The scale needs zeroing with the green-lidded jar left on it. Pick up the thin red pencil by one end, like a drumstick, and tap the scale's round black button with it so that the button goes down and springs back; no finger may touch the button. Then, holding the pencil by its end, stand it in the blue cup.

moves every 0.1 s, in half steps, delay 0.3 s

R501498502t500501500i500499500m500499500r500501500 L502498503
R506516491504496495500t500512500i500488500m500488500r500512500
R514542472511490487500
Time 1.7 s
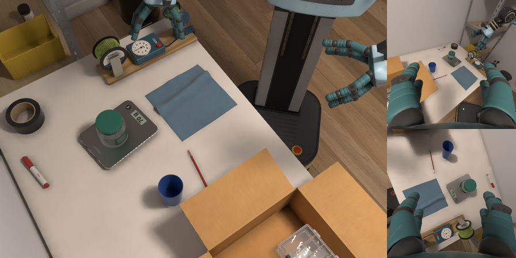C561 R472726449489587453406476477112t519434631i519566631m481566631r481434631e486682551 L574696393409541511505485599112t519566631i519434631m481434631r481566631e663731418

R523574451516484481500t500511499i500489499m500489499r500511499 L503500500
R530602433522482479500t500511499i500490499m500490499r500510499
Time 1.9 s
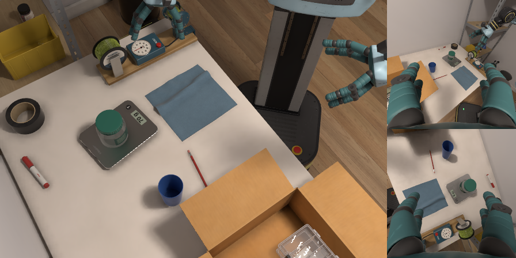C561 R472726449489587453406476477112t519435631i519565631m481565631r481435631e486682551 L574696393409541511505485599112t519566631i519434631m481434631r481566631e663731418

R535618422524484482500t500512500i500489500m500489500r500511500
R538626417526488488500t500506500i500488500m500488500r500512500 L501500502
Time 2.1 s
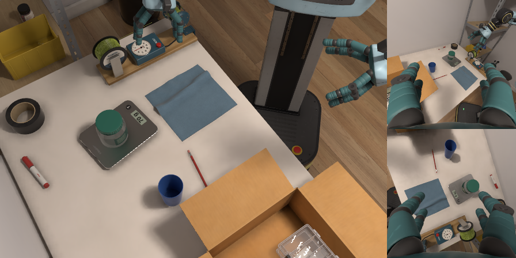C561 R473730446494589455406480474094t519445631i519556632m481556632r481444632e483682549 L574696393409541511505485599112t519566631i519434631m481434631r481566631e663731418

R541626418524490492500t500505500i500492500m500492500r500508500
R543628416522494496500t500504500
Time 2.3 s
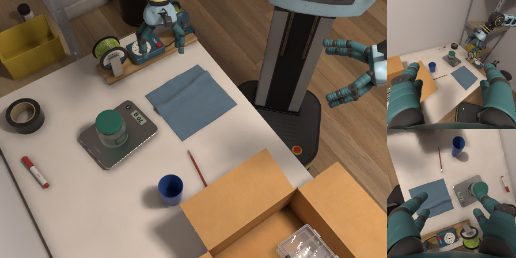C561 R474736442500591459406486469086t519450631i519552631m481552631r481448631e476682541 L574696393409541511505485599112t519566631i519434631m481434631r481566631e663731418

R543628416519496499500t500506500i500493500m500493500r500507500
R544628415517496500500t500512499i500484498m500484498r500516498
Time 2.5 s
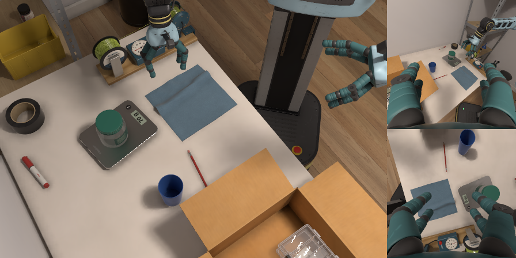C561 R478749434506595468407494464071t519456631i519543631m481543631r481457631e469686530 L573696392409541511505485599112t519566631i519434631m481434631r481566631e663731418

R544626415516498501500t500499500i500501500m500501500r500499500
R544626415514498502500t500496500i500505500m500505500r500495500e515606375
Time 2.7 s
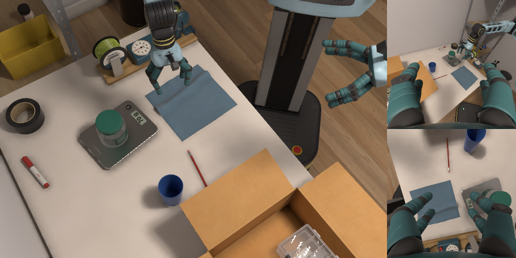C561 R481759427509596475408498462066t519459631i519541631m481541631r481459631e463692519 L573696393409541511505485599112t519566631i519434631m481434631r481566631e663731418

R544628415515498504500
R544626415515496507500t500498500
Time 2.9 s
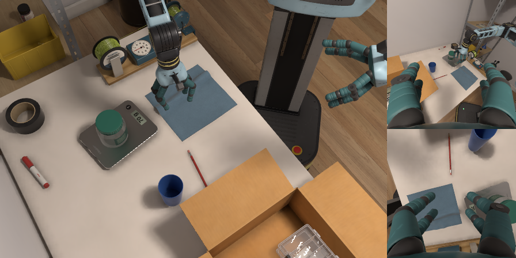C561 R484770420509598480408501460051t519466631i519533631m481533631r481467631e461701508 L573696393409541511505485599112t519566631i519434631m481434631r481566631e663731418

R544620421515496511500
R539610429515496514500
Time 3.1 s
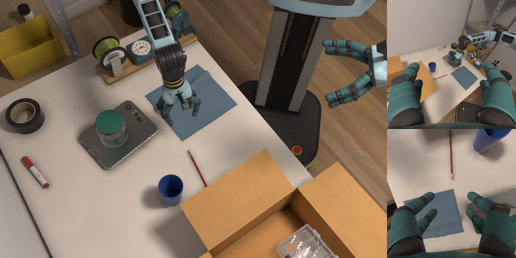C561 R487780413510598485408503460061t519461631i519538631m481538631r481462631e461711497 L573696392409541511505485599112t519566631i519434631m481434631r481566631e663731418

R533588441515496517500
R525564457513498515500
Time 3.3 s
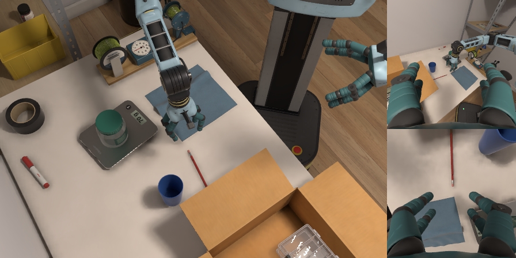C561 R491791407509599490409504459064t519460631i519540631m481540631r481460631e464718487 L573696393409541511505485599112t519566631i519434631m481434631r481566631e663731418

R516538471
R508518487503500508500
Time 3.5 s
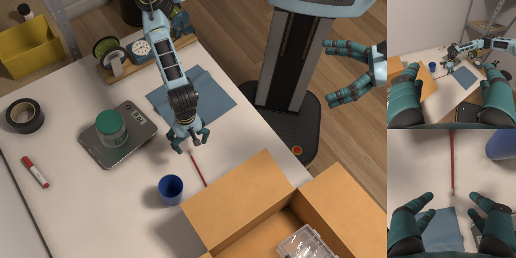C561 R494800401506600495409503458064t519460631i519540631m481540631r481460631e469725478 L574696392409541511505485599112t519566631i519434631m481434631r481566631e663731418

hold
hold
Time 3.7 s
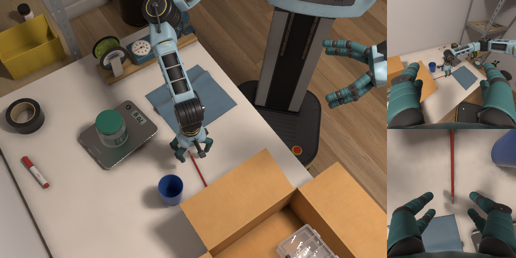C561 R495805397502600499409502458064t519460631i519540631m481540631r481460631e474729471 L574696392409541511505485599112t519566631i519434631m481434631r481566631e663731418

hold
hold
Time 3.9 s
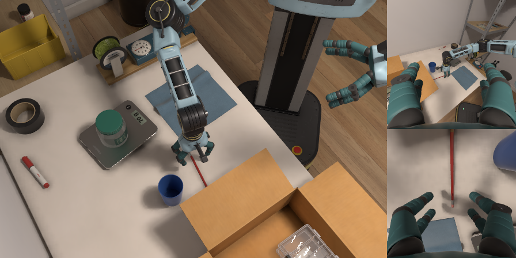C561 R496807396500600500409501458064t519460631i519540631m481540631r481460631e477730468 L574696392409541511505485599112t519566631i519434631m481434631r481566631e663731418

hold
hold
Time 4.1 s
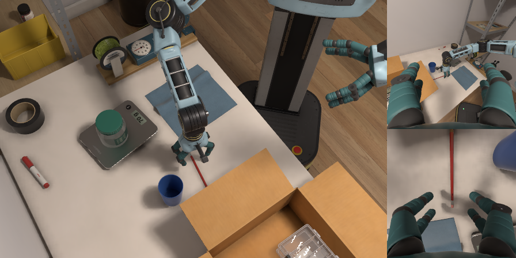C561 R496807396500600500409500458064t519460631i519540631m481540631r481460631e477730467 L574696393409541511505485599112t519566631i519434631m481434631r481566631e663731418

hold
R501496504
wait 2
R501498502
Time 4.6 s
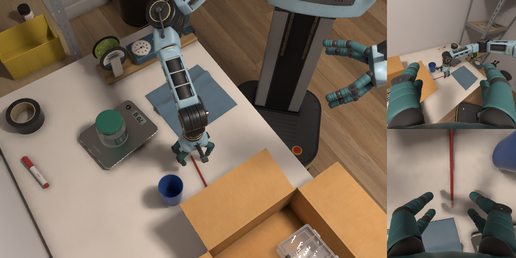C561 R496807396500600500409500458064t519460631i519540631m481540631r481460631e477730468 L574696393409541511505485599112t519566631i519434631m481434631r481566631e663731418

hold
hold
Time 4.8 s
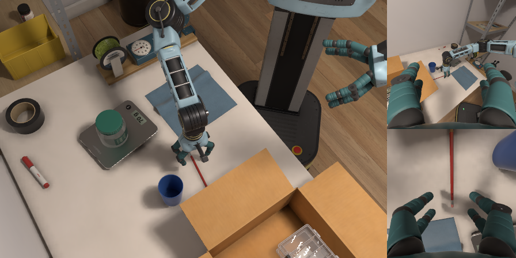C561 R496806396500600500409500458064t519460631i519540631m481540631r481460631e477730468 L574696393409541511505485599112t519566631i519434631m481434631r481566631e663731418

R502520499t500505500i500495500m500495500r500505500
R502538499
R502548499t500505500i500495500m500495500r500505500
R502542499t500505500i500495500m500495500r500505500
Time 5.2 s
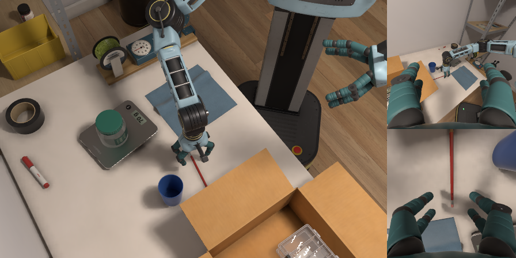C561 R496806396500600500409500458064t519460631i519540631m481540631r481460631e477730468 L574696392409541511505485599112t519566631i519434631m481434631r481566631e663731418

R500530500t500505500i500495500m500495500r500505500
R501518502t500505500i500495500m500495500r500505500
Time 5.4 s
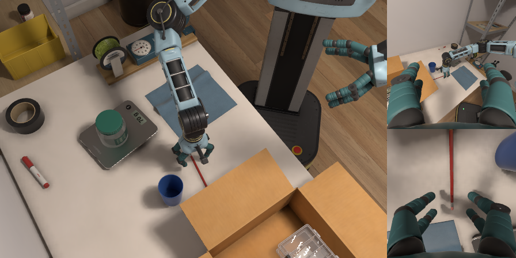C561 R496810396500600500409500458057t519464631i519537631m481537631r481463631e478731467 L574696393409541511505485599112t519566631i519434631m481434631r481566631e663731418

Rt500505500i500495500m500495500r500505500
R502504503500498500500t500505500i500495500m500495500r500505500
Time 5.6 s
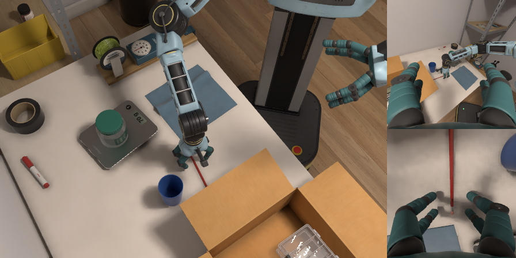C561 R496814396500600500409500458051t519467631i519534631m481534631r481466631e479732466 L574696392409541511505485599112t519566631i519434631m481434631r481566631e663731418

R502500506500490500500t500505500i500495500m500495500r500505500
R503500508500482500500t500505500i500495500m500495500r500505500
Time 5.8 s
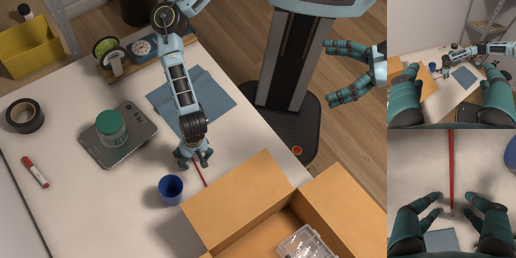C561 R496815396500600500409500458046t519470631i519531631m481531631r481469631e480733466 L574696392409541511505485599112t519566631i519434631m481434631r481566631e663731418

R507498512500470500500t500505500i500495500m500495500r500505500
R509498516500460500500t500505500i500495500m500495500r500505500
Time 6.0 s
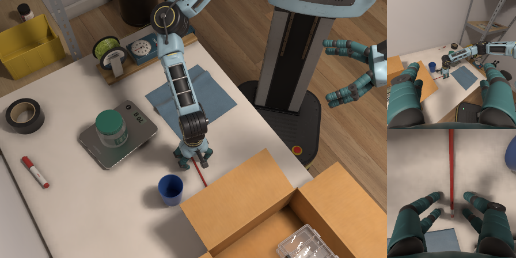C561 R496815396500600500410500457040t519473631i519529631m481529631r481471631e480733466 L574696393409541511505485599112t519566631i519434631m481434631r481566631e663731418

R510498517500452500500t500505500i500495500m500495500r500505500
R509498518500450500500t500505500i500495500m500495500r500505500
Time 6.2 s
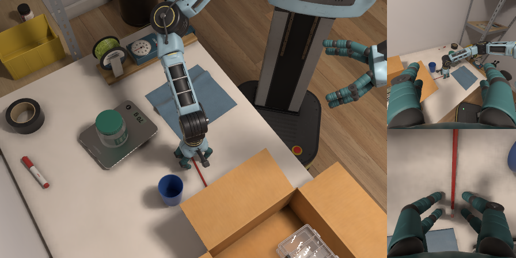C561 R496816396500600500411500454035t519475631i519527631m481527631r481473631e480733466 L574696392409541511505485599112t519566631i519434631m481434631r481566631e663731418

R510498520500448500500t500505500i500495500m500495500r500505500
R510498520500448500500t500505500i500495500m500495500r500505500
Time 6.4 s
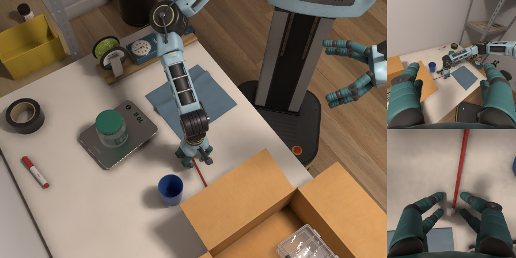C561 R497815397500600500418500443028t519479631i519523631m481523631r481477631e479733467 L574696392409541511505485599112t519566631i519434631m481434631r481566631e663731418

R511500519500448500500t500505500i500495500m500495500r500505500
R511500519502448499500t500505500i500495500m500495500r500505500
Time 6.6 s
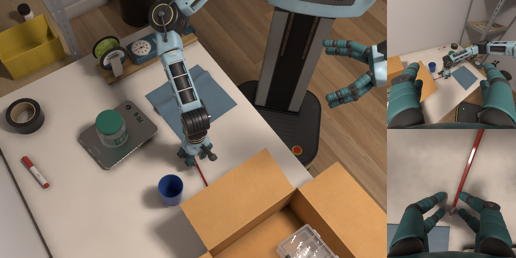C561 R498815399499600500427500432022t519482631i519520631m481520631r481480631e478733468 L574696393409541511505485599112t519566631i519434631m481434631r481566631e663731418

R509500518502448499500t500505500i500495500m500495500r500505500
R510498520502448499500t500505500i500501500m500495500r500505500
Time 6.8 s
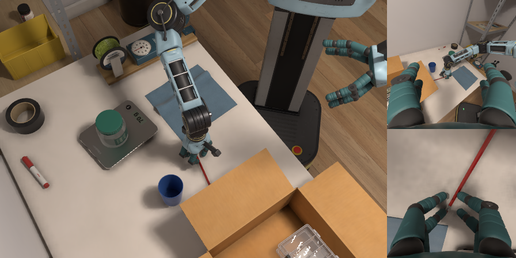C561 R498815400499600500438499422016t519485631i519517631m481517631r481483631e478732468 L574696393409541511505485599112t519566631i519434631m481434631r481566631e663731418

R510498520500448500500t500505500i500502500m500495500r500505500
R510498520500450500500t500505500m500495500r500505500
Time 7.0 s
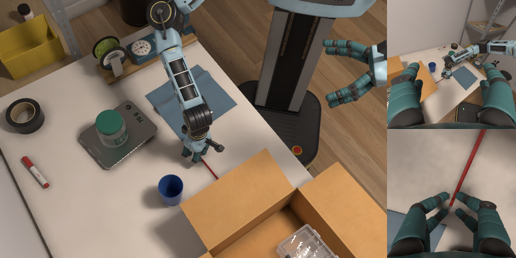C561 R499816402500600500450500413010t519488631i519515631m481514631r481485631e477732469 L574696393409541511505485599112t519566631i519434631m481434631r481566631e663731418

R510498517500450500500t500504500m500495500r500505500
R510500517500450500500m500495500r500505500
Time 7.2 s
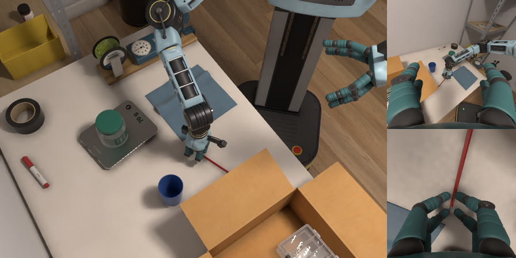C561 R500816403500600500463500407007t519491631i519514631m481512631r481488631e476731470 L574696392409541511505485599112t519566631i519434631m481434631r481566631e663731418

R510500517500454500500t500501499i500496499m500498499r500503499
R508500514500462500500t500504498i500491497m500493496r500507496
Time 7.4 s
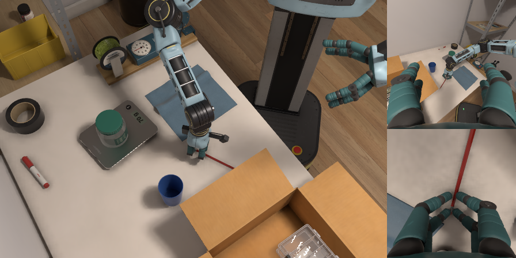C561 R501815405500600500477500403005t519494631i519516631m481509631r481491631e476731471 L574696393409541511505485599112t519566631i519434631m481434631r481566631e663731418

R505500511500474500500t500504498i500491497r500507496
Rt500504499i500493498m500493497r500507497
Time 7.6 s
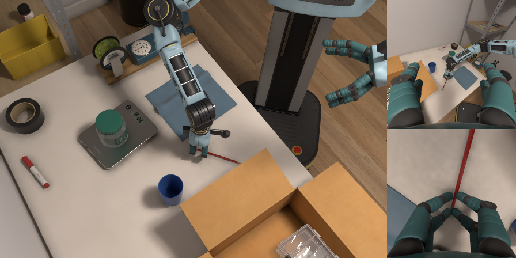C561 R501815406500600500491500400004t519496631i519516631m481507631r481493631e475730471 L574696393409541511505485599112t519566631i519434631m481434631r481566631e663731418

Rt500501500i500498500m500498500r500501500
Rm500499500
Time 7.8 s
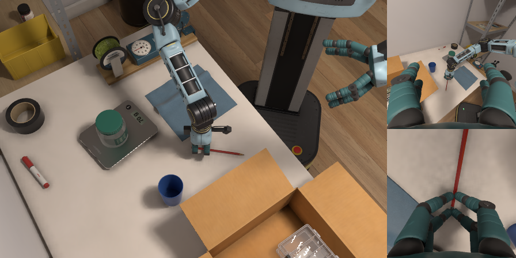C561 R502815407499600500501500400000t519497630i519512630m481505630r481495630e474730472 L574696393409541511505485599112t519566631i519434631m481434631r481566631e663731418

Rm500498499r500501499
Ri500497499
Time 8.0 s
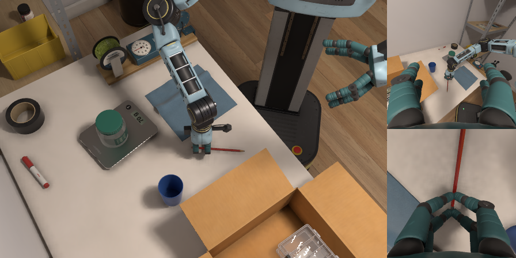C561 R502815407499600500505500400000t519498630i519511630m481505630r481495630e474730472 L574696393409541511505485599112t519566631i519434631m481434631r481566631e663731418

R501498502m500499499r500501499
Rt500496500i500499500m500504500r500497500
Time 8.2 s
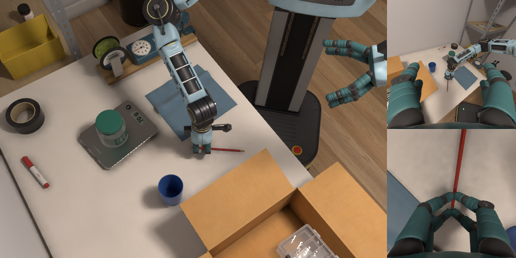C561 R502815407499600500505500400000t519498630i519511630m481506630r481494630e474730472 L574696393409541511505485599112t519566631i519434631m481434631r481566631e663731418

R501494502t500490501i500502501m500509501r500492501
R501492502t500488501i500504501m500511501r500490501
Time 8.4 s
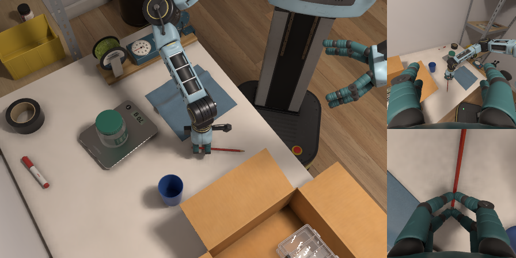C561 R502815407499600500505500400000t519498630i519511630m481506630r481493630e474730472 L574696393409541511505485599112t519566631i519434631m481434631r481566631e663731418

R512482499502502499500m500508501
R536466496504510499500m500504500r500496500
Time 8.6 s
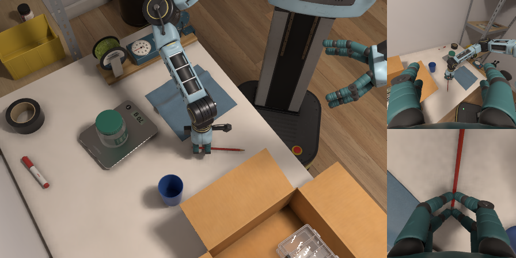C561 R502815407499600500505500400000t519495630i519511630m481508630r481492630e474730472 L574696392409541511505485599112t519566631i519434631m481434631r481566631e663731418

R571450492507514500500m500501500r500499500
R607442491506514501500
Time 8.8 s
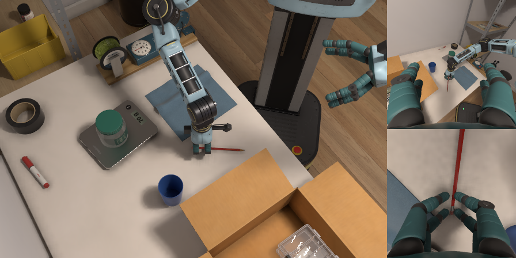C561 R502815407500600500505500400010t519487631i519513631m481515631r481486631e474729472 L574696392409541511505485599112t519566631i519434631m481434631r481566631e663731418

R624446490501512502500m500499500r500501500
R620466494497512502500
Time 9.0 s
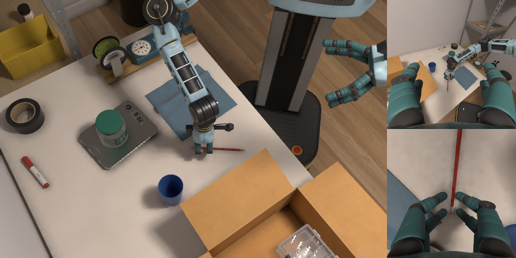C561 R505812407500600501503501400014t519485631i519515631m481517631r481483631e474729471 L574696393409541511505485599112t519566631i519434631m481434631r481566631e663731418

R596484496494510505500
R559494499m500499500r500501500
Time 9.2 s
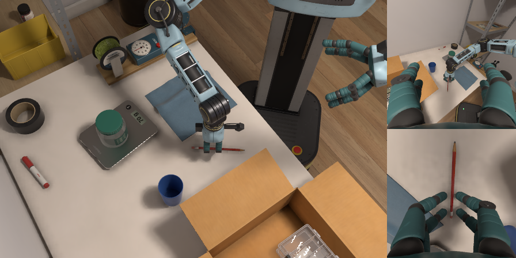C561 R514807406500600503499503400014t519485631i519515631m481517631r481483631e476729468 L574696393409541511505485599112t519566631i519434631m481434631r481566631e663731418

hold
hold
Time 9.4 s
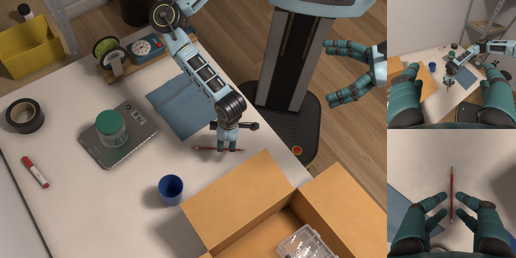C561 R523805405499600502495502400014t519485631i519515631m481516631r481484631e479730465 L574696392409541511505485599112t519566631i519434631m481434631r481566631e663731418

hold
R501500502
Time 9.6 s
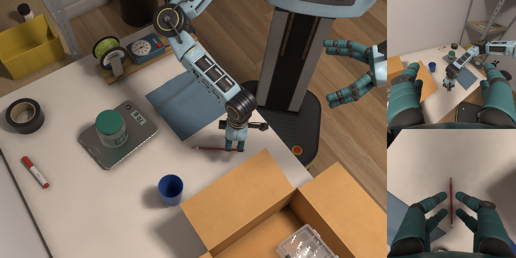C561 R528804405498600500493500400014t519485631i519515631m481516631r481484631e481731462 L574696392409541511505485599112t519566631i519434631m481434631r481566631e663731418

Rt500506500i500496500m500499500r500501500
Rt500509498i500492498
Rt500510498m500499500r500501500
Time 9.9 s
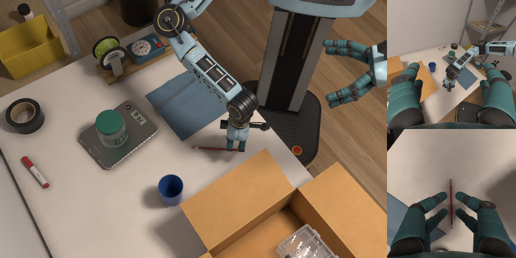C561 R529804405498600500493500400014t519485631i519515631m481515631r481485631e482731462 L574696393409541511505485599112t519566631i519434631m481434631r481566631e663731418

Ri500492497r500501500
Ri500494498
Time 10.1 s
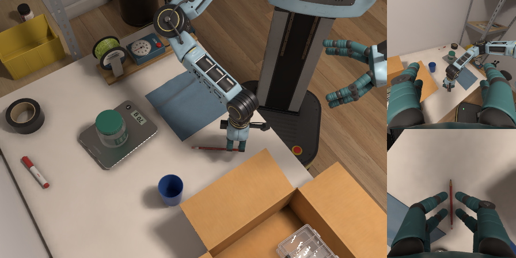C561 R529804405498600500493500400012t519486631i519514631m481515631r481485631e482731462 L574696393409541511505485599112t519566631i519434631m481434631r481566631e663731418

hold
hold
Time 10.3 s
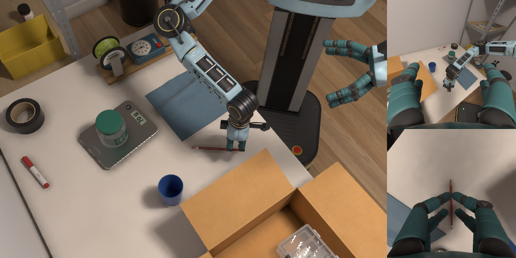C561 R529804405498600500493500400000t519494630i519509630m481514631r481486631e482731462 L574696392409541511505485599112t519566631i519434631m481434631r481566631e663731418

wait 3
R508522501
R515544504
R517558503
R512554503
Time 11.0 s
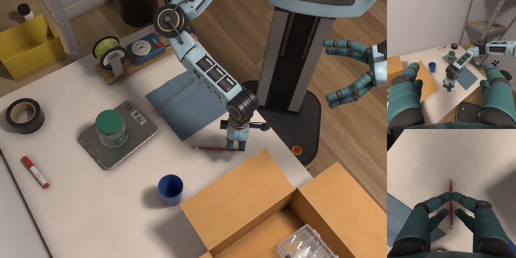C561 R529804405498600500493500400000t519494630i519507630m481514631r481486631e482731462 L574696392409541511505485599112t519566631i519434631m481434631r481566631e663731418

R507542502
R502528503
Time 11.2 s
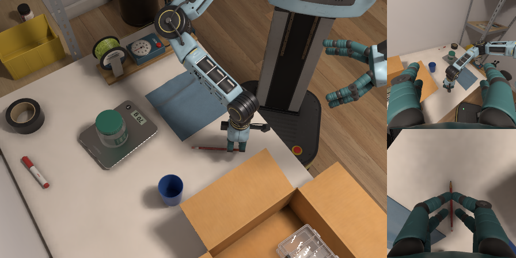C561 R530807405498600500493500400000t519494630i519507630m481514631r481486631e483733461 L574696393409541511505485599112t519566631i519434631m481434631r481566631e663731418

R501516502
R501510502
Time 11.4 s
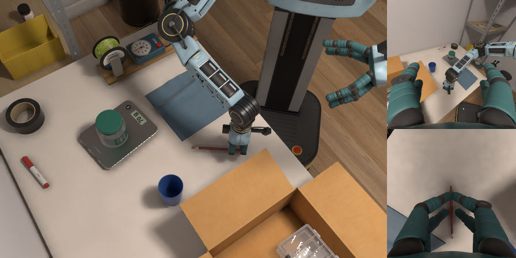C561 R531812405498600500493500400000t519494630i519507630m481514631r481486631e485735461 L574696392409541511505485599112t519566631i519434631m481434631r481566631e663731418

R501506502
Rt500502499i500496498
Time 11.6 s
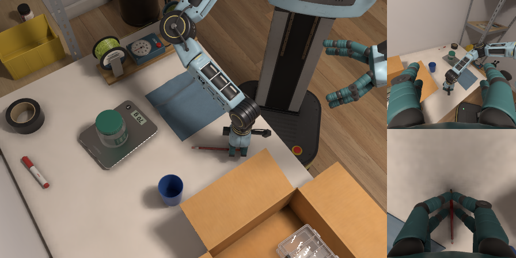C561 R531815405498600500493500400000t519494630i519507630m481514631r481486631e486736461 L574696392409541511505485599112t519566631i519434631m481434631r481566631e663731418

Rt500503499i500494497
Rt500503498i500493496
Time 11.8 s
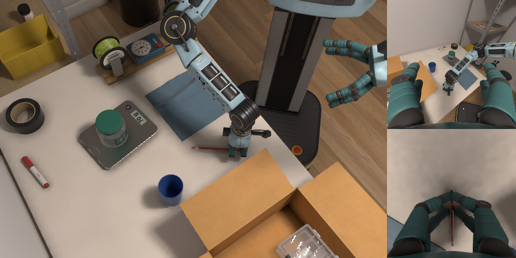C561 R531816405498600500493500400000t519495630i519506629m481514631r481486631e486736461 L574696393409541511505485599112t519566631i519434631m481434631r481566631e663731418

Rt500502499i500496498
Rt500502499i500498499
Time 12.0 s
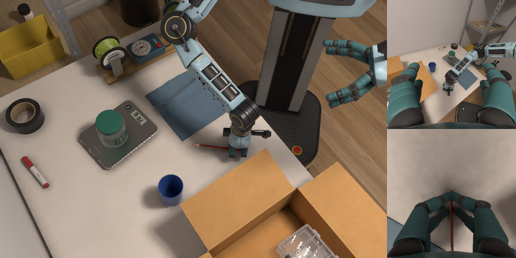C561 R531816405498600500493500400000t519495630i519505629m481514631r481486631e486736461 L574696393409541511505485599112t519566631i519434631m481434631r481566631e663731418

Rt500502500m500495500
Ri500499500m500493499r500508498
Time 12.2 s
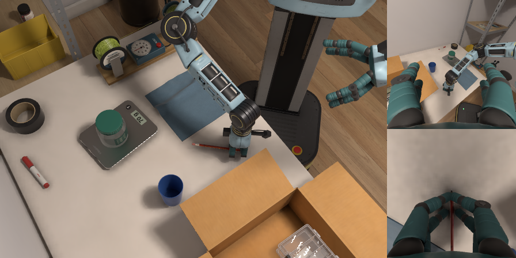C561 R531816405498600500493500400000t519495630i519504628m481514631r481486631e486736461 L574696393409541511505485599112t519566631i519434631m481434631r481566631e663731418

Ri500498500m500493498
Rt500502499m500492497r500507498
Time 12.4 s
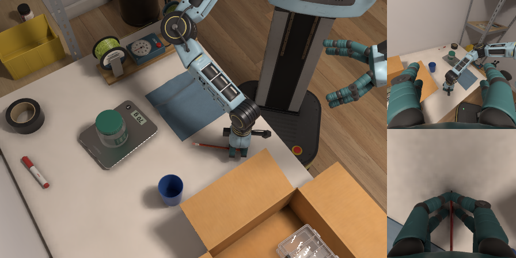C561 R531816405498600500493500400000t519495630i519504628m481514631r481486631e486736461 L574696393409541511505485599112t519566631i519434631m481434631r481566631e663731418

Rm500492497r500505498
Rt500503498i500497499
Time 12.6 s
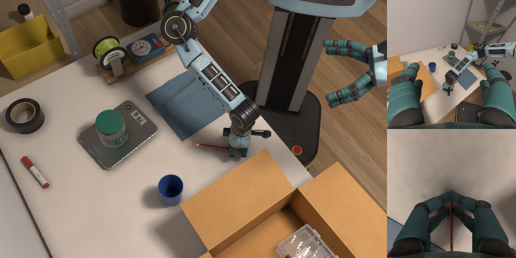C561 R531816405498600500493500400000t519495630i519504628m481511631r481487631e486736461 L574696393409541511505485599112t519566631i519434631m481434631r481566631e663731418

Rt500502499i500496499
Ri500495498
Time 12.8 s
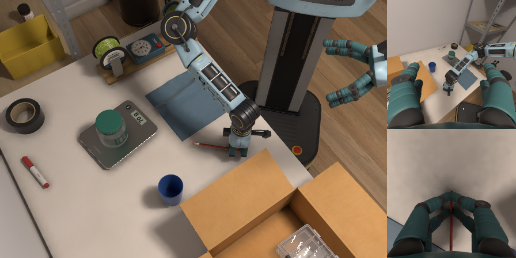C561 R531816405498600500493500400000t519495630i519504628m481510630r481490630e486736461 L574696393409541511505485599112t519566631i519434631m481434631r481566631e663731418

hold
Ri500494497r500506497
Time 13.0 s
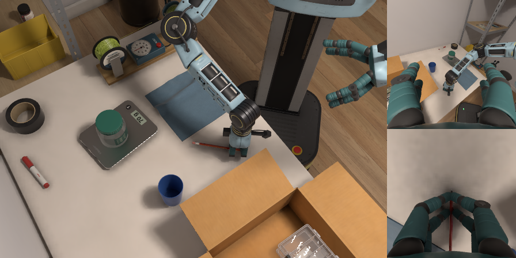C561 R531816405498600500493500400000t519495630i519504628m481509630r481490630e486736461 L574696393409541511505485599112t519566631i519434631m481434631r481566631e663731418

hold
hold
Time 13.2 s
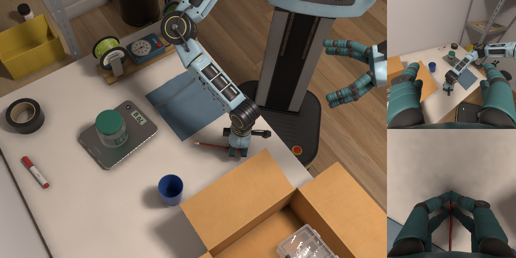C561 R531816405498600500493500400000t519494630i519504628m481509630r481490630e486736461 L574696393409541511505485599112t519566631i519434631m481434631r481566631e663731418

R500496503t500502499i500500499
R500490503
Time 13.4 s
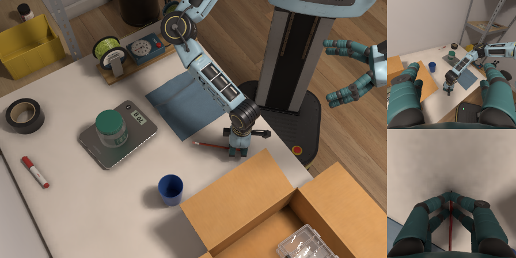C561 R531816405498600500493500400000t519494630i519503628m481509630r481489630e486736461 L574696393409541511505485599112t519566631i519434631m481434631r481566631e663731418

R500478503i500499500
R498464501
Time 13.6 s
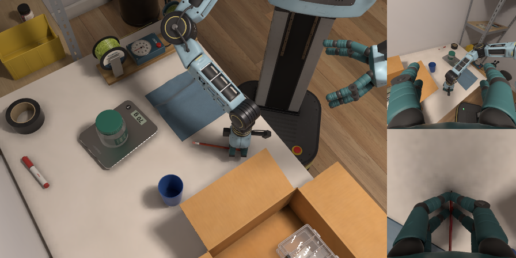C561 R531816405498600500493500400000t519494630i519503628m481508630r481489630e486736461 L574696393409541511505485599112t519566631i519434631m481434631r481566631e663731418

R501450502
R501442502
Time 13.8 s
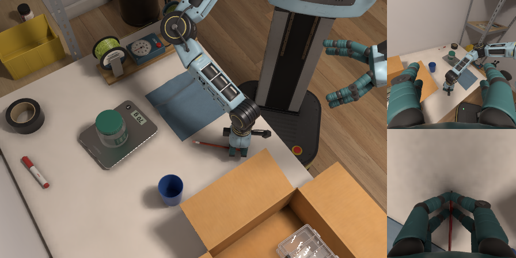C561 R531816405498600500493500400000t519494630i519504628m481508630r481489630e486736461 L574696392409541511505485599112t519566631i519434631m481434631r481566631e663731418

R501442502
R500452503
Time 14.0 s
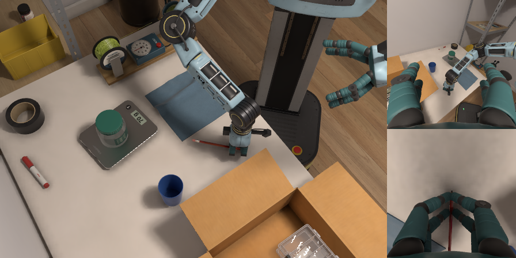C561 R531814405498600500493500400000t519494630i519505629m481508630r481489630e485735461 L574696392409541511505485599112t519566631i519434631m481434631r481566631e663731418

R498468501
hold
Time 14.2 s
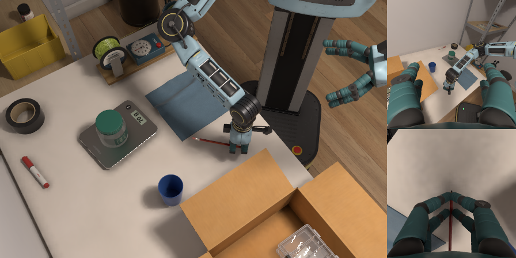C561 R531809405498600499493499400000t519494630i519505629m481508630r481489630e484733461 L574696393409541511505485599112t519566631i519434631m481434631r481566631e663731418

hold
R501496502
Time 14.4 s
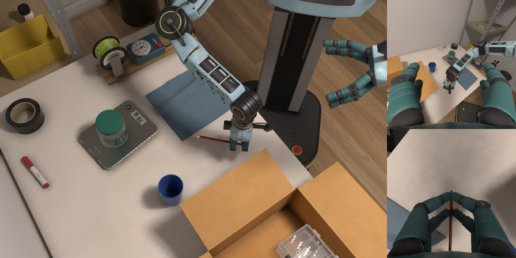C561 R531805405498600500493499400000t519494630i519505629m481508630r481489630e483732461 L574696393409541511505485599112t519566631i519434631m481434631r481566631e663731418

R501498502
hold
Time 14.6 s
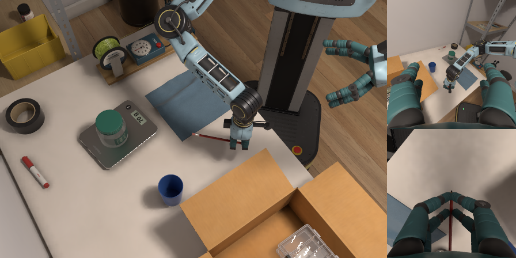C561 R531803405498600500493499400000t519494630i519505629m481508630r481489630e483731461 L574696392409541511505485599112t519566631i519434631m481434631r481566631e663731418

R497482512498502494500
R490454527495506484500
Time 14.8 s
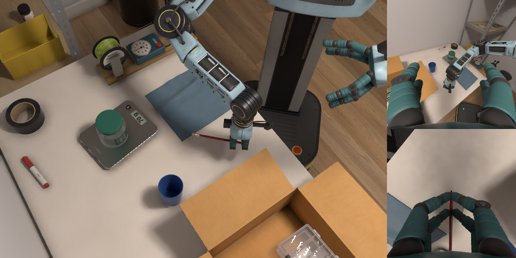C561 R531803405498600500493500400000t519494630i519506629m481508630r481489630e483731461 L574696392409541511505485599112t519566631i519434631m481434631r481566631e663731418

R486418545490512465500
R487390554484520447500
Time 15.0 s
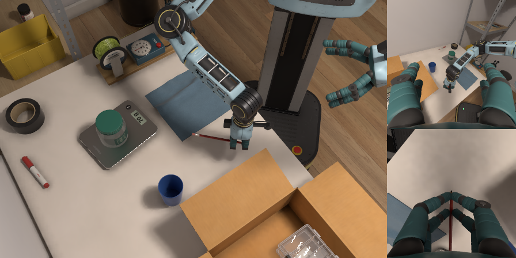C561 R531803405498600500493500400000t519493630i519506629m481508630r481489630e483731461 L574696392409541511505485599112t519566631i519434631m481434631r481566631e663731418

R494380552479526431500
R502382536478532422500
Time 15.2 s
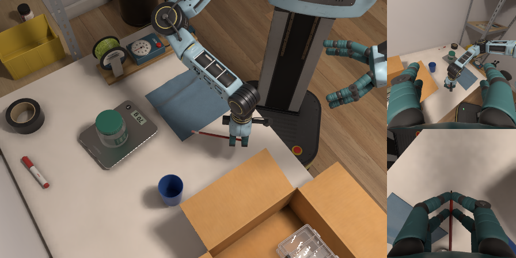C561 R531799407503600498492499400000t519493630i519506630m481508630r481489630e480730463 L574696392409541511505485599112t519566631i519434631m481434631r481566631e663731418

R503394515474538420500
R500404493470544423500
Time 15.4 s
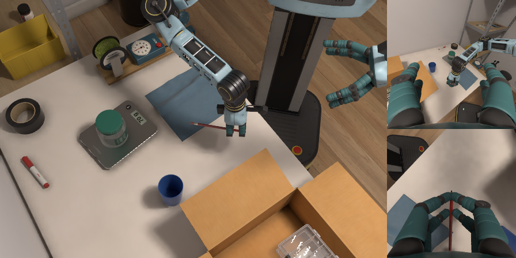C561 R530790411517598493486495401000t519494630i519505629m481508630r481489630e473727470 L574696392409541511505485599112t519566631i519434631m481434631r481566631e663731418

R488416477467552428500
R475424466463558433500
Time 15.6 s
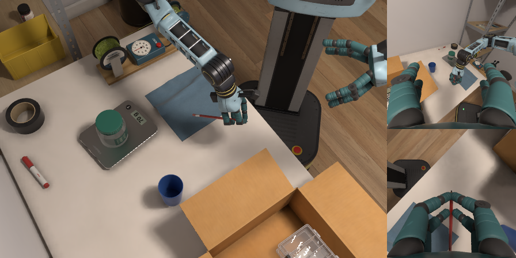C561 R531781414537592484476493403000t519494630i519505629m481508630r481489630e467722481 L574696393409541511505485599112t519566631i519434631m481434631r481566631e663731418

R457434462460566442500
R438444463456572450500
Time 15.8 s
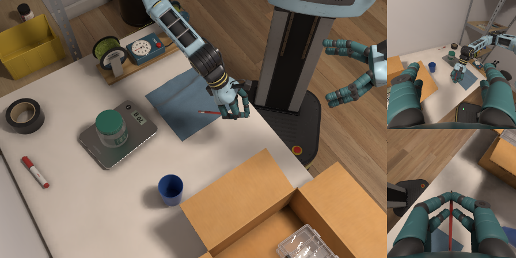C561 R531773413552580472463492408000t519494630i519505629m481508630r481489630e463717491 L574696393409541511505485599112t519566631i519434631m481434631r481566631e663731418

R426454470455572459500
R417464482457572469500
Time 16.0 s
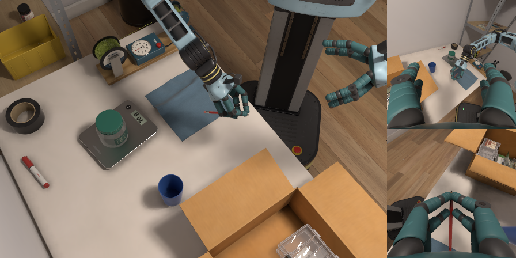C561 R529767410560567455447491416000t519494630i519506629m481508630r481489630e462713498 L574696392409541511505485599112t519566631i519434631m481434631r481566631e663731418

R412470492461570477500
R399476505460574482500
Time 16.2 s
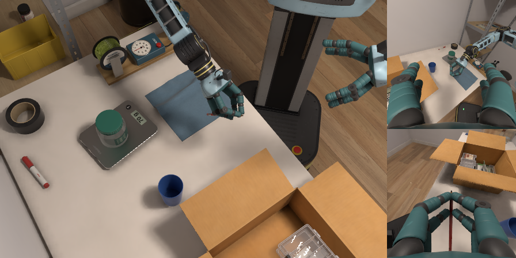C561 R524762406557553437430491429000t519493630i519506630m481508630r481489630e461708504 L574696393409541511505485599112t519566631i519434631m481434631r481566631e663731418

R387478519458580486500
R378480537457584489500
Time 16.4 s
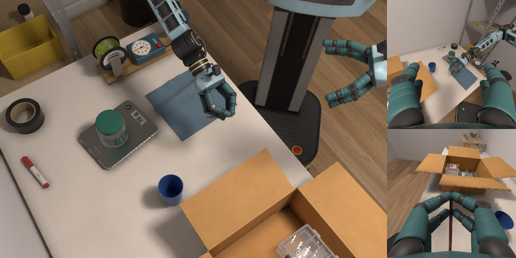C561 R518759404548540422417490445000t519493630i519506630m481508630r481489630e461704508 L574696393409541511505485599112t519566631i519434631m481434631r481566631e663731418

R373484554458588491500
R371490570462590493500
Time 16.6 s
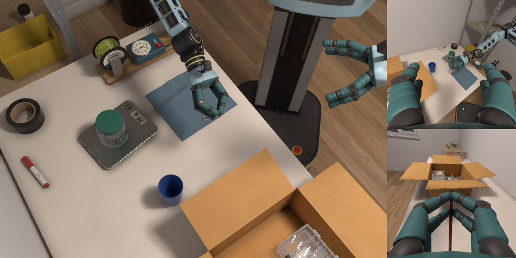C561 R510757404533529410408490463000t519493630i519506630m481508630r481489630e461701511 L574696393409541511505485599112t519566631i519434631m481434631r481566631e663731418

R370498583468592494500
R373508594474594495500
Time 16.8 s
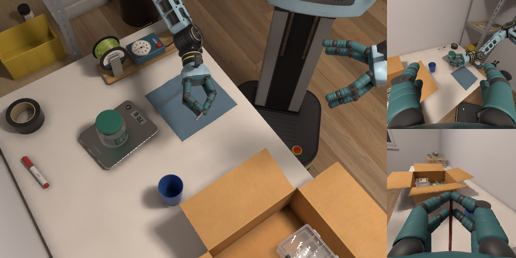C561 R499755407512517402401490486000t519493630i519506630m481508630r481489630e461699512 L574696393409541511505485599112t519566631i519434631m481434631r481566631e663731418

R377518600480594493500
R384532603487594492500
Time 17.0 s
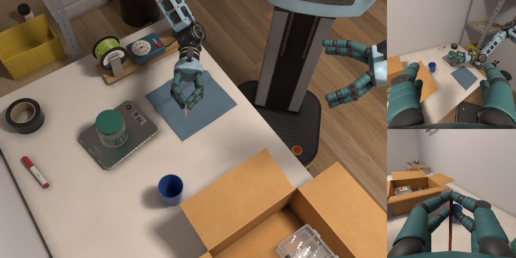C561 R489754412489507401401492511000t519493630i519506630m481508630r481489630e462699513 L574696393409541511505485599112t519566631i519434631m481434631r481566631e663731418

R389544602495592489500
R400554591503588488500
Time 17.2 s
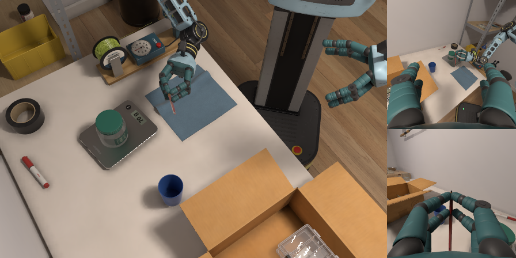C561 R478754419465501406407496535000t519493630i519506630m481508630r481489630e462700513 L574696393409541511505485599112t519566631i519434631m481434631r481566631e663731418

R415560577511580487500
R437554559513564488500
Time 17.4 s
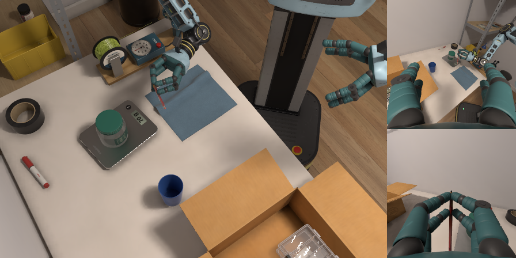C561 R468757427443499418418500557000t519493630i519506630m481508630r481489630e461703512 L574696393409541511505485599112t519566631i519434631m481434631r481566631e663731418

R456542542513546491500
R476524525
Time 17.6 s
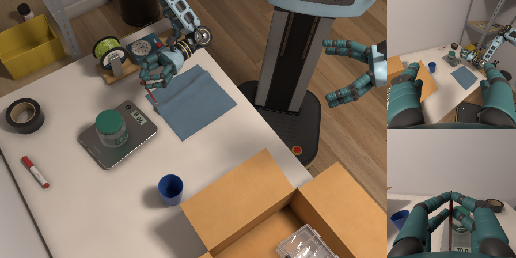C561 R459761435425502433434503575000t519493630i519506630m481508630r481489630e462706511 L574696393409541511505485599112t519566631i519434631m481434631r481566631e663731418

R489512513505514496500
hold
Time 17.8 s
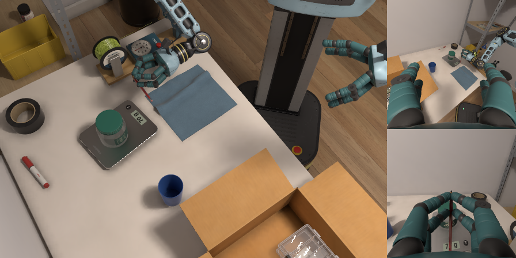C561 R454766440415507447447502585000t519493630i519506630m481508630r481489630e462710510 L573696393409541511505485599112t519566631i519434631m481434631r481566631e663731418

hold
hold
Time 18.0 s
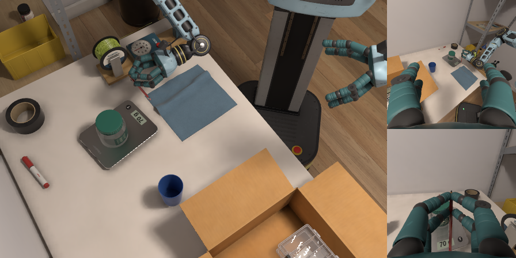C561 R451768442412510453453500588000t519493630i519506630m481508630r481489630e462711509 L573696392409541511505485599112t519566631i519434631m481434631r481566631e663731418

hold
hold
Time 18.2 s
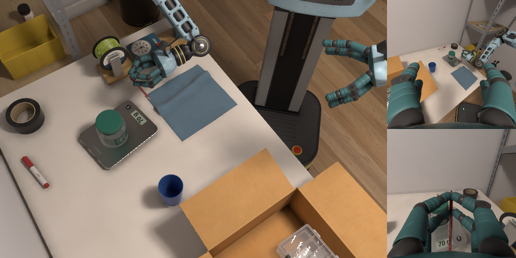C561 R451768442411510455455500589000t519493630i519506630m481508630r481489630e462711509 L574696393409541511505485599112t519566631i519434631m481434631r481566631e663731418

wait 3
R476500505496500508500
R452506508492500516500
R438518513487500527500
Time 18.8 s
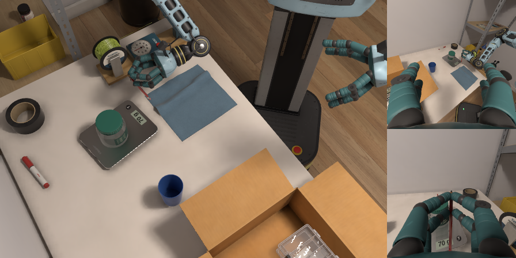C561 R451768442411510455455500589000t519493630i519506630m481508630r481489630e462711509 L574696393409541511505485599112t519566631i519434631m481434631r481566631e663731418

R440528517484500532500
R457538516486500528500
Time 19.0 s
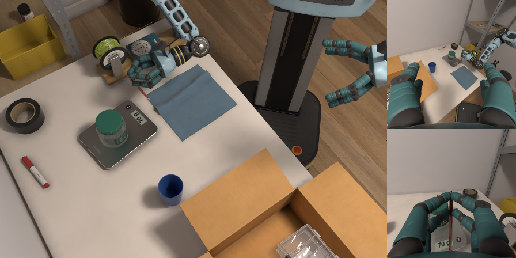C561 R450768442411508455455500589000t519493630i519506630m481508630r481489630e462711509 L574696393409541511505485599112t519566631i519434631m481434631r481566631e663731418

R474542512490500520500
R489540508e510538483
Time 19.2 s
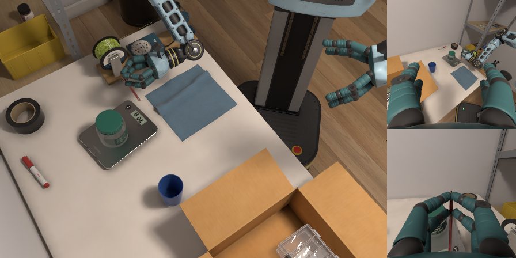C561 R444770443411500455455500589000t519493630i519506630m481508630r481489630e462712509 L574696393409541511505485599112t519566631i519434631m481434631r481566631e663731418

R496534505
R501524502
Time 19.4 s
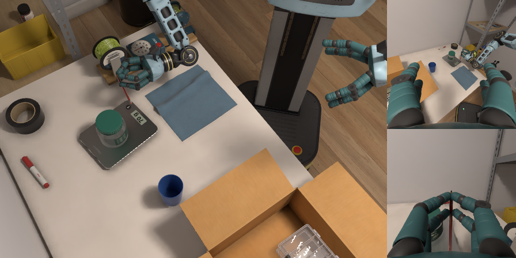C561 R441772444411492455455500589000t519493630i519506630m481508630r481489630e463716508 L573696393409541511505485599112t519566631i519434631m481434631r481566631e663731418

R503516500
R501510502
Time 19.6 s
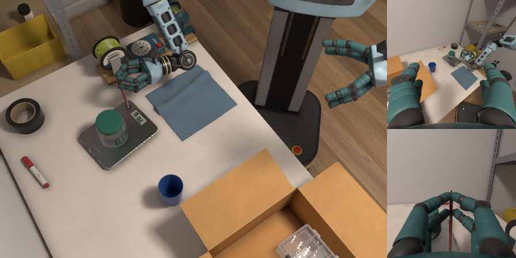C561 R439776445411488455455500589000t519493630i519506630m481508630r481489630e464720507 L573696393409541511505485599112t519566631i519434631m481434631r481566631e663731418

hold
hold
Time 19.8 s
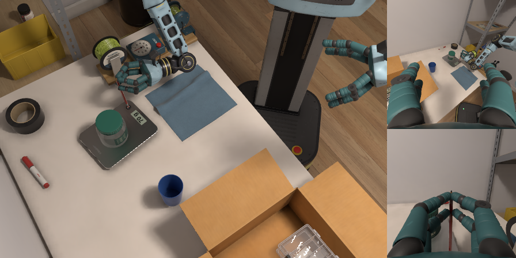C561 R439778445411487455455500589000t519493630i519506630m481508630r481489630e464722506 L574696393409541511505485599112t519566631i519434631m481434631r481566631e663731418

hold
R501488502
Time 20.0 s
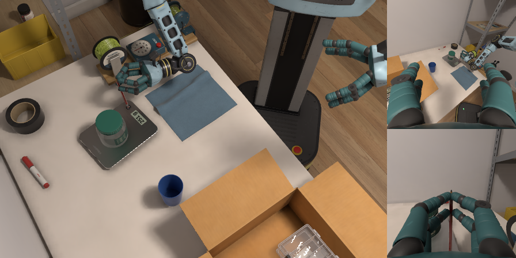C561 R439779445411487455455500589000t519493630i519506630m481508630r481489630e464722505 L574696393409541511505485599112t519566631i519434631m481434631r481566631e663731418

R506474498500498500500
R523456481495486496500
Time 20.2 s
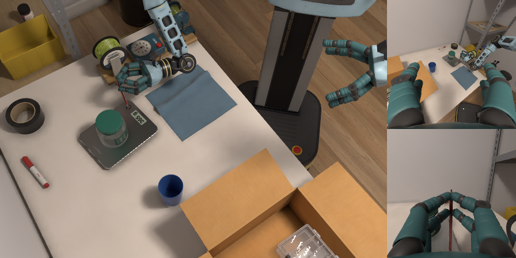C561 R439779445411487455455500589000t519493630i519506630m481508630r481489630e465723505 L574696393409541511505485599112t519566631i519434631m481434631r481566631e663731418

R542442459489470495500
R559430432486454495500
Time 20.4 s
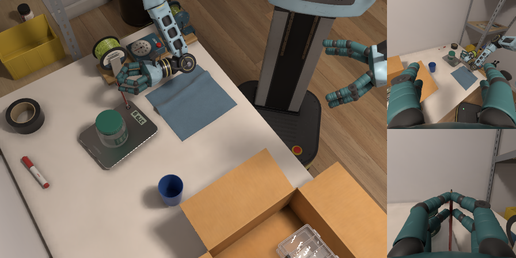C561 R439778445411488455455500589000t519494630i519505629m481508630r481489630e464722505 L574696393409541511505485599112t519566631i519434631m481434631r481566631e663731418

R568422407485442496500
R571418391488436501500
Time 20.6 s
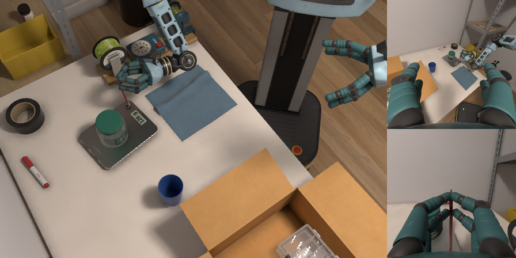C561 R441775443413488452452502588000t519494630i519505629m481508630r481489630e464720506 L573696392409541511505485599112t519566631i519434631m481434631r481566631e663731418

R568420380490432507500
R565424373495430514500
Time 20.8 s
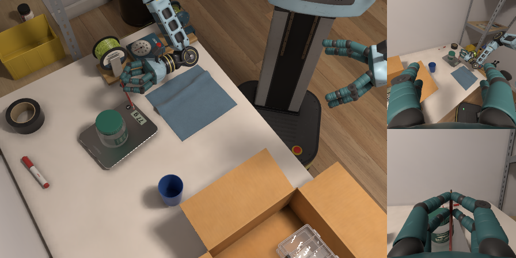C561 R445770437419488442441506581000t519493630i519506629m481508630r481489630e463717507 L573696393409541511505485599112t519566631i519434631m481434631r481566631e663731418

R562432368500428520500
R561442363506428525500
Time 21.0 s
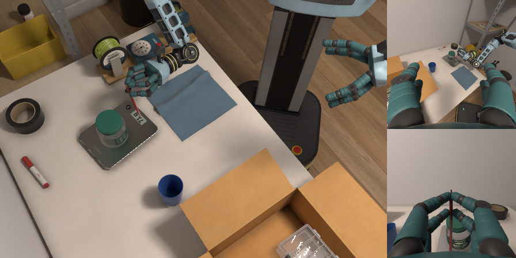C561 R451763428430485430428509569000t519493630i519506630m481508630r481489630e462714508 L574696393409541511505485599112t519566631i519434631m481434631r481566631e663731418

R560452359510428530500
R559466355518428534500
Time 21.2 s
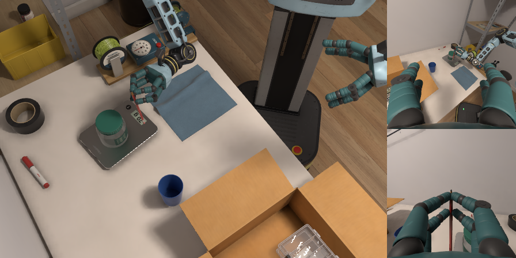C561 R456757417445482418416507554000t519493630i519506630m481508630r481489630e462712508 L574696393409541511505485599112t519566631i519434631m481434631r481566631e663731418

R560478352524428537500
R559496355538430532500
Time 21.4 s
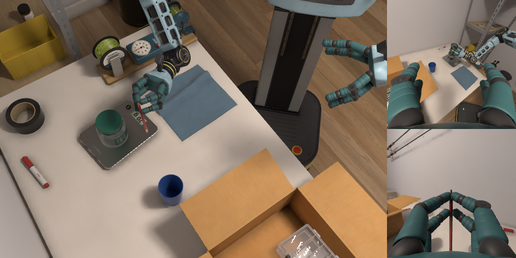C561 R461753405463480409407500537000t519493630i519506630m481508630r481489630e462711507 L574696393409541511505485599112t519566631i519434631m481434631r481566631e663731418

R555510363551434522500
R544514388561446502500
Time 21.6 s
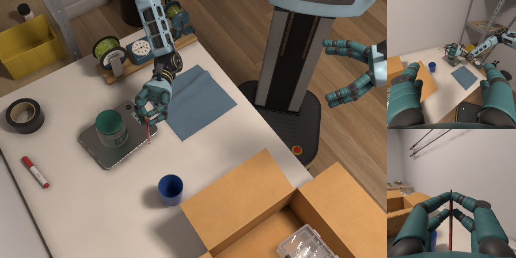C561 R467750393484481403402490518000t519493630i519506630m481508630r481489630e462712505 L574696393409541511505485599112t519566631i519434631m481434631r481566631e663731418

R528510417564464485500
R514502448555482477500
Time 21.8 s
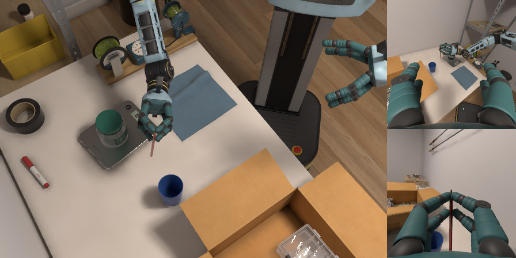C561 R473750381505489401402481497000t519493630i519506630m481508630r481489630e462714501 L573696393409541511505485599112t519566631i519434631m481434631r481566631e663731418

R504496472541492478500
R502494489524498485500
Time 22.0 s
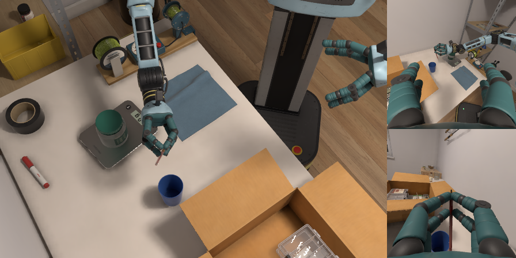C561 R477752371522505403404482478000t519493630i519506630m481508630r481489630e462715496 L573696392409541511505485599112t519566631i519434631m481434631r481566631e663731418

hold
hold
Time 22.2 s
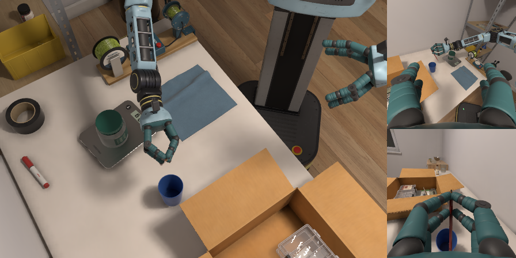C561 R478752367527518406405493471000t519493630i519506630m481508630r481489630e462712491 L573696392409541511505485599112t519566631i519434631m481434631r481566631e663731418

hold
R503498500
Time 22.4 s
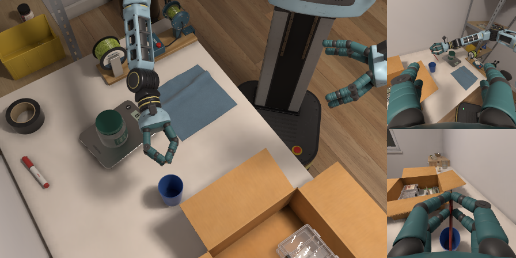C561 R478752366529523407405499470000t519493630i519506630m481508630r481489630e462709488 L574696393409541511505485599112t519566631i519434631m481434631r481566631e663731418

hold
R506498488
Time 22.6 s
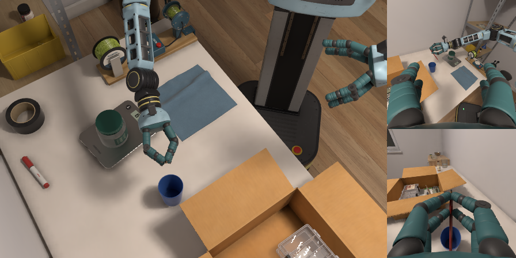C561 R478752366529524407404500470000t519493630i519506630m481508630r481489630e462708488 L574696393409541511505485599112t519566631i519434631m481434631r481566631e663731418

R514500468497500500500
R521510445493500498500
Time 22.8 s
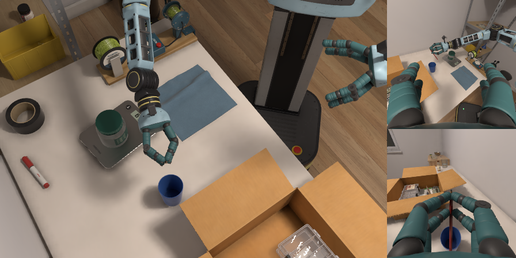C561 R478752366529524407404500470000t519493630i519506630m481508630r481489630e462708488 L574696393409541511505485599112t519566631i519434631m481434631r481566631e663731418

R527528428489500495500
R524552435489500495500
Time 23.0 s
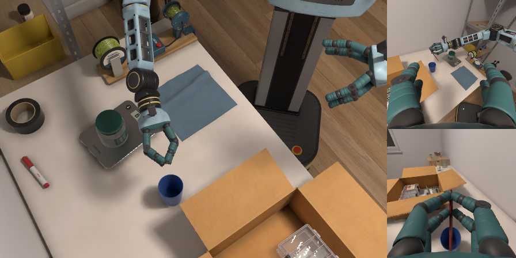C561 R478752365529524407404500470000t519493630i519506630m481508630r481489630e462708488 L574696393409541511505485599112t519566631i519434631m481434631r481566631e663731418

R515578459
R507596485494502499500
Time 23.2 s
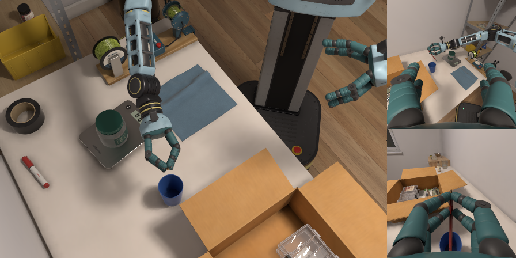C561 R480753360529522407405500470000t519493630i519506630m481508630r481489630e463710484 L574696393409541511505485599112t519566631i519434631m481434631r481566631e663731418

R500606507
R498602514
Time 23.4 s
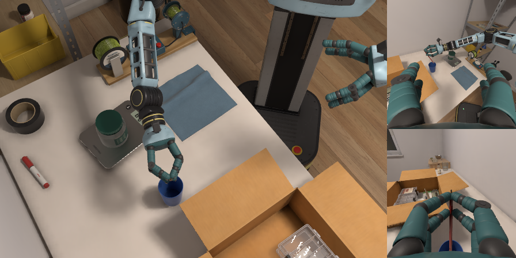C561 R482757355530519407405500470000t519493630i519506630m481508630r481489630e466714478 L574696392409541511505485599112t519566631i519434631m481434631r481566631e663731418

R497590517
R498574514
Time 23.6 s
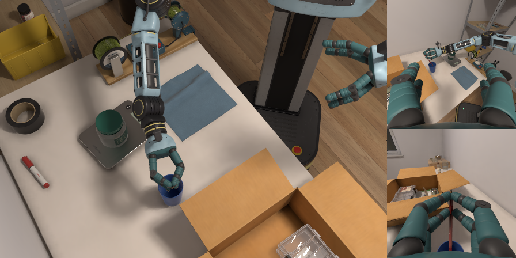C561 R482765353530518406405500470000t519493630i519506630m481508630r481489630e469719474 L574696392409541511505485599112t519566631i519434631m481434631r481566631e663731418

R499556513
R500538510
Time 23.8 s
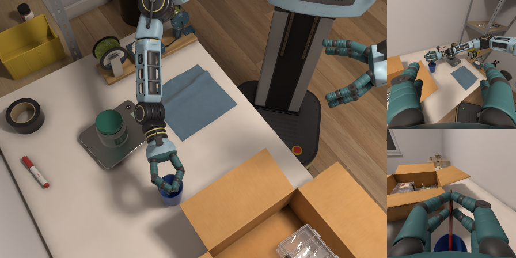C561 R482773355530517406405500470000t519493630i519506630m481508630r481489630e471724473 L574696393409541511505485599112t519566631i519434631m481434631r481566631e663731418

hold
hold
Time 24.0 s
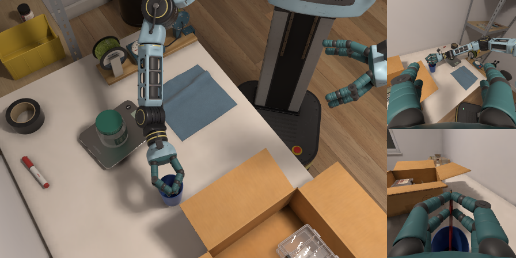C561 R481780356530517406405500470000t519493630i519506630m481508630r481489630e473727471 L574696392409541511505485599112t519566631i519434631m481434631r481566631e663731418

R501500502
hold
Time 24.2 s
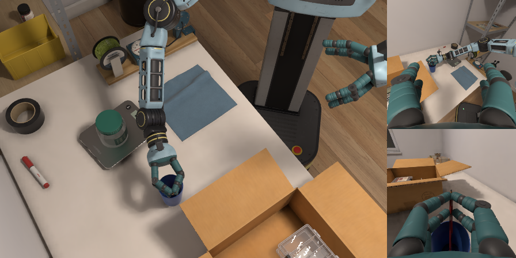C561 R481782356529517406405500470000t519493630i519506630m481508630r481489630e475729471 L574696392409541511505485599112t519566631i519434631m481434631r481566631e663731418

hold
R502498503i500498499m500495498r500505498
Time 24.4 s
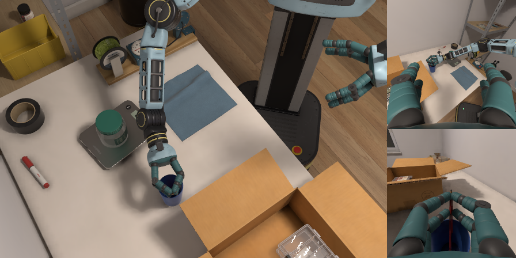C561 R481783356529517406404500470000t519493630i519506630m481508630r481489630e475730470 L574696393409541511505485599112t519566631i519434631m481434631r481566631e663731418

R501498504t500501500i500499500m500498500r500502500
R500498507t500499500i500501500m500501500r500499500
R499494508t500497500i500503500m500503500r500497500
R498484514t500495500i500505500m500505500r500495500
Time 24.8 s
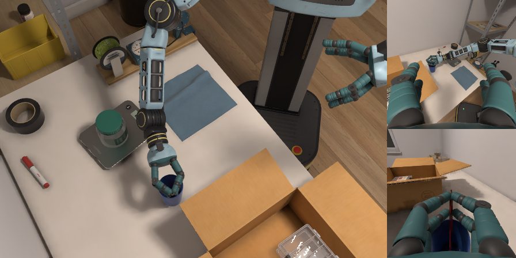C561 R481784356529517406404500470000t519493630i519506630m481508630r481489630e475730470 L574696392409541511505485599112t519566631i519434631m481434631r481566631e663731418

R495466524t500482501i500517501m500517500r500483500
R492440533t500476501i500529501m500528500r500472500
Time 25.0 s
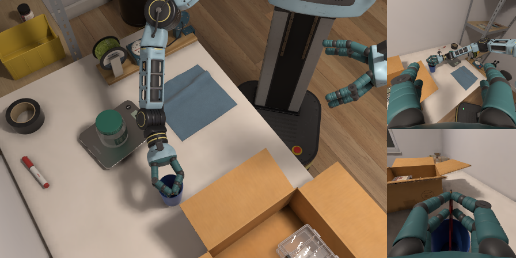C561 R481784357529517406404500470000t519492630i519507630m481509631r481488631e475730471 L574696393409541511505485599112t519566631i519434631m481434631r481566631e663731418

R489416543t500472501i500533501m500531500r500470500
R488396548t500478500m500522500r500480500
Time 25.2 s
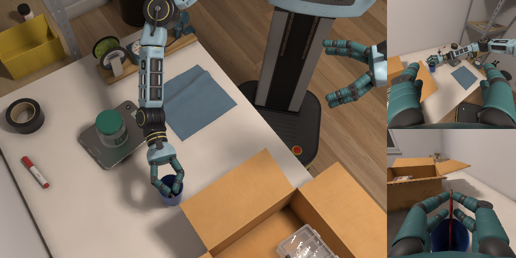C561 R481783358529517406404500471005t519489630i519510630m481512631r481485631e474729471 L574696392409541511505485599112t519566631i519434631m481434631r481566631e663731418

R488384548
R490390544
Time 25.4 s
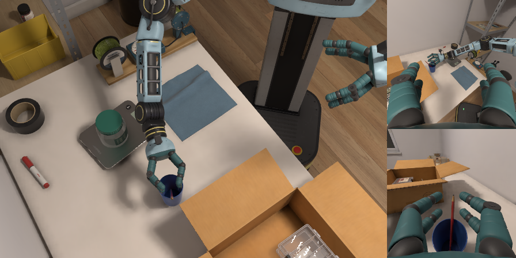C561 R480778360529517406404500471039t519472632i519527631m481529631r481469631e472727475 L574696392409541511505485599112t519566631i519434631m481434631r481566631e663731418

R493404538
R496436525
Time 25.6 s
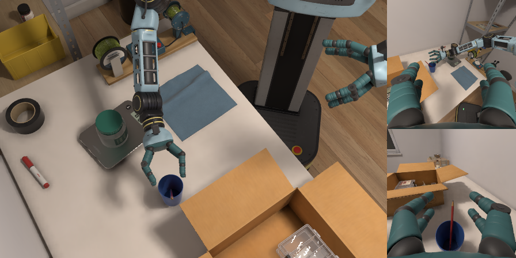C561 R479770364528518406404500471069t519458632i519542632m481543631r481456631e467722481 L574696393409541511505485599112t519566631i519434631m481434631r481566631e663731418

hold
hold
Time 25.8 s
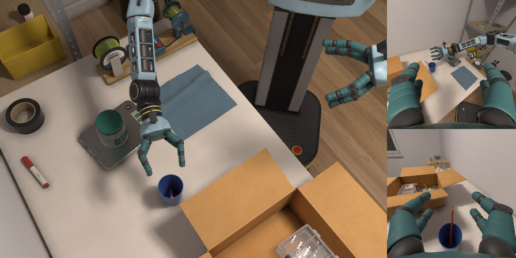C561 R478763366528518406404500471074t519455631i519545631m481545631r481455631e464717486 L574696393409541511505485599112t519566631i519434631m481434631r481566631e663731418

hold
hold
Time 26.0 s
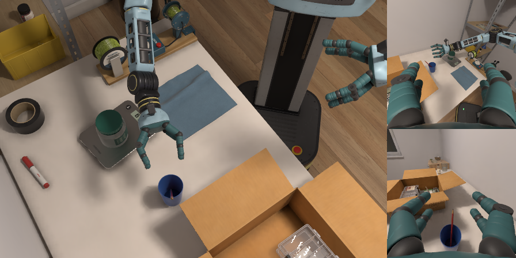C561 R477756369529518406404500471075t519455631i519545631m481545631r481454631e463713490 L574696393409541511505485599112t519566631i519434631m481434631r481566631e663731418

hold
hold
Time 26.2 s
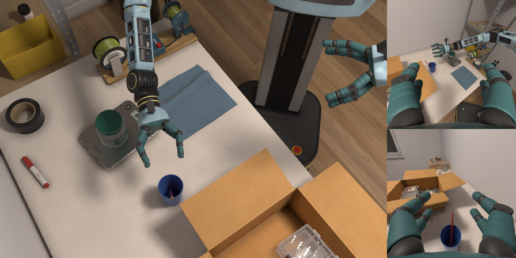C561 R477755369529517406404500471075t519455631i519546631m481545631r481454631e462712491 L574696393409541511505485599112t519566631i519434631m481434631r481566631e663731418

R504496502
hold
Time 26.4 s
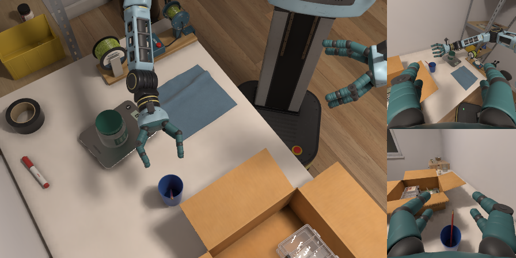C561 R477755369529517406404500470075t519455631i519546631m481545631r481454631e462712491 L573696392409541511505485599112t519566631i519434631m481434631r481566631e663731418

hold
R504498502
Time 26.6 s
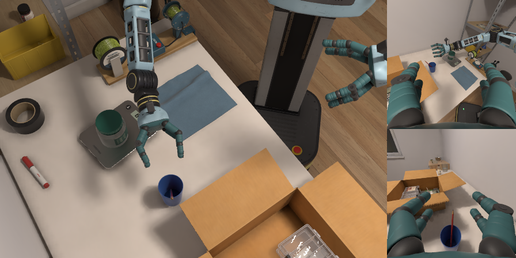C561 R477755369529517406404500470075t519455631i519546631m481545631r481454631e462712491 L574696393409541511505485599112t519566631i519434631m481434631r481566631e663731418

hold
hold
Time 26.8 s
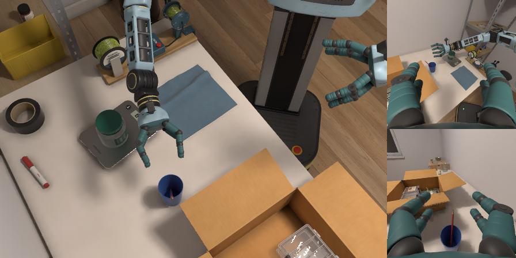C561 R477755369529517406404500470075t519455631i519546631m481545631r481454631e462712491 L574696393409541511505485599112t519566631i519434631m481434631r481566631e663731418

hold
hold
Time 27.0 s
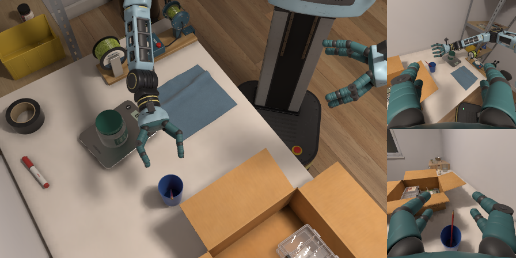C561 R477755369529517406404500470075t519455631i519546631m481545631r481454631e462712491 L574696393409541511505485599112t519566631i519434631m481434631r481566631e663731418

done
